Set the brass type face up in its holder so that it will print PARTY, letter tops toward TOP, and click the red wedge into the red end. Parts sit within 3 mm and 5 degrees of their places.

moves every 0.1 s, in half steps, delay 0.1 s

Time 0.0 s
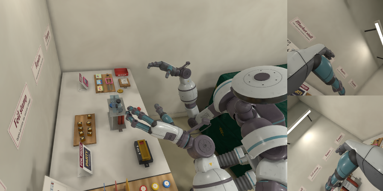C538 R541657519445489417420480556119t521486652i530630654m506630655e638772520 L513624383442494581577528557119t521513652i530370654m506370654e604691263

hold
R500496500e510494508 L500496500e496512506
R502486500e529482525 L502486500e487534523
R502474500e539466535 L502474500e479542535
R502464500e539454535 L502464502e478538543
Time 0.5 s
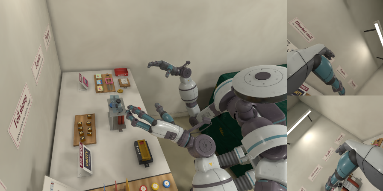C538 R541655519445489417420480556119t521486652i530630654m506630655e640770522 L514621383442494581577528557119t521513652i530370654m506370654e603694265

R500454500e535446533 L502452502500500502500e476528547
R500446500500500502500e529440537 L500446500e474520551
R500448502e523444531 L500448500e476510545
R500456502e517450519 L500456500e483500539
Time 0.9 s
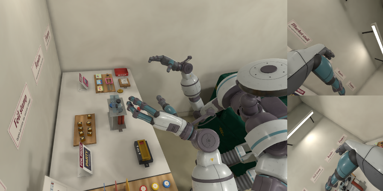C538 R541645519445489417420479556119t521486652i530630654m506630655e648759530 L514610383442494581577529557119t521513652i530370654m506370654e598700274

R500458500e515454513 L500458500e487496533
R500460498e515454513 L500458500e487492533
R500458500e513454514 L500456502e487490533
R500456502e511452514 L500456500e489488532
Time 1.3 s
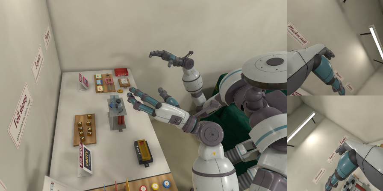C538 R541635519445488417420480556119t521486652i530630654m506630655e651748534 L514601383442494581577529557119t521514652i530370654m506370654e595698282

R500456502e511452514 L500456500e491486532
R500458500e512452512 L500458500e491486532
R500458498e512454510 L500458500e493486532
R500458500e512452510 L500458500e493484534
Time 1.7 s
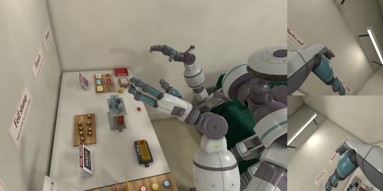C538 R541626519445488417420480556119t521486652i530630654m506630655e653738537 L514591383442494581577529557119t521514652i530370654m506370654e592695289

R502458500e514452509 L500458500e493484536
R502460500e514452509 L500460502e495486538
R500460500e516450509 L500460500e496488542
R498464500e520450509 L498466500e500492546
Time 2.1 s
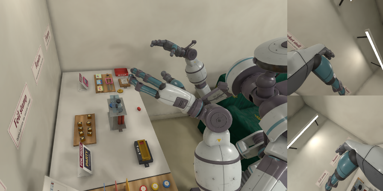C538 R541617519445488417420480556119t521486652i530630654m506630655e656727540 L514582383442494581577529557119t521514652i530370654m506370654e591692296

R498474500e526454503 L496476500e508496546
R498488500500500498500e526466505 L496490500e506510548
R498500500e518482509 L496500500500500498500e498518540
Re508496508
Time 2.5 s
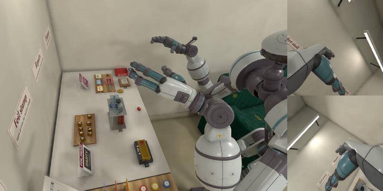C538 R541612519445489417420480556119t521486652i530630654m506630655e661717541 L514578383442494581577529557119t521514652i530370654m506370654e592691306

hold
hold
hold
hold
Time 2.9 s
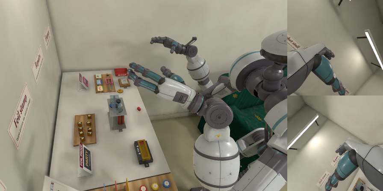C538 R541613519445489417420480556119t521486652i530630654m506630655e662717542 L513579383442495581577528557119t521514652i530370654m506370654e592693308

B502497502
B505492505
B508486509
B511481512
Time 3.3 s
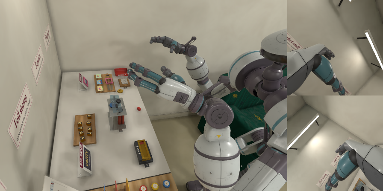C538 R539612519446489417419480555119t521486652i530630654m506630655e660717543 L513578383441494581577528558119t521514652i530370654m506370654e591693309

B513477515
B516474517
B518471520
B520468522
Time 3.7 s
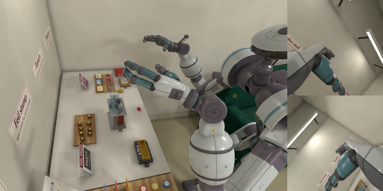C538 R528612523450489414417480551119t521486652i530630654m506630655e649717551 L508578386438494578574528561119t521514652i530370654m506370654e590693315

B521465523
B522464523
B522463524
B522463525
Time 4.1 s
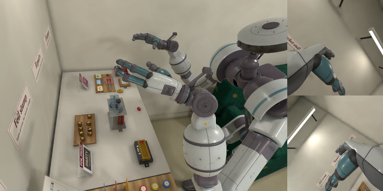C538 R511613527456489411413480546119t521486652i530630654m506630655e630717563 L501579388432495574570528566119t521514652i530370654m506370654e588693323

B522464524
B521466523
B520468522
B518470520
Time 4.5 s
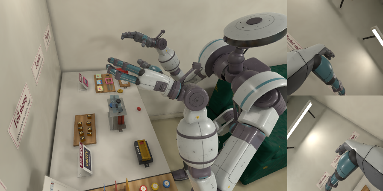C538 R493613529462489408410480539119t521486652i530630654m506630655e610717574 L493579391427495569565528571119t521514652i530370654m506370654e585693332

B516473517
B513477515
B511482512
B508486509
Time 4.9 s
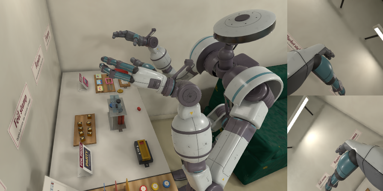C538 R481613531467489406408480535119t521486652i530630654m506630655e594717582 L488579392424495565561528574119t521514652i530370654m506370654e582693338

B505491506
hold
hold
hold
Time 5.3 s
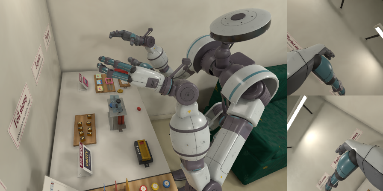C538 R477613531469489406408480533119t521486652i530630654m506630655e589717584 L486579392423495564560528575119t521514652i530370654m506370654e581693340

hold
hold
hold
hold
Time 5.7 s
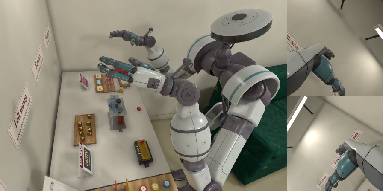C538 R478613531468489406408480533119t521486652i530630654m506630655e589717584 L487579392423495564560528575119t521514652i530370654m506370654e582693340

hold
hold
Rm500499500
Ri498500500m500485501
Ri495500500m500447484
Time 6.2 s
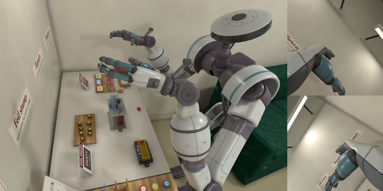C538 R478612531468489406408480533119t521486652i530630654m506630655e589717584 L487578392423494564560528575119t521514652i530370654m506370654e582693340

Ri493500499m502430455
Ri494500499m503444445
Rm503475458
Rm501494482
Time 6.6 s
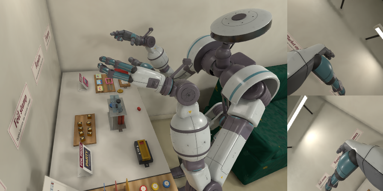C538 R478612531468489406408480533088t521486652i523629653m507560616e589717584 L487579392423494564560528575119t521514652i530370654m506370654e581693340

Rm500498492
Rm500500495
Rt500502501i499490502m500500496 L502500494
Rt500506501i499487502 L509500474500496500500
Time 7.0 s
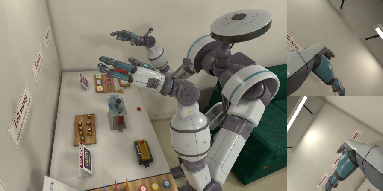C538 R478612531468489406408480533085t521486652i522629653m508554595e589717584 L487579392423494564560528575119t521514652i530370654m506370654e581693340

Rt500509501i500485501 L518500449500490500500
Rt500511501i500488500 L525500427500486500500
Rt500511501i500489500 L529500415500484500500e553500468
Ri500490500 L529500417500486500500e553498468
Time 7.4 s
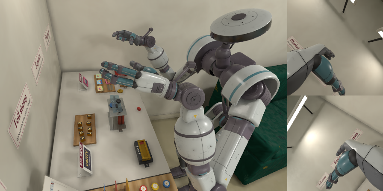C538 R478613531468489406408480533069t522494654i522613654m508554593e589717584 L490579382419495559555528578119t521514652i530370654m506370654e587693337

Rt500504498i500489500 L525500429500486500500e545500474
Rt500506499i500489500 L518500445500488500500
Rt500509499i500489500 L511500462500492500500
Rt500510500i501489500 L505500480
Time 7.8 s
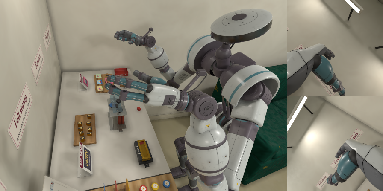C538 R478612530468489406408480533053t522504653i521599654m508554593e589717584 L495578366414495551547528583119t521514652i530370654m506370654e597693331

Rt500511500i501489500
Rt500511500i501496500 L500500500
Rt500512500i500496500
Rt500511500
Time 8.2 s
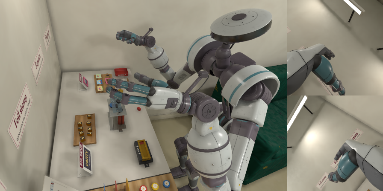C538 R478612531468489406408480533034t522516653i523587654m508554593e589717584 L496578364413495549546528584119t521514652i530370654m506370654e598693330

R500498498498500500500t500510500
R500496494494496498500t500503499i500495499m500500499
R498494488490492496500t501518496i503479495m500500497e494500498
R495492484484490495500t500500501i500500501m500501500e492500498
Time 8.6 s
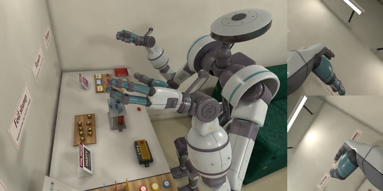C538 R478612530469487406407481533022t522528653i522585654m508554593e588717583 L496579364413495549546528584119t521514652i530370654m506370654e598693330

R493490478478486495500t500500501i500502501m500500501e488502494
R493488474472482493500t499494502i498512503e484504491
R491484468468478489500e479504487
R489482466461474485500i499503500e475504485
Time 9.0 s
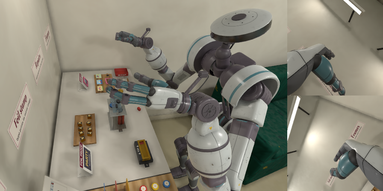C538 R477609526479473406404490525018t522530653i523582655m509555593e586717582 L496579364413495549546528584119t521514652i530370654m506370654e598693330

R487480464455470484500e473504483
R483480465451466480500e471504481
R479478463449462476500e467502481
R474482461445458472500e465502479
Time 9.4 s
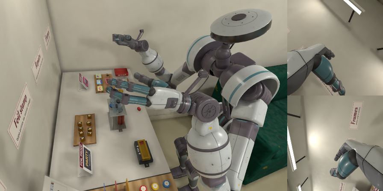C538 R475603519494446416400507503020t521530653i523585655m509554593e580718579 L496578364413495549546528584119t521514652i530370654m506370654e598693330

R466486459441456468500e463502477
R458490460439454462500e461500475
R452494456438450456500e459498476
R444504450436446452500e457496476
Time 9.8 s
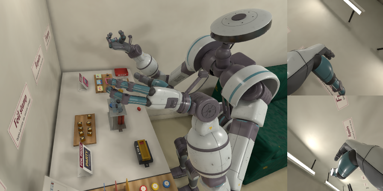C538 R468598511501416446410523464020t521530653i522585655m509554593e572719573 L496578364413495549546528584119t521514652i530370654m506370654e598693330

R436514442436444448500e455494478
R429528433436442442500e453492478
R423540421436440438500e453488480
R420554407435440432500e451484480
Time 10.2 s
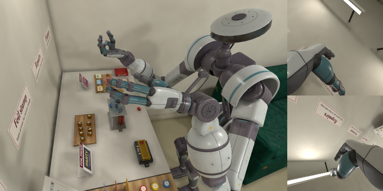C538 R454600501479403488445522420020t521530653i522585655m509554593e562719566 L496579364413495549546528584119t521514652i530370654m506370654e598693330

R422570391439440428500e449482480
R427588375441440422500e447482482
R437604360443442418500e445478484
R448618348447444414500e445472484
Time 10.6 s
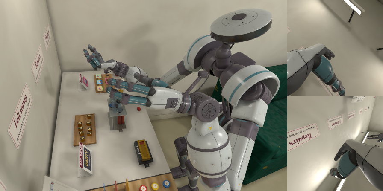C538 R435615479433427510493494400020t521530653i522585655m509554593e551717558 L496579364413495549546528584119t521514652i530370654m506370654e598693330

R466630339451448410500
R484638337454452406500e441464484
R500642340460458405500e435460486
R512636353466466407500e430450491
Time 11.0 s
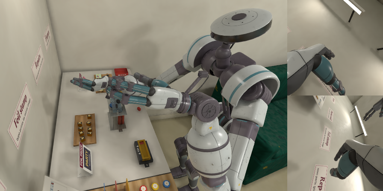C538 R425645444401485494512453413020t521530653i522585655m509554593e541713551 L496579364413495549546528584119t521514652i530370654m506370654e598693330

R521624375473476411500e428442493
R522604403479486419500e426436497
R519588429485494427500e428432501
R500506498500500498500
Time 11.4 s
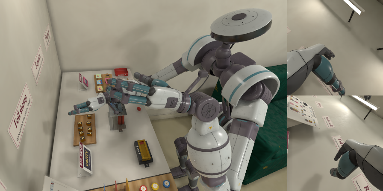C538 R428669420409533476496434425020t521530653i522585655m509554593e530706547 L496578364413494549546528584119t521514652i530370654m506370654e598693330

hold
hold
hold
L498500498
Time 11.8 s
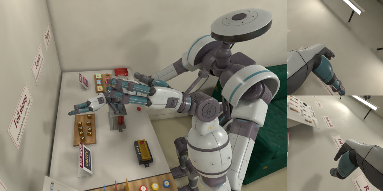C538 R428670419409534476495434425020t521530653i522585655m509554593e530707547 L496578364413495549546528584119t521514652i530370654m506370654e598693330

R502490500
R512470504
R520454505
R522454507
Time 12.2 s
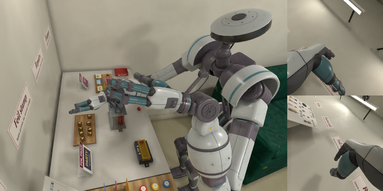C538 R430666420409534476495434425020t521530653i522585655m509554593e529706547 L495578363413495549546528584119t521514652i530370654m506370654e598693330

R518464505
R508480504
hold
hold
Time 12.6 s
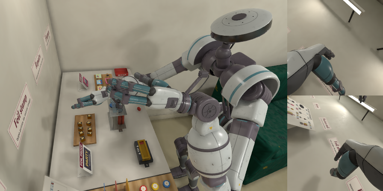C538 R433659421409534476495434425020t521530653i522585655m509554593e527703549 L496578364413495549546528584119t521514652i530370654m506370654e598693330

hold
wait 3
R500500502
hold
hold
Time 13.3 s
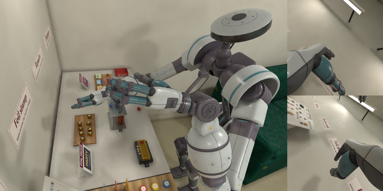C538 R433659421409534476495434425020t521530653i522585655m509554593e527703550 L496578364413495549546528584119t521514652i530370654m506370654e598693330

hold
Re492488508
Re479470523
Re471456533
Re467450535
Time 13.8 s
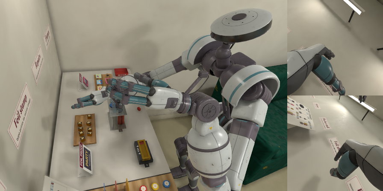C538 R433660421409534476495434425020t521530653i522585655m509554593e525700552 L496578364413495549546528584119t521514652i530370654m506370654e598693330

Re467446533
R500500500e467444533
Re469440529
Re469440527
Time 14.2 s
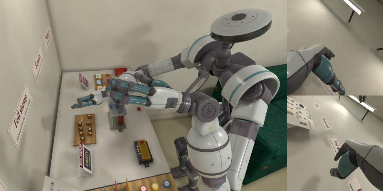C538 R433659421409534476495434425020t521530653i522585655m509554593e519689559 L496578364413495549546528584119t521514652i530370654m506370654e598693330

Re469438525
R500500500e471438523
Re473436519
R500500500500500500500e473436517
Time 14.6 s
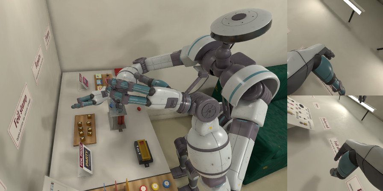C538 R433659421409534476495434425020t521530653i522585655m509554593e513677564 L496578364413495549546528584119t521514652i530370654m506370654e598693330

R500500500e473436515
Re474434513
Re476434509
Re476434507
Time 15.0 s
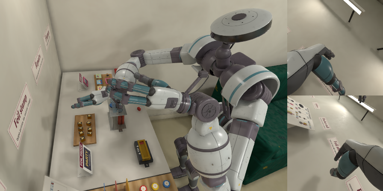C538 R433659421409534476495434425020t521530653i522585655m509554593e507663567 L496578364413495549546528584119t521514652i530370654m506370654e598693330

R500500500e478434505
Re478432503
Re480430499
Re482432497
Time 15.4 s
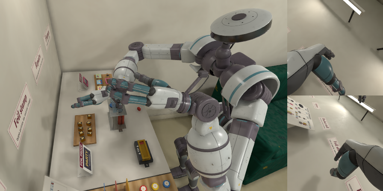C538 R433660421409534476495434425020t521530653i522585655m509554593e502649568 L496578364413495549546528584119t521514652i530370654m506370654e598693330

R498496500500500500500e484432495
Re488454494
hold
hold
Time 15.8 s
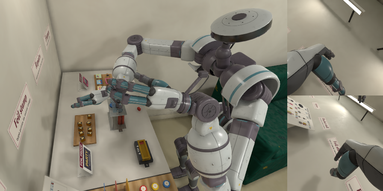C538 R433660421409534476495434425020t521530653i522585655m509554593e499637567 L496579364413495549546528584119t521514652i530370654m506370654e598693330

hold
hold
R496508508503506486500
R491514516507514472500
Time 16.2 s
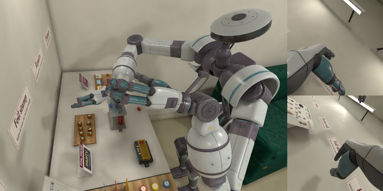C538 R433660421410535476494435424020t521530653i522585655m509554593e499636567 L496578364413495549546528584119t521514652i530370654m506370654e598693330

R489518518507516466500e492456492
R491522516505514464500e492456492
R491524514503512462500
R491528514498510460500
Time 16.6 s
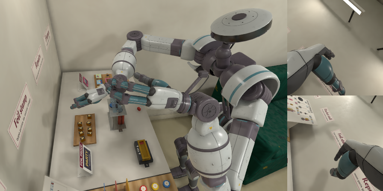C538 R431665425419558487471442424020t521530653i522585655m509554593e497629566 L496578364413495549546528584119t521514652i530370654m506370654e598693330

R489528516495510462500
R487534519491510462500
R487540519485510465500e504502510
R487546521481512469500e506514512
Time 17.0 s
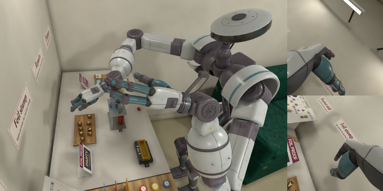C538 R429673429438578489450450430020t521530653i522585655m509554593e497626566 L496578364413495549546528584119t521514652i530370654m506370654e598693330

R489554524479518477500e508536512
R489560524477524483500e508550506
R491562522483530487500
R493558518492534490500
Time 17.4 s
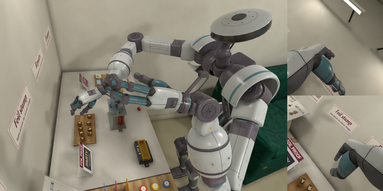C538 R427685434450585484432450447020t521530653i522585655m509554593e499632568 L496578364413495549546528584119t521514652i530370654m506370654e598693330

R494552512502536494500
R494546510508538492500
R496540506514536489500e480512443
R496536506516534487500e477502435
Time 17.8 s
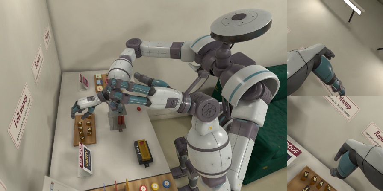C538 R426696437454589497417456466020t521530653i522585655m509554593e497641562 L496578364413495549546528584119t521514652i530370654m506370654e598693330

R494530504517534485500
R494530504517532483500
R494530504517530481500
R494528504517530479500
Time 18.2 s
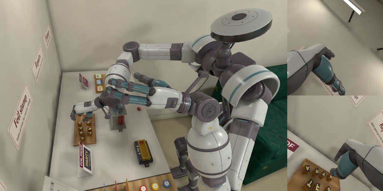C538 R425704439466593517406469483020t521530653i522585655m509554593e493642548 L496578364413495549546528584119t521514652i530370654m506370654e598693330

R494526504515530477500e485502431
R494528504513530477500e487500432
R492530506511528476500e492508440
R492528506507526478500e496512448
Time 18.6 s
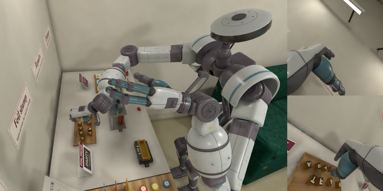C538 R425711441488594531401486502020t521530653i522585655m509554593e491643535 L496578364413495549546528584119t521514652i530370654m506370654e598693330

R496518504505516486500
hold
R502500500500500500500
hold
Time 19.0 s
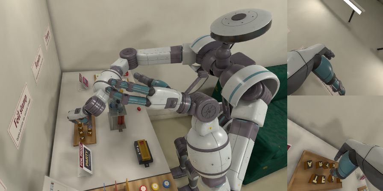C538 R424714442500594535401495512020t521530653i522585655m509554593e490645528 L495579364413495549546528584119t521514652i530370654m506370654e598693330

R500502500
R496518498
R496536496
R498544496
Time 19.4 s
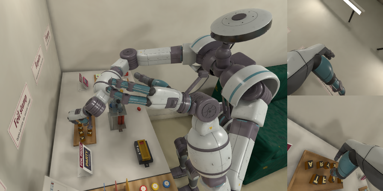C538 R424716442499594534401495512020t521530653i522585655m509554593e490646528 L496578364413495549546528584119t521514652i530370654m506370654e598693330

R496538496
R498528498
R500522500
hold
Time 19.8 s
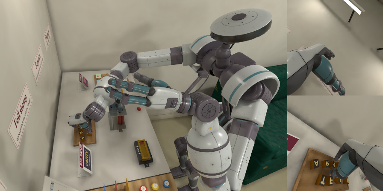C538 R423724441499594534401495512020t521530653i522585655m509554593e491650526 L496578364413495549546528584119t521514652i530370654m506370654e598693330

R500502500
Rt500503500i500499500
Rt500506500i500496500
hold
Rt500505500i500495500
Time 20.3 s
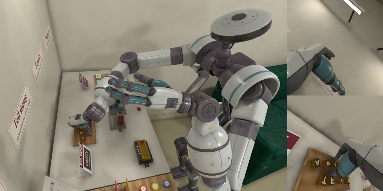C538 R423724441499594534401495512017t521532653i523584655m509554593e491651526 L496578364413495549546528584119t521514652i530370654m506370654e598693330

Rt500504500i501495500
Rt500504500i501495500
Rt500502499i500497499
Rt501509497i501492497m500500497
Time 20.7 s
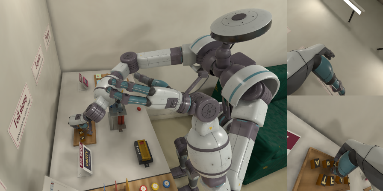C538 R423724441499594534401495512010t521536654i523580655m509554593e491651526 L496578364413495549546528584119t521514652i530370654m506370654e598693330

Rt502515495i502486495m500499496
Rt502517495i503484495
Rm500500496
R500490500m500500496
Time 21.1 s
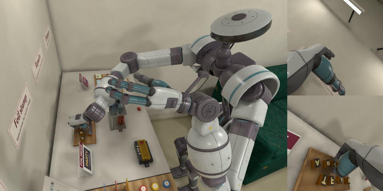C538 R423724441499594534401495512008t522538653i524579654m509554589e491651526 L496578364413495549546528584119t521514652i530370654m506370654e598693330

R500480500m500500496e496484504
R500468500m500500496e496478508
R500464500e496480506
R500474498m500500496
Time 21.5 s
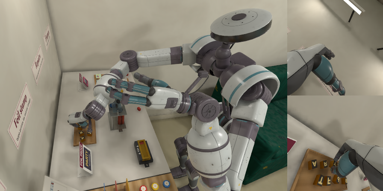C538 R423720441499594534401495512008t522538653i524579654m509554584e491648526 L496578364413495549546528584119t521514652i530370654m506370654e598693330

hold
Rm500500497
R500500500
R502496500500496500500m500501498
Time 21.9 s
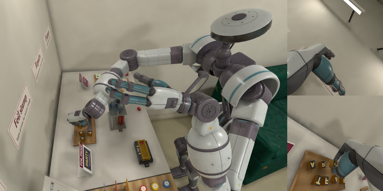C538 R423718441499594534401495512008t522538653i524579654m509554581e490647526 L496579364413495549546528584119t521514652i530370654m506370654e598693330

R508480498498482500500
R514464497496470502500
R520456497494464504500
R524460495494462504500e504474560
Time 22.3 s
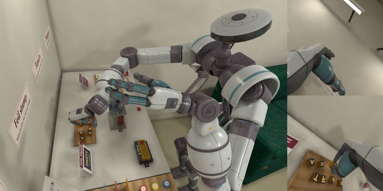C538 R425712440493594532400493496008t522538653i524579654m509555579e490645532 L495578363413495549546528584119t521514652i530370654m506370654e598693330

R526462493494462502500e506474558
R528464491494462502500e508478556
R532470491496462502500e508484554
R532472491496462504500e510484552
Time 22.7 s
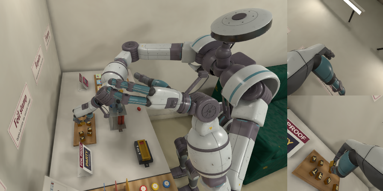C538 R431704438481595525406490469008t522538653i524579654m509555579e492640544 L496579364413495549546528584119t521514652i530370654m506370654e599693331

R534474489494460504500e512486550
R538472487494460502500e512484548
R542482488496462502500e512488542
R540484486498462502500
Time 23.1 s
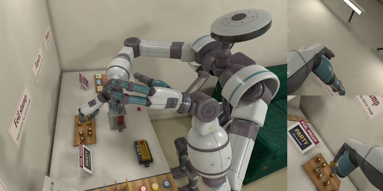C538 R438699435472595516419486443008t522538653i524579654m509555579e494636554 L496579364413495549546528584119t521514652i530370654m506370654e598693330

R541486484498462502500
R544488486498462502500
R543490484498460502500
R543492484500460502500e509482526
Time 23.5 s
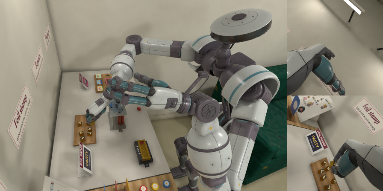C538 R447696432466594506439483423008t522538653i524579654m509555579e496635562 L496579364413495549546528584119t521514652i530370654m506370654e598693330

R543494484502462502500e507482522
R545496484502462502500e505480516
R545500482502460502500e502480512
R545498482504460502500e500474506
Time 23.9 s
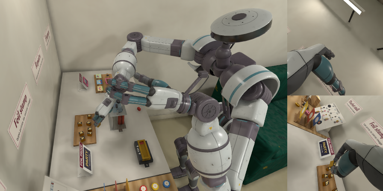C538 R457695428463593498464483408008t522538653i524579654m509555579e498631566 L496579364413495549546528584119t521514652i530370654m506370654e599693330

R545500482504462502500e498472502
R545500482504462502500t503516496m500501499
R545500482506462500500
R545498482508462502500
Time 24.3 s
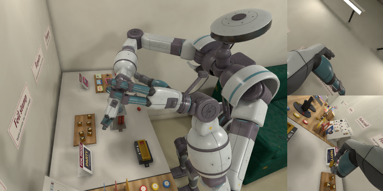C538 R467695424462592490492486401009t522538653i524579654m509555579e498626567 L496579364413495549546528584119t521514652i530370654m506370654e598693330

R547500482508462502500
R547502480508462502500
R547500480508462502500
R547498480508462502500e489454468
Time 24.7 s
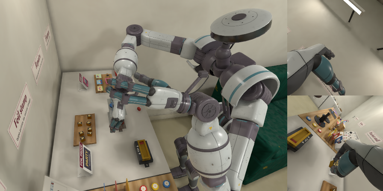C538 R477695420463592485520492402009t523538653i524579654m509556578e496618563 L496578364413495549546528584119t521514652i530370654m506370654e598693330

R547498480508462502500e489460464
R547500482508462502500e491474470
R547502482508460502500
R545498480508460502500
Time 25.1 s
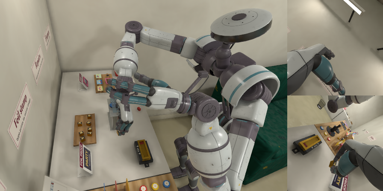C538 R487695416466592480547498412009t523538653i524579654m509556578e494611557 L496578364413494549546528584119t521514652i530370654m506370654e598693330

R547502480508462500500
R545502480506462502500
R545504480506462502500
R547504482506462502500e489516464
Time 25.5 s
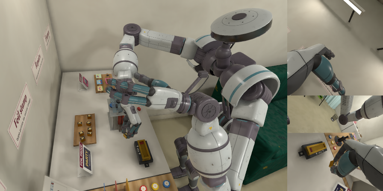C538 R497695411470592475570503429009t523538653i524579654m509556578e492613550 L495579364413495549546528584119t521514652i530370654m506370654e599693331

R545506482504462502500e491516462
R543506482504462502500e490520460
R541508482504462502500e490522458
R545518484504460500500e490526456
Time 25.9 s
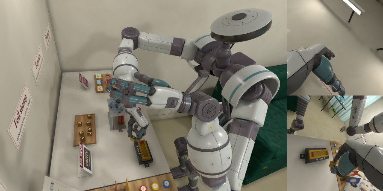C538 R507696407476593470587507452009t523538653i524579654m509556578e489616542 L496578364413495549546528584119t521514652i530370654m506370654e598692330

R541514480502460500500
R539516482502462500500
R539524484502462500500
R535526485502462500500e496524452
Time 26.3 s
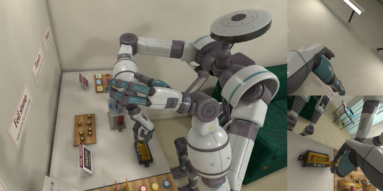C538 R517700404485593466598508479009t523538653i524579654m509556578e488623533 L496579364413495549546528584119t521514652i530370654m506370654e598693330

R532532487502462500500e498524450
R528532487500462500500e500526452
R524536491500464500500e500530458
R518534493500468500500e502528460
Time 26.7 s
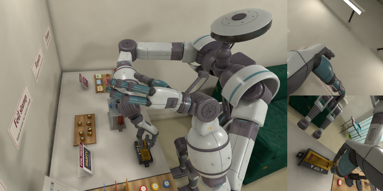C538 R524707400496593463599508508009t523538653i524579654m509556578e487629523 L496578364413495549546528584119t521514652i530370654m506370654e598693330

R510522496500480500500e501518474
R502506498e500502490
hold
R500498500500500500500
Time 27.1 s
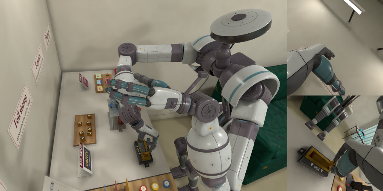C538 R526711400500593463598508520009t523538653i524579654m509556578e487633517 L495579363413495549546528584119t521514652i530370654m506370654e598693330

hold
hold
R496504500500496500500
R494510498500492502500
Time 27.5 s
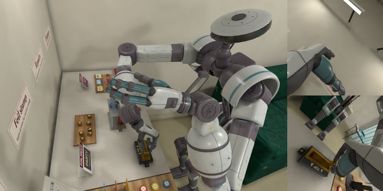C538 R525711400500593463598508520009t523538653i524579654m509556578e487633517 L496578364413495549546528584119t521514652i530370654m506370654e598693330

R496516498500494502500
R498520500
R500520502
R500516500
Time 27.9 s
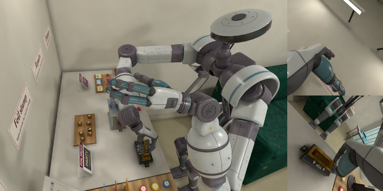C538 R525715399501593463597509524009t523538653i524579654m509556578e488635516 L496579363413495549546528584119t521514652i530370654m506370654e598693330

R502508500
R504502502
R502502500502500492500e502506498
R496504498503500486500e504516494
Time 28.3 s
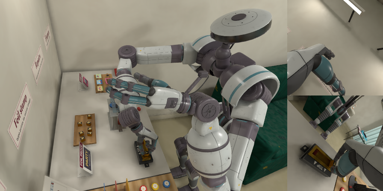C538 R525716400501593463597508524009t523538653i524579654m509556578e488636516 L496578364413495549546528584119t521514652i530370654m506370654e598693330

R494508496505500482500
R494510496505500482500
R496506494
R500502494
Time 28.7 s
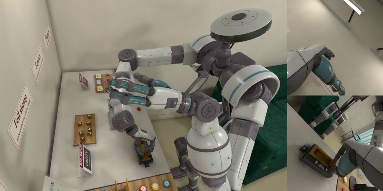C538 R524718399513593466597495524009t523538653i524579654m509556578e489641514 L495579364413495549546528584119t521514652i530370654m506370654e599693330

R502498496500500500500
hold
hold
hold
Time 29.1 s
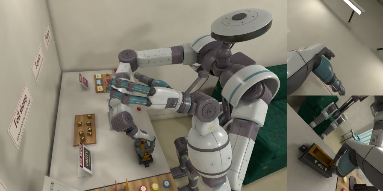C538 R524718398513593466597495524009t523538653i524579654m509556578e489642513 L496578364413495549546528584119t521514652i530370654m506370654e599693330

R500500500t501508498i501492498
Rt500499500i500499500
Ri500501500
hold
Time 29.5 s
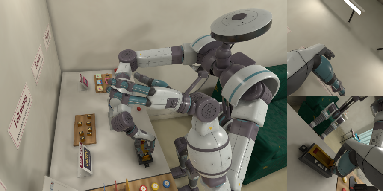C538 R524718398513593466597495524011t523536653i524579655m509556578e489642513 L496578364413495549546528584119t521514652i530370654m506370654e599693330

Rt500500499i500501500
Rt500499500i500501500
Rt500496500i500504500
Rt500496500
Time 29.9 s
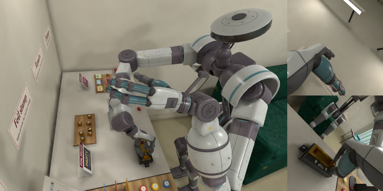C538 R524718398513593466597495524013t523535653i524581655m509556578e489642513 L496578364413495549546528584119t521514652i530370654m506370654e599693330

Rt500496500m500499503
Rt499498500i499501500m500498508
R498486500i499501500m500499510e496486502
R494462502500502502500t499499500m500499509e494472510
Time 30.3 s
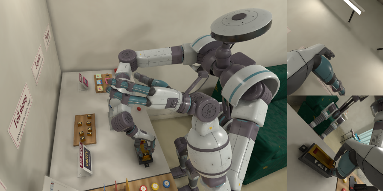C538 R524718398513593466597495524018t522531653i524584654m509554583e489642513 L496578364413495549546528584119t521514652i530370654m506370654e599693330

R476446511498510508500i499501500m500500507e493456526
R453444522499518516500m500500503e492444546
R431460533499522522500m500501503e494442558
R419476539499524526500e498448560
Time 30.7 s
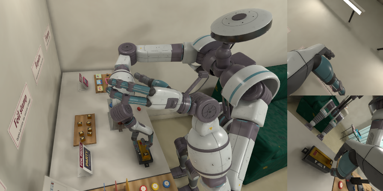C538 R517707401502594465599503515019t522531653i523586654m509554591e488633519 L496579363413495549546528584119t521514652i530370654m506370654e598693330

R412488541501526528500e500452560
R408496544501526526500e502460556
R404498544501524522500e504468550
R402496544501524518500e508478550
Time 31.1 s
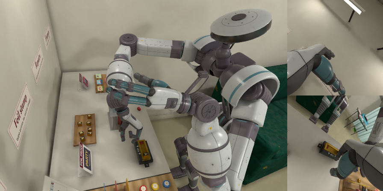C538 R497705410478592467597522496019t522531653i522586654m509555593e488623531 L496579364413495549546528584119t521514652i530370654m506370654e598693330

R402502546500522510500e508492544
R400502546498518502500e508502540
R398504546498514492500e505516530
R396502542495510486500e505524520
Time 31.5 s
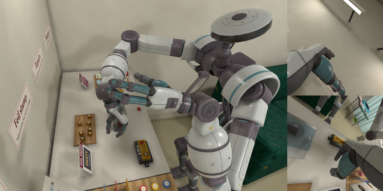C538 R475705420469590471595527482019t522531653i522586654m509555593e489621541 L496579364413495549546528584119t521514652i530370654m506370654e599693330

R396508544495508478500e504536510
R396514542495508474500e502542492
R401522538495506474500e497544472
R413528531495504476500e496542460
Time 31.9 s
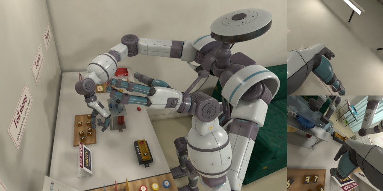C538 R453707430483593468596509475019t522531653i522586654m509555593e490628543 L496578364413495549546528584119t521514652i530370654m506370654e598693330

R433532523495506480500e496538456
R452534512498506488500e498530460
R472526505500504494500
R490514502
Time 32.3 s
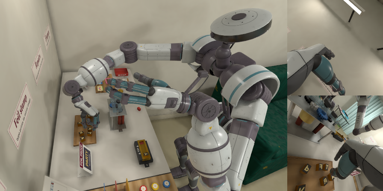C538 R439713434495594465596495472019t522531653i522586654m509555593e489636534 L495578364413495549546528584119t521514652i530370654m506370654e598693330

hold
R502500498
hold
hold
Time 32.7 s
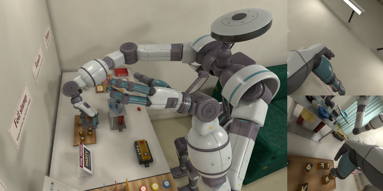C538 R439714434495594466596495472019t522531653i522586654m509555593e489638532 L496578364413495549546528584119t521514652i530370654m506370654e599693330

hold
hold
R498500498
hold
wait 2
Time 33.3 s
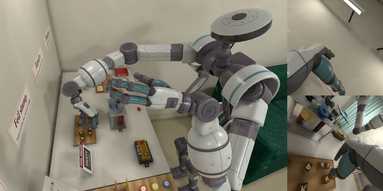C538 R439714434495594466596495472019t522531653i522586654m509555593e489638532 L496578364413495549546528584119t521514652i530370654m506370654e599693330

R502518504
R504534508
R504542506
R500534502
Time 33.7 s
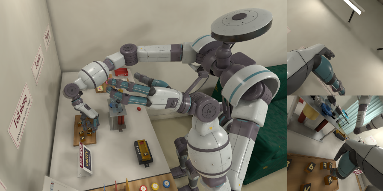C538 R439719435495594466596495472019t522531653i522586654m509555593e490640532 L496579364413495549546528584119t521514652i530370654m506370654e599693330

R500526500e500508492
R500520502
R500510500
hold
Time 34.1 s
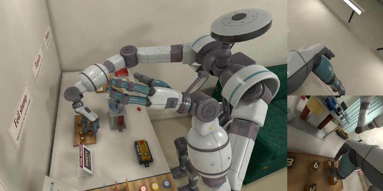C538 R439724435495594466596495471019t522531653i522586654m509555593e490642531 L496578364413495549546528584119t521514652i530370654m506370654e599693330

hold
Rt500501500i500499500
Rt500504500i501496500
hold
Rt499504500i500496500
Rt499503500i500496500
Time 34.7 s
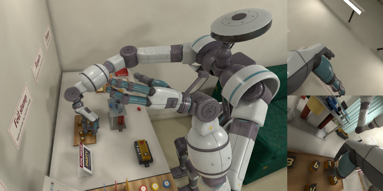C538 R439724435494594466596495472015t522533653i523583655m509555593e490643531 L496578364413495549546528584119t521514652i530370654m506370654e599693330

Rt500503500
Rt500503500i500496500
hold
Rt501509498i502491498m500500497
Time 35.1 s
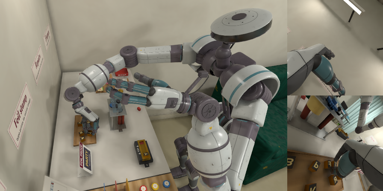C538 R439724435494594466596495471012t521536653i523580655m509555593e490643531 L496578364413495549546528584119t521514652i530370654m506370654e599693330

Rt501515495i502485495m500499496
Rt502516495i503484495
R500492500t501518495i502483495m500500496
R500480500m500500496
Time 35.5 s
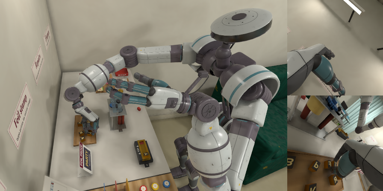C538 R439724435495594466596495471009t522537653i523578654m509554589e490643531 L496578364413495549546528584119t521514652i530370654m506370654e599693330

R500468500t501517496m500500496
R500464500i503483495m500500496
R500474502
R500488500m500500496
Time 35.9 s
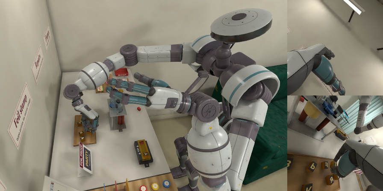C538 R439719435494594466596495472008t522538653i523579655m509554585e490640532 L496578364413495549546528584119t521514652i530370654m506370654e599693330

hold
Rm500500497
R500496500
R502472500500510500500m500501498e499480520
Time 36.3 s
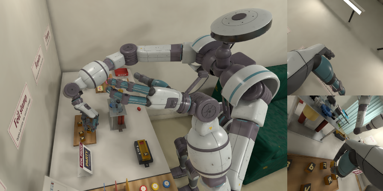C538 R439717435495594466596495471008t522538653i524579655m509554581e490640533 L495579364413495549546528584119t521514652i530370654m506370654e599693330

R502446500500522500500e500466542
R500422500500532498500e504458556
R502412502498536498500e506456562
R500404500498538498500e510450564
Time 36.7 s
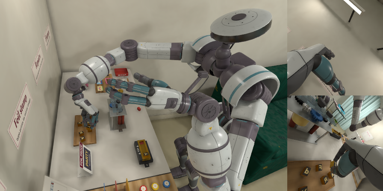C538 R439708434490594467591495458009t522538653i524579655m509555579e490634540 L495579364413495549546528584119t521514652i530370654m506370654e598693330

R502406498498538498500e510450558
R504406494498538498500e512448552
R508406490498538498500e514446548
R511406480498540498500e511444536
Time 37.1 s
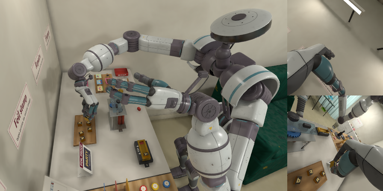C538 R440687434482594471575494434009t522538653i524579655m509555579e492622552 L496579364413495549546528584119t521514652i530370654m506370654e598693330

R519414471498540498500e511442528
R526422457498538500500e509436514
R532432445498538500500e506436502
R539448432496538498500e503430486
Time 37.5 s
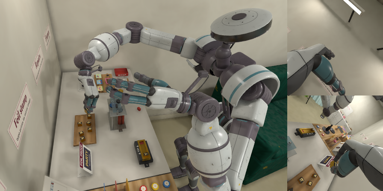C538 R443669428475594476553493415009t522538653i524579655m509555579e494609558 L496578364413494549546528584119t521514652i530370654m506370654e599693330

R543462424496538500500
R545476420498538500500
R549490420498538500500e508396436
R547494428498534500500e515386429
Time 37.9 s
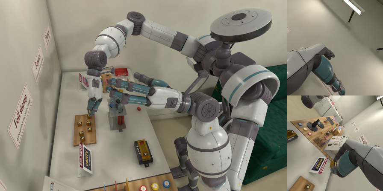C538 R452660413471594483526491404009t522538653i524579655m509555579e495593551 L496578364413495549546528584119t521514652i530370654m506370654e598693330

R544496440498528502500
R540498452498526502500e521412431
R545500460498524500500e512452449
R547500464498524500500e497498468
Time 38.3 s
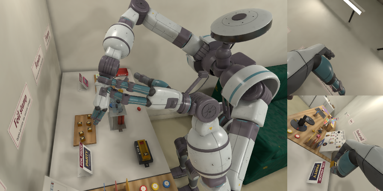C538 R461660400467594489504490401009t522538653i524579655m509555579e498571536 L496578363413494549546528584119t521514652i530370654m506370654e598693330

R547502466498526500500e489518474
R561500470498530500500e489518472
R579496473498536502500e493508464
R593496482496540502500e496500458
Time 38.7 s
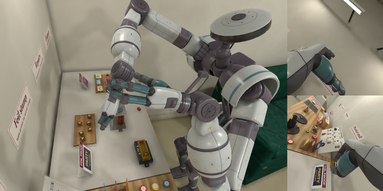C538 R472660393466594494485489402009t522538653i524579655m509555579e497572529 L495578364413495549546528584119t521514652i530370654m506370654e598693330

R596496496496540502500e500492458
R594498510498538502500e504486454
R591502523498538500500e508482450
R587508527498540500500e510480442
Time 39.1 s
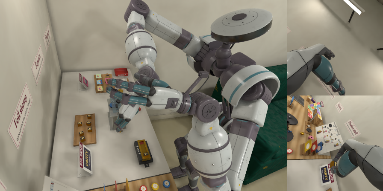C538 R492660392465594502458486410009t522538653i524579655m509555579e497571520 L496578363413494549546528584119t521514652i530370654m506370654e598693330

R585516529500540500500e511484430
R583532527502540502500e507496418
R577546525502540502500t502516495m500501500e506508406
R565564522500540500500e504526400
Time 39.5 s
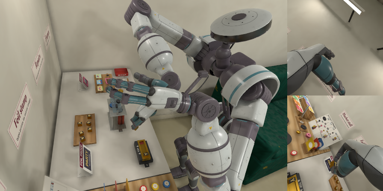C538 R511663399466594510434484427009t522538653i524579655m509555579e498568507 L496578364413495549546528584119t521514652i530370654m506370654e598693330

R551576518500540500500e504542396
R537588513502540500500e500558400
R524594507502540502500e502570402
R514598503502540502500e501580412
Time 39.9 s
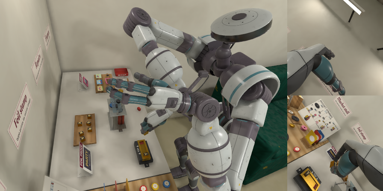C538 R522678403470594518416483449009t522538653i524579655m509556579e499577487 L496578364413495549546528584119t521514652i530370654m506370654e598693330

R506596502502538502500e501582428
R502592502502538502500e492610450
R500588502502536502500e485642473
R500576502500530502500e486642491
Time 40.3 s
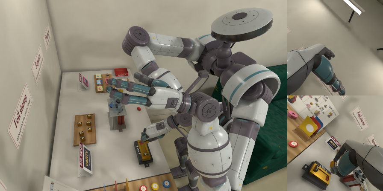C538 R524698404475593526405482475009t522538653i524579655m509556579e498596472 L496578363413494549546528584119t521514652i530370654m506370654e599692331

R498558500500522502500e494614498
R500534500500514502500e498568500
R502512500
hold
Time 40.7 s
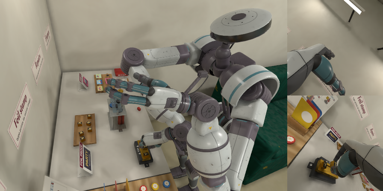C538 R524711404480593530402481492009t522538653i524579655m509556579e496621471 L495579364413495549546528584119t521514652i530370654m506370654e598693330

hold
R502512500500496500500e500516502
R504522498500492502500e498528504
R504526498
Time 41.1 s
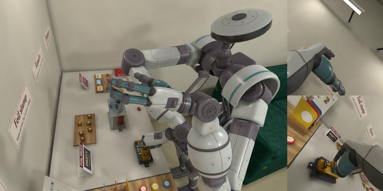C538 R524711404479593530402481492009t522538653i524579655m509556579e496622471 L496578364413495549546528584119t521514652i530370654m506370654e598693330

R502522498
R500518498498500500500e500522504
R500516500e498528510
R502508502e498520508
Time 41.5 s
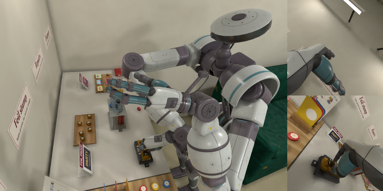C538 R524717403478593529403480489009t522538653i524579655m509556579e496627471 L496578363413495549546528584119t521514652i530370654m506370654e598693330

R504504502500500498500e500506502
R500502500502500492500e498492504
R496504498503500486500e494484510
R494506496505500482500
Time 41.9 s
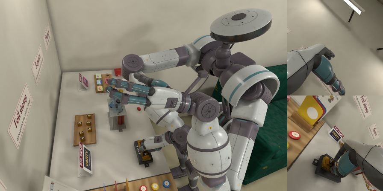C538 R525718403480593530402482489009t522538653i524579655m509556579e496629472 L495578364413495549546528584119t521514652i530370654m506370654e598693330

R494506496505500482500
R496504494
R500502494
hold
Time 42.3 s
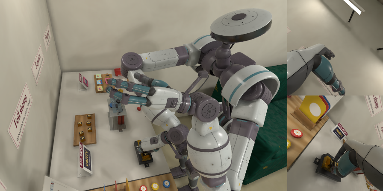C538 R524719403490594533401493489009t522538653i524579655m509556579e495628475 L496578364413495549546528584119t521514652i530370654m506370654e598693330

hold
hold
hold
Rt500508498i501491497
Rt500501500i500500501
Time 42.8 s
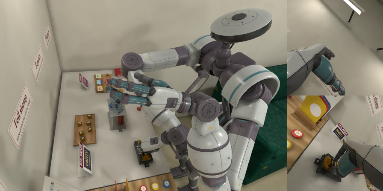C538 R524719402490594533401493489009t522538653i523579655m509556579e495629474 L496578364413495549546528584119t521514652i530370654m506370654e598693330

Rt500499500i500501500
R500502500500500498500i500501500
Rt500499500i500500499
Ri500501500
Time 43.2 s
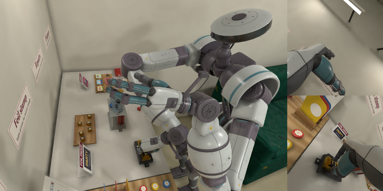C538 R524719402491594533401494489012t522536653i523581655m509556579e495629475 L496578364413495549546528584119t521514652i530370654m506370654e598693330

Rt500495500i499505500m500500501
Rt500493500i499506500m500499506
Rt500492500i500504499m500500507
Rt500496500i500501500m500500507
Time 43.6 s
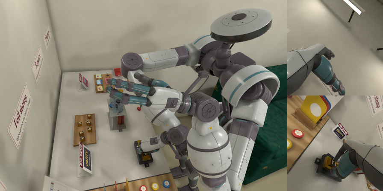C538 R524719402491594533401494489019t522531653i522586655m509555582e495629475 L496578364413495549546528584119t521514652i530370654m506370654e598693330

R498486500t499500500m500500507e498482500
R494462500498498502500t500502500m500500503e498440496
R480446507490492502500i500499500m500500503e491414518
R463442515478488505500m500500502e480424559
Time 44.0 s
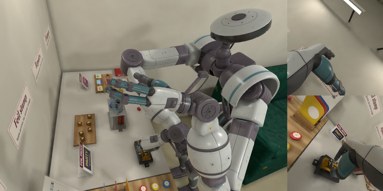C538 R523714402489595531401493488021t521530653i523586655m509555589e495623474 L495578364413495549546528584119t521514652i530370654m506370654e598693330

R447454524470486507500
R435472529468484509500m500500502e470486613
R429488531468484511500m500499502
R425494531468484513500
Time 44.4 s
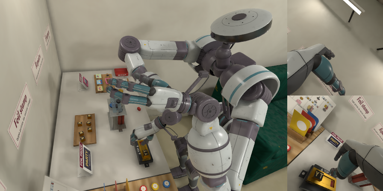C538 R511706406482598509404484479020t522531653i523586655m509555591e490612492 L496578364413495549546528584119t521514652i530370654m506370654e598693330

R421496531469482515500
R415498533471480517500e495496618
R407500536477482517500e500492612
R401502536485482515500e506494602
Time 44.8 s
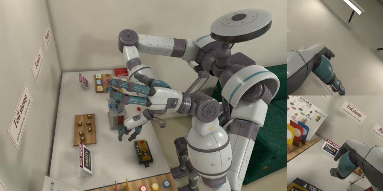C538 R493705412471595485410468471019t522531653i523586655m509554593e487612516 L496578364413495549546528584119t521514652i530370654m506370654e598693330

R397504534493484514500e507488588
R395504532502488512500e509488568
R395500530512492508500e508482554
R395502528522494501500e508492540
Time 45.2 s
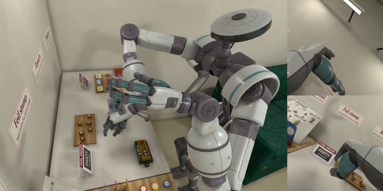C538 R471705418464591480416459463019t522531653i523586655m509554593e488609534 L496578364413495549546528584119t521514652i530370654m506370654e598693330

R397504528530496497500e505490522
R401504524534498495500e502476496
R405508524536500491500e499484484
R411512519536502489500e497484474
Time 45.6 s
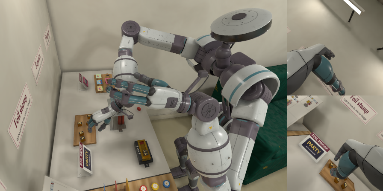C538 R449706425467594500417471453019t522531653i523586655m509554593e489606539 L496578364413495549546528584119t521514652i530370654m506370654e599693330

R419522521532502487500
R423524519528500487500e495504468
R435526519524500489500e495522478
R455530516516500491500
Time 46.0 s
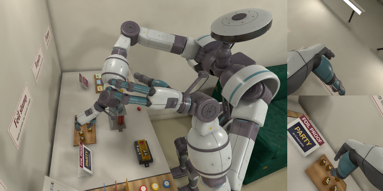C538 R432710430477595522415491449019t522531653i523586655m509554593e488604532 L496578363413495549546528584119t521514652i530370654m506370654e598693330

R474522509508498496500
R490510504
hold
hold
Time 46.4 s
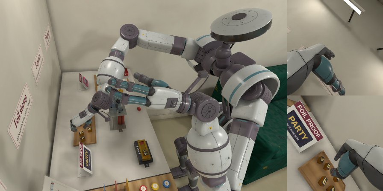C538 R427714432480594527415496448019t522531653i523586655m509554593e488608529 L495578364413495549546528584119t521514652i530370654m506370654e599693331

hold
hold
R498518500500500502500
R498536500
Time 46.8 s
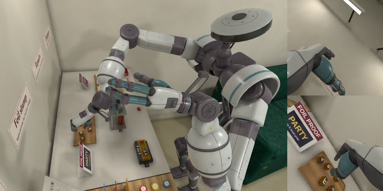C538 R427714432479594527415496448019t522531653i523586655m509554593e488608529 L496578364413495549546528584119t521514652i530370654m506370654e599693331

R500544502
R498536500500500502500e498520490
R500528500
R500518500
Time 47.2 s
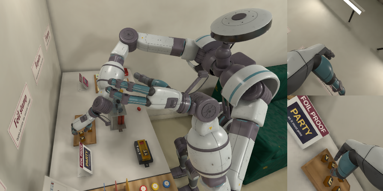C538 R427723432478594527415495448019t522531653i523586655m509554593e487613528 L495579364413495549546528584119t521514652i530370654m506370654e599693330

R500508500
hold
hold
Ri500498500
Rt500504500i501494500
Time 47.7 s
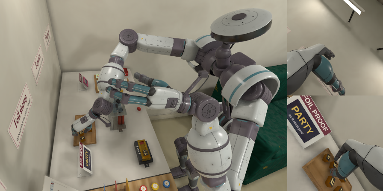C538 R427725432478594527415495448019t522531653i523586655m509554593e487615527 L496578364413495549546528584119t521514652i530370654m506370654e598693330

hold
Ri501494500
Rt499503500i500495500
Rt499503500i500495500
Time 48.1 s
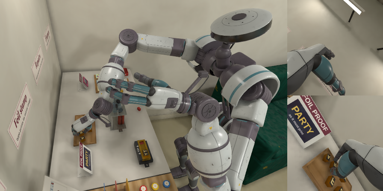C538 R427725432478594527415495448012t522534653i524579655m509554593e487615527 L496578364413495549546528584119t521514652i530370654m506370654e598693330

Rt500499500i500499499
Rt501506499i501493498m500500499
Rt502513497i502487496m500499496
Rt502518495i503483495
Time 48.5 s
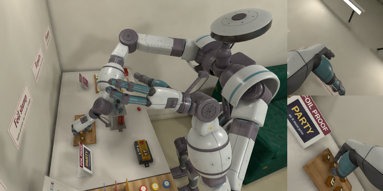C538 R427725432478594527415495448011t521534653i524577655m509554592e487615527 L496578364413495549546528584119t521514652i530370654m506370654e598693330

Rm500500496
R500492500t502517495i503483495m500500496
R500482500m500500496
R500468500m500500496
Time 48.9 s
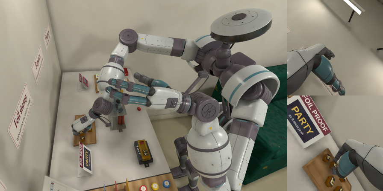C538 R427724432478594527415495448009t522536653i524577655m509554587e487615527 L495578364413495549546528584119t521514652i530370654m506370654e598693330

R500462500m500500496e502472506
R498472500
R500490500m500500496
hold
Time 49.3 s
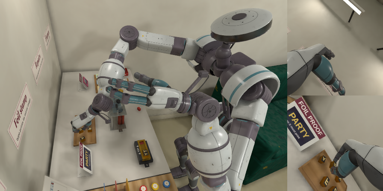C538 R427718432478594527415495448009t522536653i524576655m509554582e488610529 L496578364413495549546528584119t521514652i530370654m506370654e598693330

hold
Rm500502498
hold
R502498500
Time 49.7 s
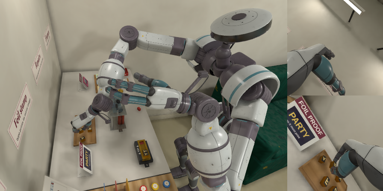C538 R427718432478594527415495448009t522536653i524576655m509555579e488610529 L495578364413495549546528584119t521514652i530370654m506370654e599693330

hold
R500498500
hold
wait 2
R506476500500486500500
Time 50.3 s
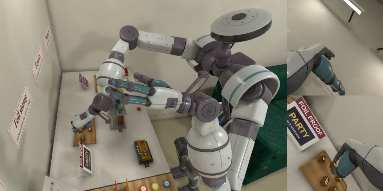C538 R427718432478594527415495448010t522536653i524576655m509556579e488610529 L496578364413495549546528584119t521514652i530370654m506370654e599693330

R512454500502472498500
R516440499502464498500e510454540
R522442497500462498500e511452538
R524444497500462498500e514460548
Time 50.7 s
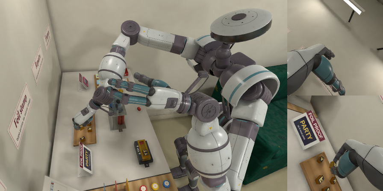C538 R430708432473594523427496432010t522536653i524576655m509556579e489604534 L496579364413495549546528584119t521514652i530370654m506370654e598693330

R526444495502462498500e514478553
R532450495502462498500e514480548
R536450493500462498500
R542456492500462498500
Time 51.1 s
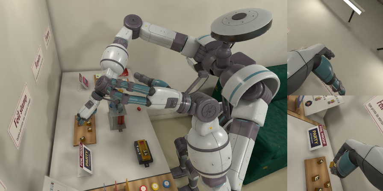C538 R436697430468593516449497414010t522536653i524576655m509556579e492598544 L495578364413495549546528584119t521514652i530370654m506370654e599693331

R546460490502462498500
R548466488502462498500t503517496e509478524
R552472488502462496500e511486524 Le498500498
R554480490502462496500
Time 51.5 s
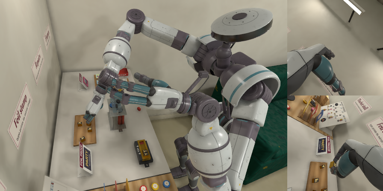C538 R446689428465593507475498403010t522536653i524576655m509556579e495591550 L496579363413494549546528584119t521514652i530370654m506370654e599693331

R556480488502460498500e509484514
R560486488502460498500e505504518
R562492488502462498500
R559494486502462498500
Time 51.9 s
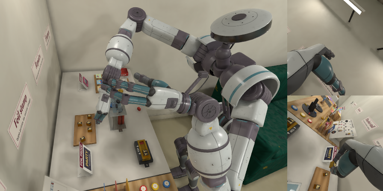C538 R458685425465594498504500400010t522536653i524576655m509556579e496589553 L496578364413495549546528584119t521514652i530370654m506370654e598693330

R560500488502462498500
R560502488502462498500
R560500488502462498500
R560500488502460498500
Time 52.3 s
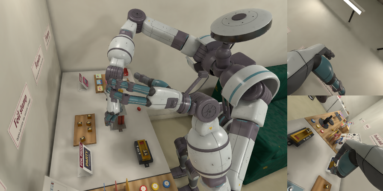C538 R471684422466593490531501405010t522536653i524576655m509556579e496592555 L496578364413495549546528584119t521514652i530370654m506370654e599693330

R560502488500460500500e494536502
R559502486500462500500 Le498500500
R559500486502462498500
R562508488504462498500e489534486
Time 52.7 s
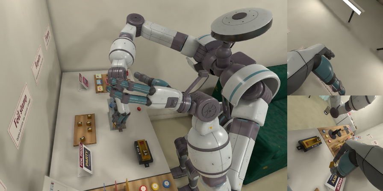C538 R483684419469593481557502418010t522536653i524576655m509556579e495599556 L496579364413495549546528584119t521514652i530370654m506370654e599692331

R555498484500462500500e491522480
R559508486502460500500e489528476
R560512488502462500500e489530476
R556512488500462500500e489530470
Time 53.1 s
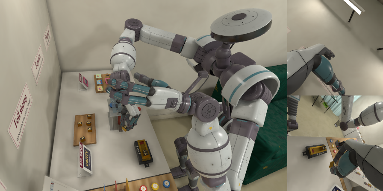C538 R496686416475593474578503438010t522536653i524576655m509556579e493606552 L496578364413495549546528584119t521514652i530370654m506370654e598693330

R553516486500462500500e489528468
R554524488502462500500e489530464
R550524486502462500500e488528460
R548534490502462500500e488534458
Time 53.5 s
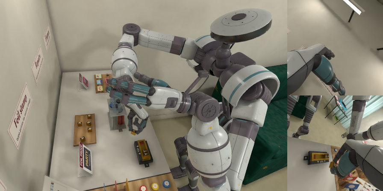C538 R508689413483593468593504462010t522536653i524576655m509556579e490611546 L496578364413495549546528584119t521514652i530370654m506370654e598693330

R544536490500462500500e490534458
R540542490500462500500e492534456
R536546491500462502500e494534454
R530552493500462502500e494538454
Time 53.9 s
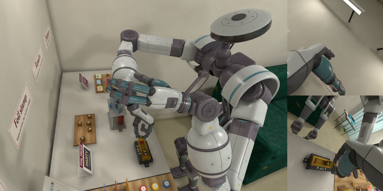C538 R518698410492593465599505490010t522536653i524576655m509556579e488619537 L496578364413495549546528584119t521514652i530370654m506370654e598693330

R524552493500464502500e496536454
R518552495500468500500e496532458
R512540498500472500500e499524464
R508526500502482500500
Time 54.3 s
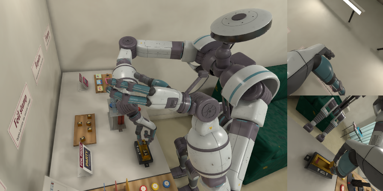C538 R523709409501593463599506516010t522536653i524576655m509556579e487626528 L496579364413495549546528584119t521514652i530370654m506370654e598693330

hold
hold
hold
R498506500498500502500
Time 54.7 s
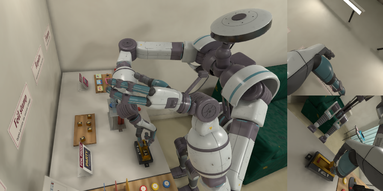C538 R523711409503593464598506521010t522536653i524576655m509556579e487629525 L496578364413495549546528584119t521514652i530370654m506370654e598693330

R496512500496498504500
R498518502
R500520502
R500520500
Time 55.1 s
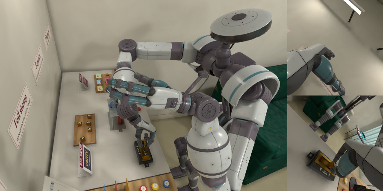C538 R523714409501593462597508522010t522536653i524576655m509556579e487630525 L496578364413495549546528584119t521514652i530370654m506370654e598693330

R500516500
R504508500
R506502502
R502502500502500494500
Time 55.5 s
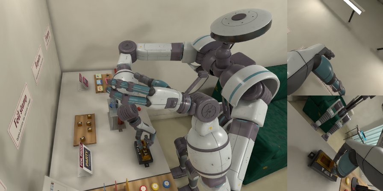C538 R523717409501593462597508522010t522536653i524576655m509556579e488632525 L495578364413495549546528584119t521514652i530370654m506370654e598693330

R496506498503500486500e502514492
R494508496505500482500
R494508496505500482500
R498506494504500488500
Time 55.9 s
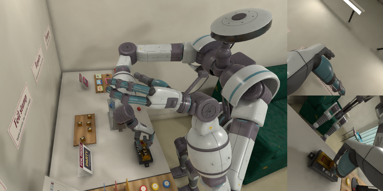C538 R523718409510593465598498522010t522535653i524576655m509556579e488635524 L496578364413495549546528584119t521514652i530370654m506370654e598693330

R500502494
R502500494
R502500498
hold
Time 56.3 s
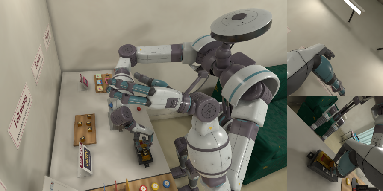C538 R523718408514593466597494522010t523535653i524576655m509556579e488637522 L496578364413495549546528584119t521514652i530370654m506370654e598693330

hold
Rt501509498i501492498
Rt500499500i500499500
Ri500501500
hold
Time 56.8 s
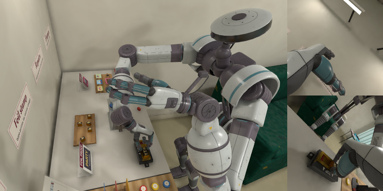C538 R523718408513593466597494522012t523534653i524577655m509556579e488637522 L496578364413495549546528584119t521514652i530370654m506370654e599693330

Rt500500499i500501500
Rt500499500i500501500
Rt500495500i499505500m500500501
Rt499494500i498509499m500499506
Rt499496500i498507499m500500507
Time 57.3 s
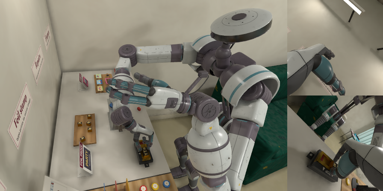C538 R523718408513593466597494522017t522531653i524580655m509556579e488637522 L496578364413495549546528584119t521514652i530370654m506370654e599693330

Rt499500500i499504500m500500507
Rt500502500m499500507
Rt500502500m499500503
R498488500500504500500m500500503
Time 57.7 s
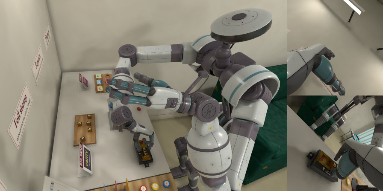C538 R523718408513593466597494522021t522529653i522586655m509555588e488637522 L496578364413495549546528584119t521514652i530370654m506370654e599693330

R498464500500508502500m500500503e496476512
R496446500500518504500e495458522
R496442502502528506500e497452534
R494444502502536508500m500499502e500452540
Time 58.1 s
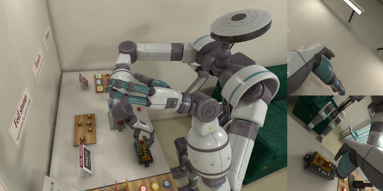C538 R522710408508593465599496512020t522530653i523586655m509555591e488632525 L495579363413495549546528584119t521514652i530370654m506370654e598693330

R492444502500538508500e502448542
R490446502500538506500e502446542
R486444503498538506500e504444540
R478450503498538504500e508448540
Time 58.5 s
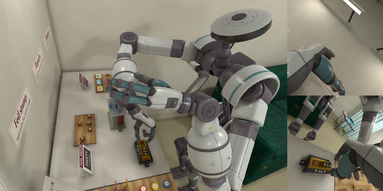C538 R519698408493594466599502484020t522530653i523586655m509554593e488621533 L496579364413495549546528584119t521514652i530370654m506370654e598693330

R468454505498538504500e510450542
R458462508496538504500e510456544
R452474510494538502500e512464542
R444476508494538500500
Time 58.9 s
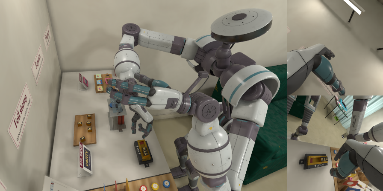C538 R512690409481593468590504456020t522530653i523586655m509554593e489610541 L496579364413495549546528584119t521514652i530370654m506370654e599693330

R442480508494540500500
R442492510492538500500
R438490510490538500500e513472534
R438494510490538498500 Le494500496
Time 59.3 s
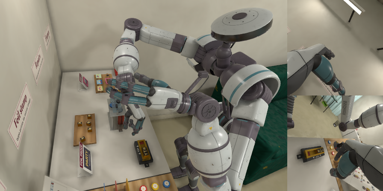C538 R499686411472591470574501432020t522530653i523586655m509554593e492604549 L496579364413495549546528584119t521514652i530370654m506370654e599693331

R438496510490538496500
R438502512490536496500e511476524
R432494511488536498500e513460518
R436500510488538496500 Le498502500
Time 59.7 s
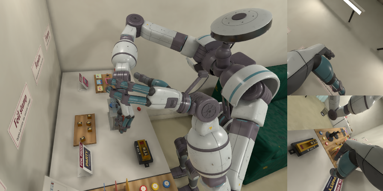C538 R485684414467590472552493415020t522530653i523586655m509554593e494599555 L495578364413494549546528584119t521514652i530370654m506370654e599693330

R438506510488538494500e505498514 Le492504496
R436504510490538494500e503526522
R432498511490538494500
R434506513492538492500
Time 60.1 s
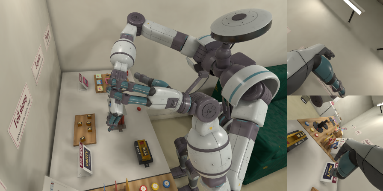C538 R471684416463590475526484405020t522530653i523586655m509554593e496598558 L496578363413495549546528584119t521514652i530370654m506370654e598693330

R436510510492538492500
R436514508494538492500
R438518510496538492500
R442522508498538490500
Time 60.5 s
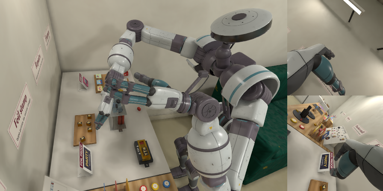C538 R457686418464591480497478403020t522530653i523586655m509554593e496610562 L496578364413495549546528584119t521514652i530370654m506370654e598693330

R444526508500538490500
R448530506500538490500e493540482
R452534506502538490500
R456538506504538490500
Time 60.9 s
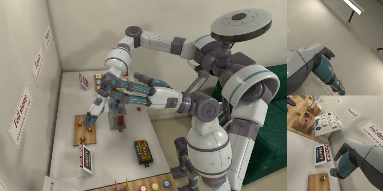C538 R446692420467594489469478407020t522530653i523586655m509554593e495620560 L496578364413495549546528584119t521514652i530370654m506370654e598693330

R462544507506538488500
R466546505506538488500
R468546505508538490500
R472550503508538490500e488522454
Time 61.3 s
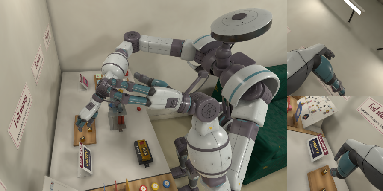C538 R437700422475597500443485419020t522530653i523586655m509554593e493626554 L496578364413495549546528584119t521514652i530370654m506370654e598693331

R474550503508538490500e488518452
R480552503508536490500
R484550503508532492500
R490536502506524496500
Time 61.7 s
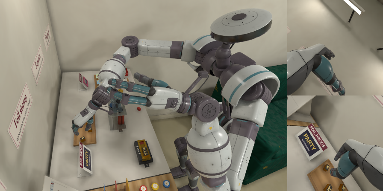C538 R432711423485598510422494437020t522530653i523586655m509554593e490631544 L496578364413495549546528584119t521514652i530370654m506370654e598693330

R498518502502512498500
hold
R502500500
hold
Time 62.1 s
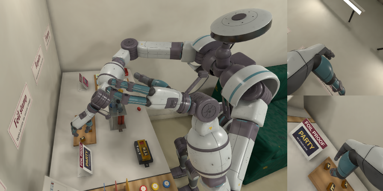C538 R431714424487598512417496444020t522530653i523586655m509554593e490634541 L496578364413495549546528584119t521514652i530370654m506370654e598693330

hold
hold
R498502498
hold
hold
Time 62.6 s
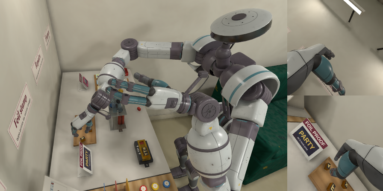C538 R431714423487598513417496444020t522530653i523586655m509554593e490634540 L496578364413495549546528584119t521514652i530370654m506370654e598693330

hold
R502518498
R506534496
R506542496e502518492
R502536498e502514494
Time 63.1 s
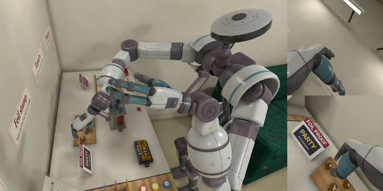C538 R432718423487598513418497444020t522530653i523586655m509554593e490636539 L496578364413495549546528584119t521514652i530370654m506370654e598693330

R500526500e502512496
R502520500e502510500
R500510500e500504500
hold
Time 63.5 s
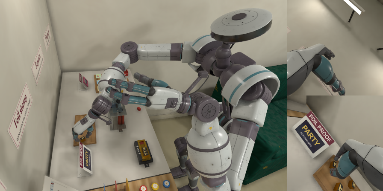C538 R432724423487598513417496444020t522530653i523586655m509554593e490639538 L496578364413495549546528584119t521514652i530370654m506370654e599693331

hold
Rt499502500i500497500
Rt500505500i501494500
hold
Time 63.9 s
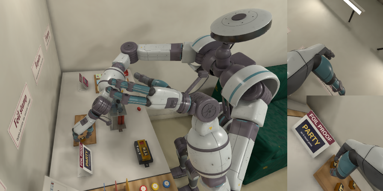C538 R432724423487598513417496444018t521531653i523585655m509554593e490639538 L496578364413495549546528584119t521514652i530370654m506370654e598693330

Rt500505500i501494500
Rt499504500i500494500
Ri500494500
Rt500502499i500496499
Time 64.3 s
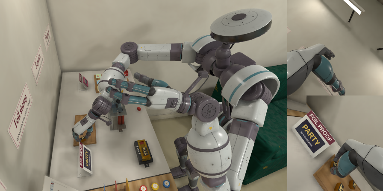C538 R432724423487598513417496444011t521535653i523579656m509554593e490639538 L496578364413495549546528584119t521514652i530370654m506370654e598693330

Rt502509498i502490497m500500497
Rt502516495i502485494m500499496
Rt502518495i503484495
R500498500t502519495i503483495m500500496
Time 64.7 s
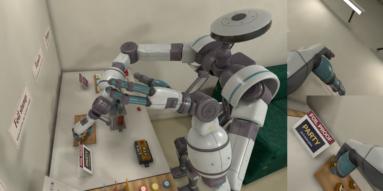C538 R432725423487598513417497444009t521536653i524577655m509554590e490639538 L496578364413495549546528584119t521514652i530370654m506370654e598693330

R500490500m500500496
R500480500m500500496
R500468500m500500496
R500462500
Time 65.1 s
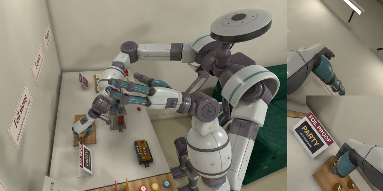C538 R432722423487598513417497444008t521537653i524577655m509553586e490638539 L496578364413495549546528584119t521514652i530370654m506370654e598693330

R500472498m500500496
hold
R500500500m500501497
hold
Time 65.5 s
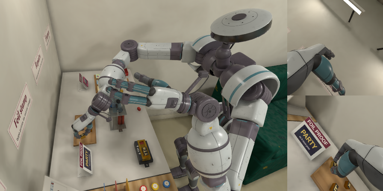C538 R432717422487598513418496444008t521537653i524577655m509554581e490636539 L496578364413495549546528584119t521514652i530370654m506370654e598693330

hold
Rm500501498
hold
hold
R500498500
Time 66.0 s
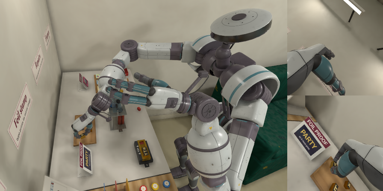C538 R432717423487598513417496444009t521537653i524577655m509555579e490636539 L496578364413495549546528584119t521514652i530370654m506370654e598693330

hold
hold
hold
R506480502496486504500e503486522
R512458502494472506500e506472540
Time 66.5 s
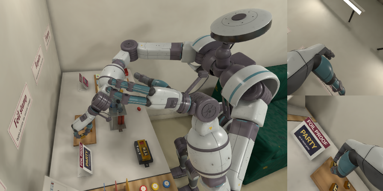C538 R432717423487598513417496444009t521537653i524577655m509555578e490636539 L496578364413495549546528584119t521514652i530370654m506370654e598693330

R516446501494464506500e508470548
R518450501494464508500e508474546
R520454499492464508500e510474546
R522454499492464508500e510472542
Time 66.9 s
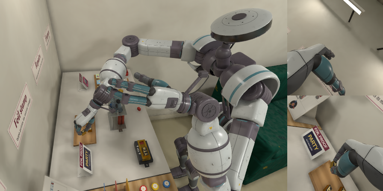C538 R435708423479598505433490426009t521537653i524577655m509555578e491630548 L496578364413495549546528584119t521514652i530370654m506370654e598693330

R526454499494464510500
R532460501494464510500
R534456499494464510500
R538460499496464510500t503518495
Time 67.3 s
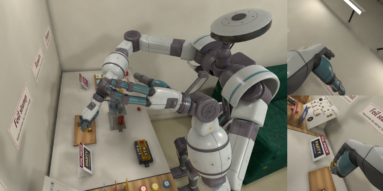C538 R440698422472596494456482412009t521537653i524577655m509555578e494625557 L496579364413495549546528584119t521514652i530370654m506370654e598693330

R542464496498462512500e507458520
R544470496500464510500
R548472496502464510500
R552476496502464510500
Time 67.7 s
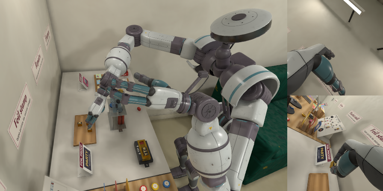C538 R449690421466593485483478404009t522537653i524577655m509555578e495617562 L496579364413495549546528584119t521514652i530370654m506370654e598693330

R556480496504462510500
R556484496504462508500e504432494
R558488494506464508500
R558492492508464508500
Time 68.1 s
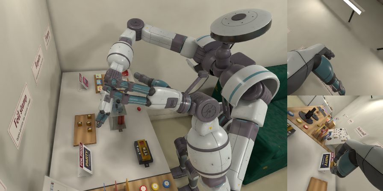C538 R460686420463590477511480403009t522537653i524577655m509555578e497606563 L496578364413495549546528584119t521514652i530370654m506370654e598693330

R562496492512464506500
R560496492512464506500
R560500494512464504500
R560500494512464504500
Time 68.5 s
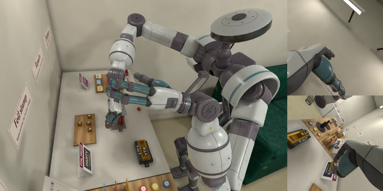C538 R473685418464590474537488408009t522537653i524577655m509555578e496600561 L496578363413494549546528584119t521514652i530370654m506370654e598693330

R560500494514464503500
R560498492514464501500e491508478
R560502492514464501500e489506470
R558502492514464501500e489506468
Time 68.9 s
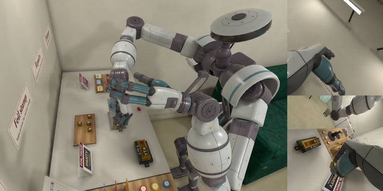C538 R486685417468591474560498420009t522537653i524577655m509555578e495604558 L495578364413495549546528584119t521514652i530370654m506370654e599693331

R556512494514464499500e487512462
R554504490514466499500
R556518494514466499500
R552514492512464500500
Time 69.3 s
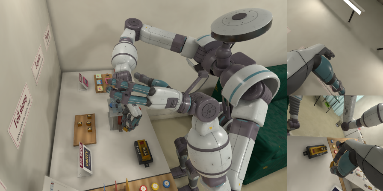C538 R498687416474593475579506439009t522537653i524577655m509555578e492605550 L495579364413495549546528584119t521514652i530370654m506370654e599693331

R550522492512464498500
R548526492512464498500e486514447
R544532494512464498500e488514446
R540536494510464498500e490520448
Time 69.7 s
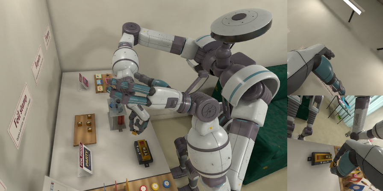C538 R509691414481595477592510463009t522537653i524577655m509555578e489609541 L496578364413495549546528584119t521514652i530370654m506370654e598693330

R536538495508464498500
R532546497508464498500
R528548497506464498500
R522548497506464496500e496532448
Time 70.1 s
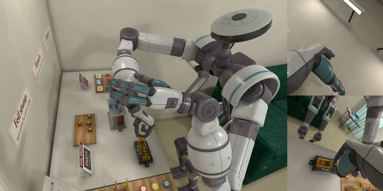C538 R518700413488597478599510490009t522537653i524577655m509555578e487615530 L496578364413495549546528584119t521514652i530370654m506370654e598693330

R518546497504466496500e496528454
R512540498502470498500e498524460
R508526500502482500500
hold
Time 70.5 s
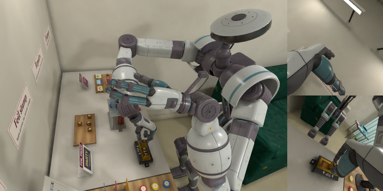C538 R522710413496598479599507515009t522537653i524577655m509555578e487622521 L495579363413495549546528584119t521514652i530370654m506370654e598693330

hold
hold
R498506500500500502500
R496514500498498502500
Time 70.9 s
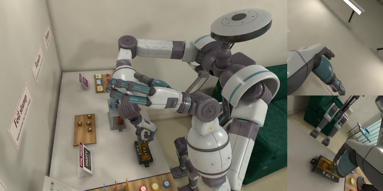C538 R522711413496598479598508518009t522537653i524577655m509555578e487622519 L496578364413495549546528584119t521514652i530370654m506370654e598693330

R498520500
R498520500
R500518498
R500514498
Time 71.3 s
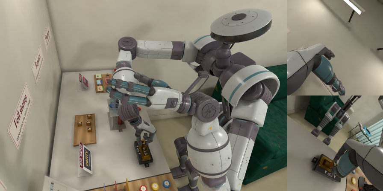C538 R522715413496598478598509519009t522537653i524577655m509555578e487624519 L496578364413495549546528584119t521514652i530370654m506370654e598693330

R504508500
R506504502
R502502502502500494500
R496504500503500486500t504517495i502483494e502516492
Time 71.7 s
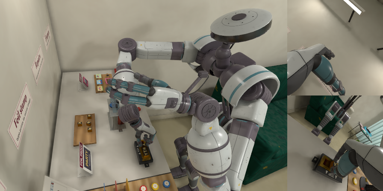C538 R522717413495597478598509519009t522537653i524577655m509555578e487626519 L496578364413495549546528584119t521514652i530370654m506370654e598693330

R494506496505500482500
R494506494505500482500
R498506494504500488500
R500502494
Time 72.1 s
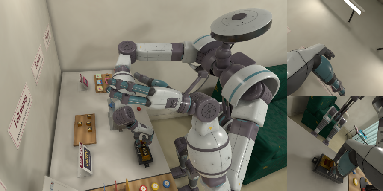C538 R521718412507598481598497519010t523536653i524576655m509555578e487630517 L495579364413495549546528584119t521514652i530370654m506370654e598693331

hold
Rt501518495
hold
hold
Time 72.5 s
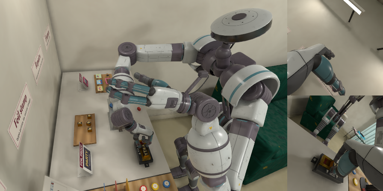C538 R521718412509598482598495519010t523536653i524577655m509555578e487631516 L496578364413495549546528584119t521514652i530370654m506370654e598693331

Rt501509498i501492498
Rt501500500i500499500
Rt500499500i500501500
hold
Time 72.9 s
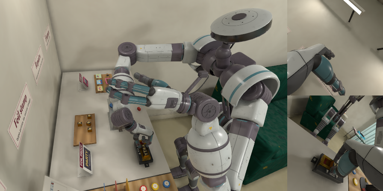C538 R521718412509598482598495519011t523535653i524577655m509555578e487631516 L496578364413495549546528584119t521514652i530370654m506370654e599693331

Rt500499500i500501500
hold
Rt500495500i499505500m500500501
Rt499495500i499508499m500499507
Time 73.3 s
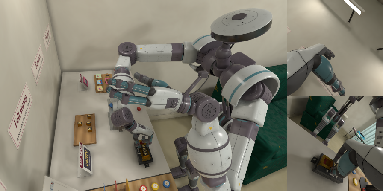C538 R521718411509598482598495519013t523534653i524579655m509555578e487631516 L496578364413495549546528584119t521514652i530370654m506370654e599693330

Rt499496500m500498509
Rt499500500i500503500m500499511
hold
Rt499501500m500500503
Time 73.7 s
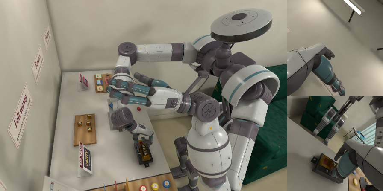C538 R521718412509598482598495519020t522529653i523587654m509553587e487631516 L496578364413495549546528584119t521514652i530370654m506370654e599693331

R500486500m500501503
R498462502500502502500e496472508
R494436504498506506500e497454520
R488416506494510510500e497440534
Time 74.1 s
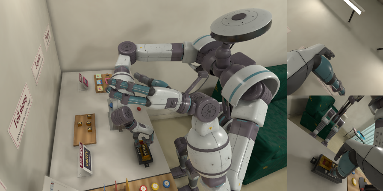C538 R521715412508598482598495518020t522530653i523586655m509554592e487629517 L495579364413495549546528584119t521514652i530370654m506370654e598693330

R480404511493512514500e500430548
R471406519491516518500e504428556
R451418526491516520500e508432564
R431440537493516520500e511450568
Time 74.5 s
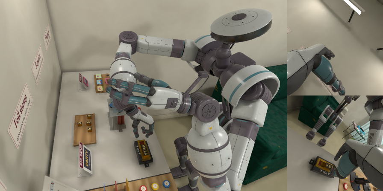C538 R516695414495597477599507509020t521530653i523586655m509555593e487614527 L496578364413494549546528584119t521514652i530370654m506370654e598693330

R418462543495516520500e513464570
R410476546495516520500e515472565
R408484548497516518500e514480557
R408496550499516514500e514488553
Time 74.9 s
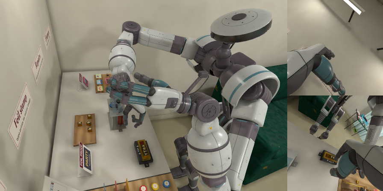C538 R499685422477594473597522496020t521530653i523586655m509555593e490605542 L496578364413494549546528584119t521514652i530370654m506370654e598693330

R406498548498514512500e514492548
R404498548500514508500e512498540
R406504550502512502500e507508528
R404504548502512498500e505514522
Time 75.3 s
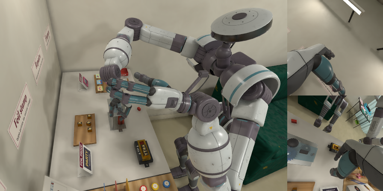C538 R478684433467591475594530485020t521530653i523586655m509555593e493604552 L496578364413495549546528584119t521514652i530370654m506370654e599693331

R402502544502512494500e502512512
R404516546502510488500e498520500
R406526544503508484500
R407540540503508480500
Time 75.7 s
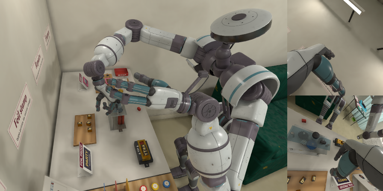C538 R458686443471593479594525478020t521530653i523586655m509555593e493608555 L496578364413495549546528584119t521514652i530370654m506370654e598693330

R415558533503508478500
R425574527501508476500e484556445
R441580518501508478500e486556439
R456578512501506480500e490556436
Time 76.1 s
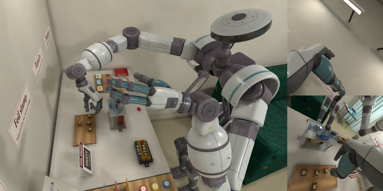C538 R440697451486597481596508473020t521530653i523586655m509555593e490619546 L495578364413495549546528584119t521514652i530370654m506370654e598693330

R472570505501504486500
R482558501502504492500
R492538498502504496500
R498516500
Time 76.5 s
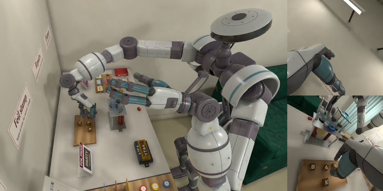C538 R433712453498598481595496469020t521530653i523586655m509555593e488630534 L495579364413495549546528584119t521514652i530370654m506370654e598693330

hold
hold
hold
R500518504
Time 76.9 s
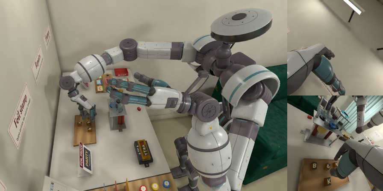C538 R432714453498598482595496468020t521530653i523586655m509555593e489632533 L496578364413495549546528584119t521514652i530370654m506370654e599693331

R500536508502500500500
R502542508e500516494
R500534504e500510494
R500526502
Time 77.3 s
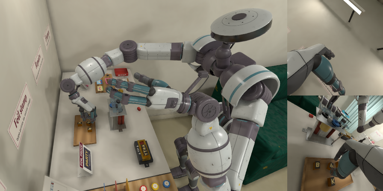C538 R433720454498598483595496468020t521530653i523586655m509555593e489634532 L496579364413495549546528584119t521514652i530370654m506370654e598693330

R500520502
R500510502
hold
Rt500502500i500498500
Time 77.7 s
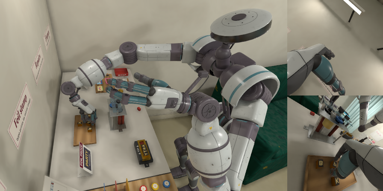C538 R433724454498598483595496468020t521530653i523586655m509555593e489637531 L496578364413495549546528584119t521514652i530370654m506370654e598693330

Rt500506500i500495500
Ri500495500
Rt500505500i500495500
Rt500505500i501495500
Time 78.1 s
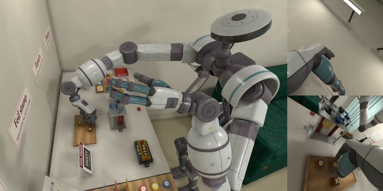C538 R433724454498598483595496468013t522535653i523582655m509555593e489637532 L496578364413495549546528584119t521514652i530370654m506370654e598693330

Rt500505500i501494500
Rt500503499i500496499
Rt501510497i501490497m500500497
Rt501516495i502484495m500499496
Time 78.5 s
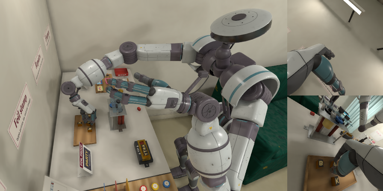C538 R433724455498598483595496468010t521536654i523579655m509555593e489637532 L496578364413495549546528584119t521514652i530370654m506370654e598693330

Rt502518495i503483495
R500498500t502518495i503482495m500500496
R500490500m500500496
R500480500m500500496
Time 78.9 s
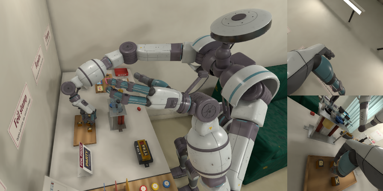C538 R433724455498598483595496468008t521538653i524578655m509554588e489637532 L496578364413495549546528584119t521514652i530370654m506370654e598693330

R500468500m500500496
R500462500
R500472498m500500496
hold
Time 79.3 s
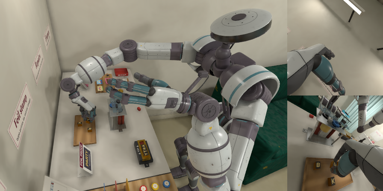C538 R432717455498598483595496468008t521537653i524578655m509554583e489634534 L496578364413495549546528584119t521514652i530370654m506370654e598693330

Rm500500497
hold
R500496500m500501498
R506474498500498504500e501474514
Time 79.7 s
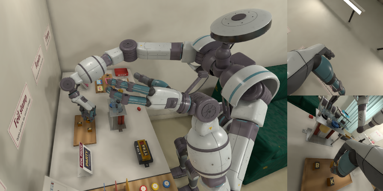C538 R433717454498598483595496468008t521537653i524578655m509554580e489633534 L495579364413495549546528584119t521514652i530370654m506370654e598693330

R514448495500494512500e501454532
R526424491501492520500e506436554
R540414486499492524500e508430562
R553412480499492526500e515428565
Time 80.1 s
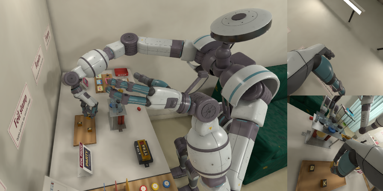C538 R436706453488598483596507472009t521537653i524578655m509555579e489625540 L495579364413495549546528584119t521514652i530370654m506370654e598693330

R565416475499492528500e516432559
R579432469499490524500e516444547
R589446463499490520500e513452532
R595464460499490516500e509466518
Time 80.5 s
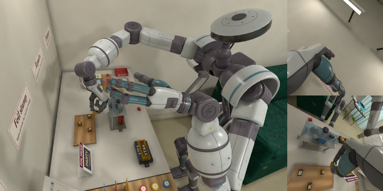C538 R451689447470594481594526478009t521537653i524578655m509555579e492610552 L496578364413494549546528584119t521514652i530370654m506370654e598693330

R597474460498488512500e506472510
R601490460498486504500e500486494
R598494458500486500500e495490480
R598500456502486494500e491496470
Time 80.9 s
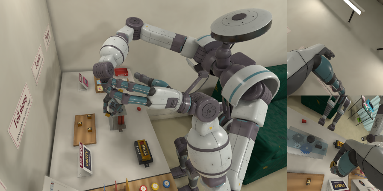C538 R472685438464591478593533486009t521537653i524578655m509555579e494604554 L496578364413494549546528584119t521514652i530370654m506370654e598693330

R596500456502484490500e491496466
R596506456501484486500e488504458
R594508456503484486500e486510448
R595528460505484482500e484524443
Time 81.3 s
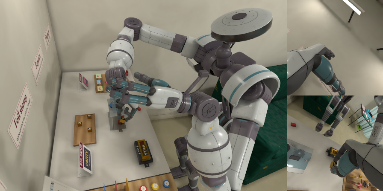C538 R493685429473593476596527498009t521537653i524578655m509555579e492602547 L496578364413495549546528584119t521514652i530370654m506370654e598692331

R589536461505484482500e486526439
R579552463507484484500
R571566467507484486500
R555572476506486488500t503519494m500501500e490552444
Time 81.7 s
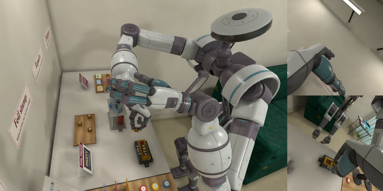C538 R512695421487597479598516510009t521537653i524578655m509555579e488608534 L496578364413495549546528584119t521514652i530370654m506370654e599693331

R537570483506488490500e494544452
R524560489504490494500e497538464
R514542493502492496500e499528476
R508526500
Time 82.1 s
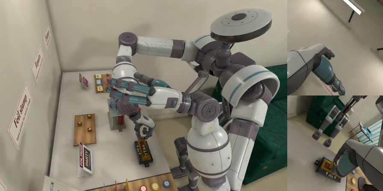C538 R520709417495598481598509519009t522538653i524578655m509556579e487618523 L495578364413495549546528584119t521514652i530370654m506370654e598693330

hold
hold
hold
R498506498498500500500
R496514498498498498500
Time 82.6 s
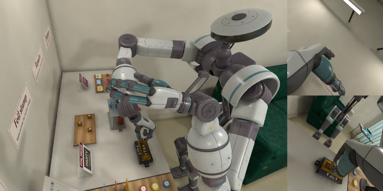C538 R521711417496598482598508520009t522538653i524578655m509556579e487620522 L496578364413495549546528584119t521514652i530370654m506370654e598693330

R498520498
R500520498
R500518498t503517495
R502514500
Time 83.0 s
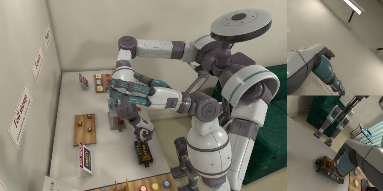C538 R520715417497598481597507521009t522538653i524578655m509556579e487624521 L495578364413495549546528584119t521514652i530370654m506370654e598693330

R504508502
R504504502
R500502500502500494500e500504496
R496504498503500486500e500512492
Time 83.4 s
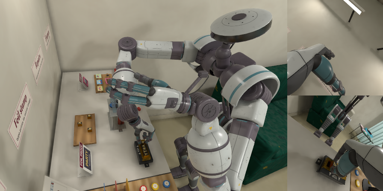C538 R521717417497598481597508521009t523538653i524578655m509556579e487625521 L496578364413495549546528584119t521514652i530370654m506370654e598693330

R494508496505500482500
R494508496505500482500
R498504494
R500500494500500496500
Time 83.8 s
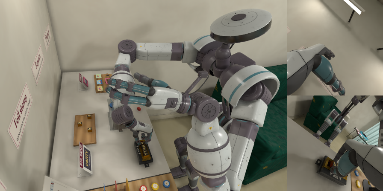C538 R520718416508598484598496521009t523537653i524578655m509556579e487629519 L495579364413495549546528584119t521514652i530370654m506370654e598693330

R502500496
hold
hold
Rt501514497i502487496
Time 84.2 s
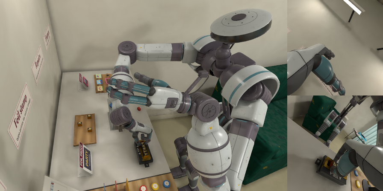C538 R520718416510598484598494521009t523537653i524578655m509556579e487630518 L496578364413495549546528584119t521514652i530370654m506370654e598693330

Rt500505499i500496499
Rt500499500i500501500
hold
Rt500499500i500501500
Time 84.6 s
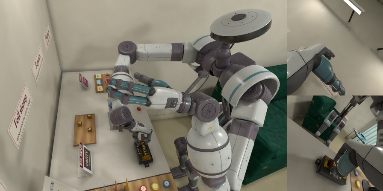C538 R520718416510598484598494521012t523536654i524579655m509556579e487630518 L496578364413495549546528584119t521514652i530370654m506370654e598693330

Ri500501500
Rt500497500i500503500
Rt500493499i499507499m500499504
Rt499494499i499506499m500498508
Rt499497500i499503500m500498509
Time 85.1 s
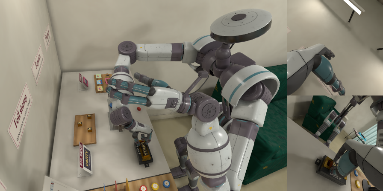C538 R520718416510598484598494521016t523533653i523583655m509556580e487630518 L496578364413495549546528584119t521514652i530370654m506370654e598693330

R500496500t499500500m500499509
R500474504500504502500
R498452512500510502500e499466530
R497444536496520506500m500501502e501452566
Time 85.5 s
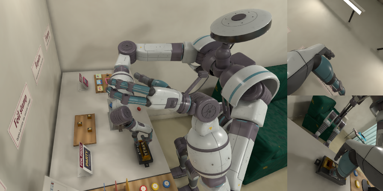C538 R520716416509598484598494520020t522530653i523586655m509554590e487629519 L495579363413495549546528584119t521514652i530370654m506370654e598693330

R498450562494528510500e506452604
R497466582494534512500e515460626
R495478590494536510500e525466633
R496490596496536508500e535476635
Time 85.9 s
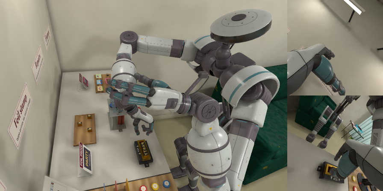C538 R519706427498598480600502501020t522530653i523586655m509555592e488619539 L496579363413494550546528584119t521514652i530370654m506370654e598693330

R496496598496536508500e545482634
R494496600496538506500e555484634
R494500604498538504500e563492634
R494500606500536500500e573500633
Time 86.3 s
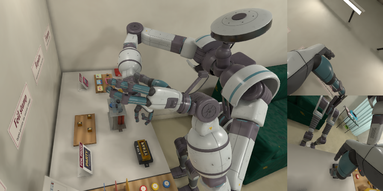C538 R517704448486597479596508473020t522530653i523586655m509555592e498614568 L496578363413494549546528584119t521514652i530370654m506370654e599693331

R492500608500536496500e583504627
R490504606500538494500e591506621
R492512606500538492500e598514614
R490514604500536490500e602514604
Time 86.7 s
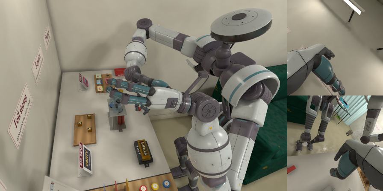C538 R516705471483597483585506447020t522530653i523586655m509555592e516615595 L496579364413495550546528584119t521514652i530370654m506370654e599693330

R490522602500534488500
R489534588500532488500
R491542572500528490500
R492542550502522492500
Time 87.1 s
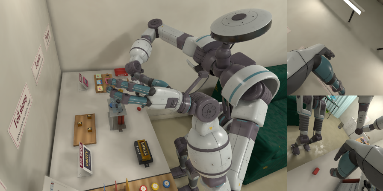C538 R514709492486598485569499427020t522530653i523586655m509555592e537619615 L496578364413495550546528584119t521514652i530370654m506370654e598693330

R495536530502518496500
R497522514
hold
hold
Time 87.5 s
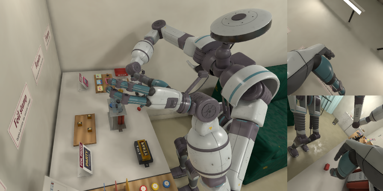C538 R513717500488599487559496419020t522530653i523586655m509555592e544622620 L496578364413495549546528584119t521514652i530370654m506370654e598693330

hold
hold
R504518504498502500500
R506536508
R506542508
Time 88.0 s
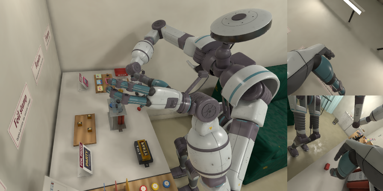C538 R513718501488598487558496419020t522530653i523586655m509555592e544622620 L496578364413495549546528584119t521514652i530370654m506370654e598693330

R504536504e490504492
R502528502e490498494
R500520500
R500512500
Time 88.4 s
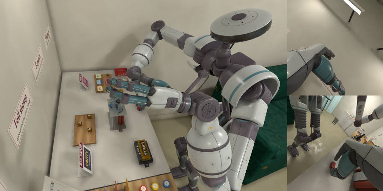C538 R514726502488598487558496419020t522530653i523586655m509555592e543623619 L496578364413495549546528584119t521514652i530370654m506370654e598693330

hold
hold
Rt499501500i500497499
Rt500504501i501493500
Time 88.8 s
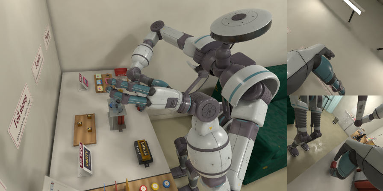C538 R514728502488598487558496419020t522530653i523586655m509555592e542624618 L496578364413495549546528584119t521514652i530370654m506370654e598693330

Rt500504500i501494500
Rt500504500i501495500
Rt500505500i501495500
Ri500495500
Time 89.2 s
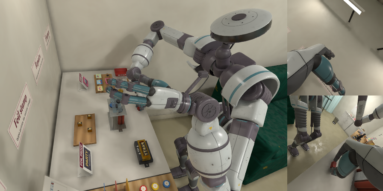C538 R514728502488598487558496419013t522534653i524579655m509555592e542624618 L496578364413495549546528584119t521514652i530370654m506370654e598693330

Rt500500499i500499500
Rt500506498i500493498m500500499
Rt501513496i502487495m500499496
Rt502518495i503483494
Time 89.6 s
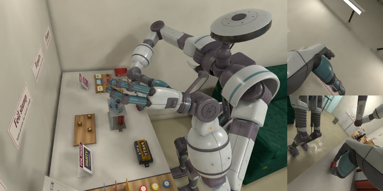C538 R514728502488598487558496419011t522535653i523577655m509555592e542624618 L496578364413495549546528584119t521514652i530370654m506370654e598693330

R500498500m500500496
R500492500m500500496
R500482500m500500496
R500470500m500500496
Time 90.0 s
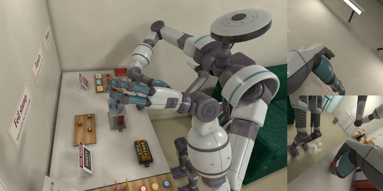C538 R513726502488598487558496419009t522536653i524576654m509554587e543623619 L496578364413495549546528584119t521514652i530370654m506370654e598693330

R502462500
R502474498m500500496
hold
R498500500m500500496
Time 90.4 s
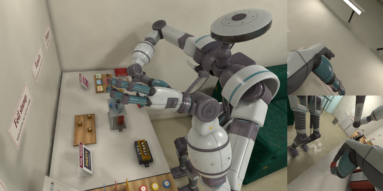C538 R514721502488598487558496419009t522536653i524576654m509554582e545622620 L496578364413494549546528584119t521514652i530370654m506370654e598693330

hold
R500496498m500501498
R502478488500492504500
R503460472502482510500
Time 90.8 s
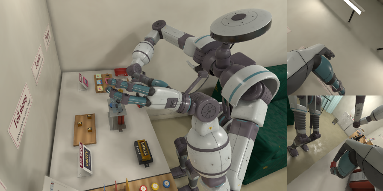C538 R514720501488598487558496419010t522536653i524576654m509555579e545622620 L495578364413495549546528584119t521514652i530370654m506370654e598693330

R504450452505476514500
R508452436507472518500e438478458
R507458426507470520500e424470445
R507468418505470518500
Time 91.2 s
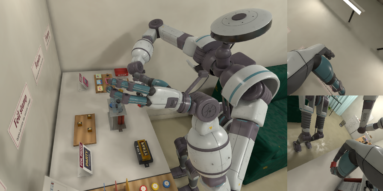C538 R515710490479597487572507431010t522536653i524576654m509555579e537620615 L496578364413495549546528584119t521514652i530370654m506370654e598693330

R509478412503468516500
R509484410501468514500e413480411
R508492408500466510500e412480399
R508494404502464508500
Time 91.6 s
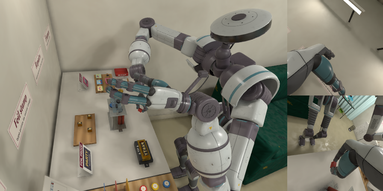C538 R516705471471594483585517450010t522536653i524576654m509555579e518614598 L495578364413495549546528584119t521514652i530370654m506370654e598693330

R506498404504464502500
R506502406504464498500e427496377
R504504408504464494500
R505504410506466492500
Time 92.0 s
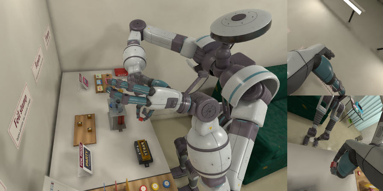C538 R518705451476595479595519476010t522536653i524576654m509555579e501612573 L495579364413495549546528584119t521514652i530370654m506370654e598693330

R505506412506466492500e455514378
R505512414506466492500e463516377
R503516420506468490500e471522383
R505524428506470490500e478530393
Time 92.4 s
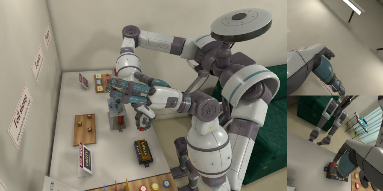C538 R519707432488597479599513502010t522536653i524576654m509555579e490615547 L496578364413495549546528584119t521514652i530370654m506370654e598692331

R502522442504476494500
R500522460502482498500
R501514482
R502506496500498500500
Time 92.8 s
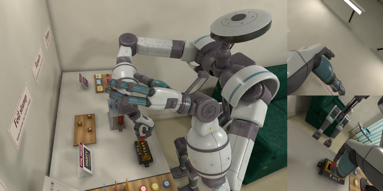C538 R520712421496598480598508519010t522536653i524576654m509555579e487621528 L495579363413495549546528584119t521514652i530370654m506370654e598693330

hold
hold
R498504500500500502500
R496510500500498502500
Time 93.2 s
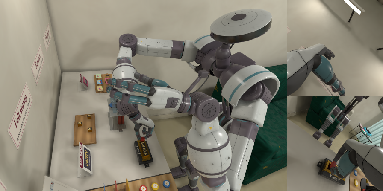C538 R520712421496598480598508519010t522536653i524576654m509555579e487622526 L496578364413495549546528584119t521514652i530370654m506370654e598693330

R498518498
R500522498
R502520498e500504494
R502516500
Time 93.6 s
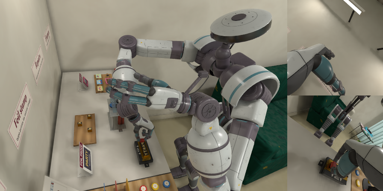C538 R520716420495598480598509519010t522536653i524576654m509555579e487624526 L496578364413495549546528584119t521514652i530370654m506370654e598693330

R504508500
R504504500500500498500
R500502500502500492500
R496502500503500486500
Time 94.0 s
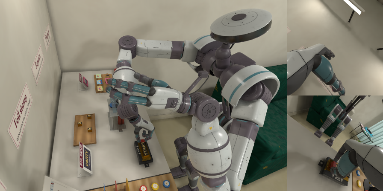C538 R520718420496598480598508520010t522536653i524576654m509555579e487624525 L496578364413495549546528584119t521514652i530370654m506370654e598693330

R494504500505500482500
R492504498505500484500
R494504498504500490500
hold
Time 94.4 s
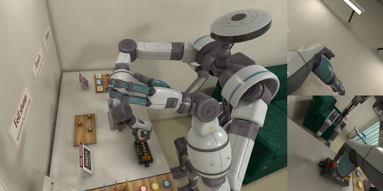C538 R519718420508598484598495520010t522536653i524576654m509555579e487629524 L495579364413495549546528584119t521514652i530370654m506370654e598693330

hold
hold
Rt502513497i501488497
Rt501504499i501496499
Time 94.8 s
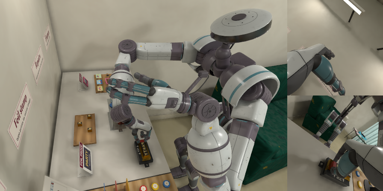C538 R519718420508598484598495519010t522536653i524576654m509555579e487630523 L496578364413495549546528584119t521514652i530370654m506370654e598693330

Rt500499500i500501500
hold
Rt500499500
Rt500499500i500501500
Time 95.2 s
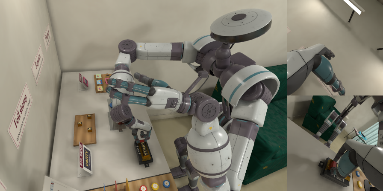C538 R519718420508598484598495519013t522534653i524578655m509555579e487630523 L496578364413495549546528584119t521514652i530370654m506370654e598693330

Rt500497500i500503500
Rt500496500i499504500
Ri499504500m500500501
Rt500499500i499504500m500499507
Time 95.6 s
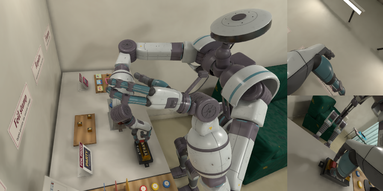C538 R519718420508598484598495519017t521531653i523581655m509555579e487630523 L496578364413495549546528584119t521514652i530370654m506370654e598693330

R500498500m500498509
R500482500i500502500m499499510e500486502
R498468500m500500504e498476504
R486470499i500501500m500500503e498482502
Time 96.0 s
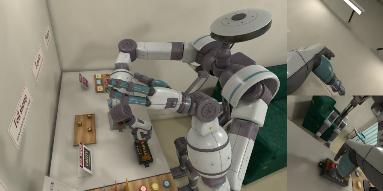C538 R519716420508598484598495519019t521530653i523585655m509553589e487629524 L495578364413495549546528584119t521514652i530370654m506370654e598693330

R476488497m500500503e500496498
R466496493e500498494
R470502495e500502494
R482506497m500501502e500504496
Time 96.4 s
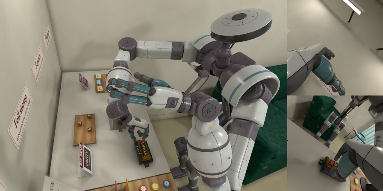C538 R514713420508598484598495519019t521530653i523586655m509553592e487626523 L496579364413495549546528584119t521514652i530370654m506370654e598693330

R494500498m500501501
hold
hold
R500506500
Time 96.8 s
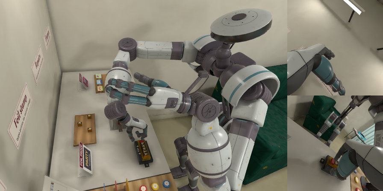C538 R512713419508598484598495520019t521530653i523586655m509554593e487627523 L496578364413495549546528584119t521514652i530370654m506370654e598693330

R500512500
R500518500
R500518500
R500516500
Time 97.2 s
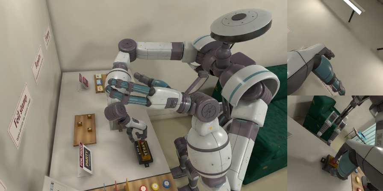C538 R512716419509598484598495519019t521530653i523586655m509554593e487628523 L496578364413495549546528584119t521514652i530370654m506370654e598693330

R500520500
R500526500
R498530498e500506496
hold
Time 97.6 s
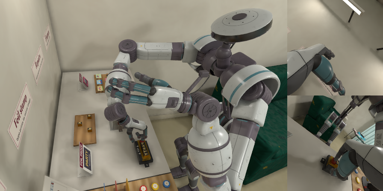C538 R513716419510598484598493520019t521530653i523585654m509554593e487630523 L496578364413495549546528584119t521514652i530370654m506370654e598693330

hold
hold
R498506500498500508500i500502502
R498484498498500510500t500498501i499505502
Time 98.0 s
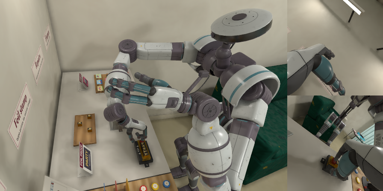C538 R513716419511598484598493520019t521530653i523585654m509554593e487630522 L496578364413495549546528584119t521514652i530370654m506370654e598693330

R500450498t500498500e498460510
R500418500t500499500i500501500e498444512
R500400500t500496500i500502499e501440514
R502396500t500501500i500498499e500446512
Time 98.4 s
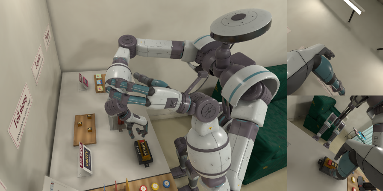C538 R512704419507598484598497519022t521529653i522589656m509554593e487622524 L495578364413495549546528584119t521514652i530370654m506370654e598693330

R500400498t500497500i499502499e502448510
R498414498t500499500i500501500e502456508
R498426498500500500500t500495500i499505500e502462506
R500450500t500493500i499507500e502474504
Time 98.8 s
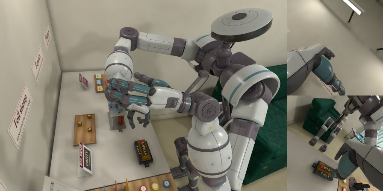C538 R512683419506598483598497520025t521526653i522590655m509554593e487611526 L496578364413495549546528584119t521514652i530370654m506370654e599693331

R500470500t500490500i499510500
Rt500492500
hold
hold
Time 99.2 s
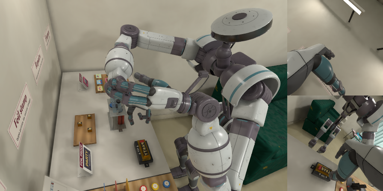C538 R512678419506598483598497519040t521517653i521599655m509554593e488607527 L496579364413495549546528584119t521514652i530370654m506370654e599693331

hold
hold
hold
hold
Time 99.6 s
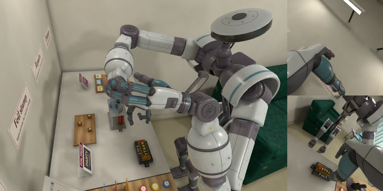C538 R512678419506598483598497520041t521516653i521600655m509554593e488607527 L496578364413495549546528584119t521514652i530370654m506370654e599693331

hold
hold
hold
hold
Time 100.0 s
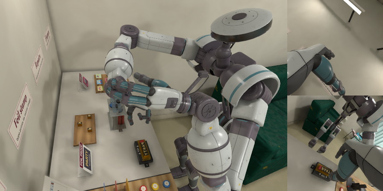C538 R512678419506598483598497520041t521516653i521600655m509554593e488608527 L496578364413495549546528584119t521514652i530370654m506370654e599693331

done
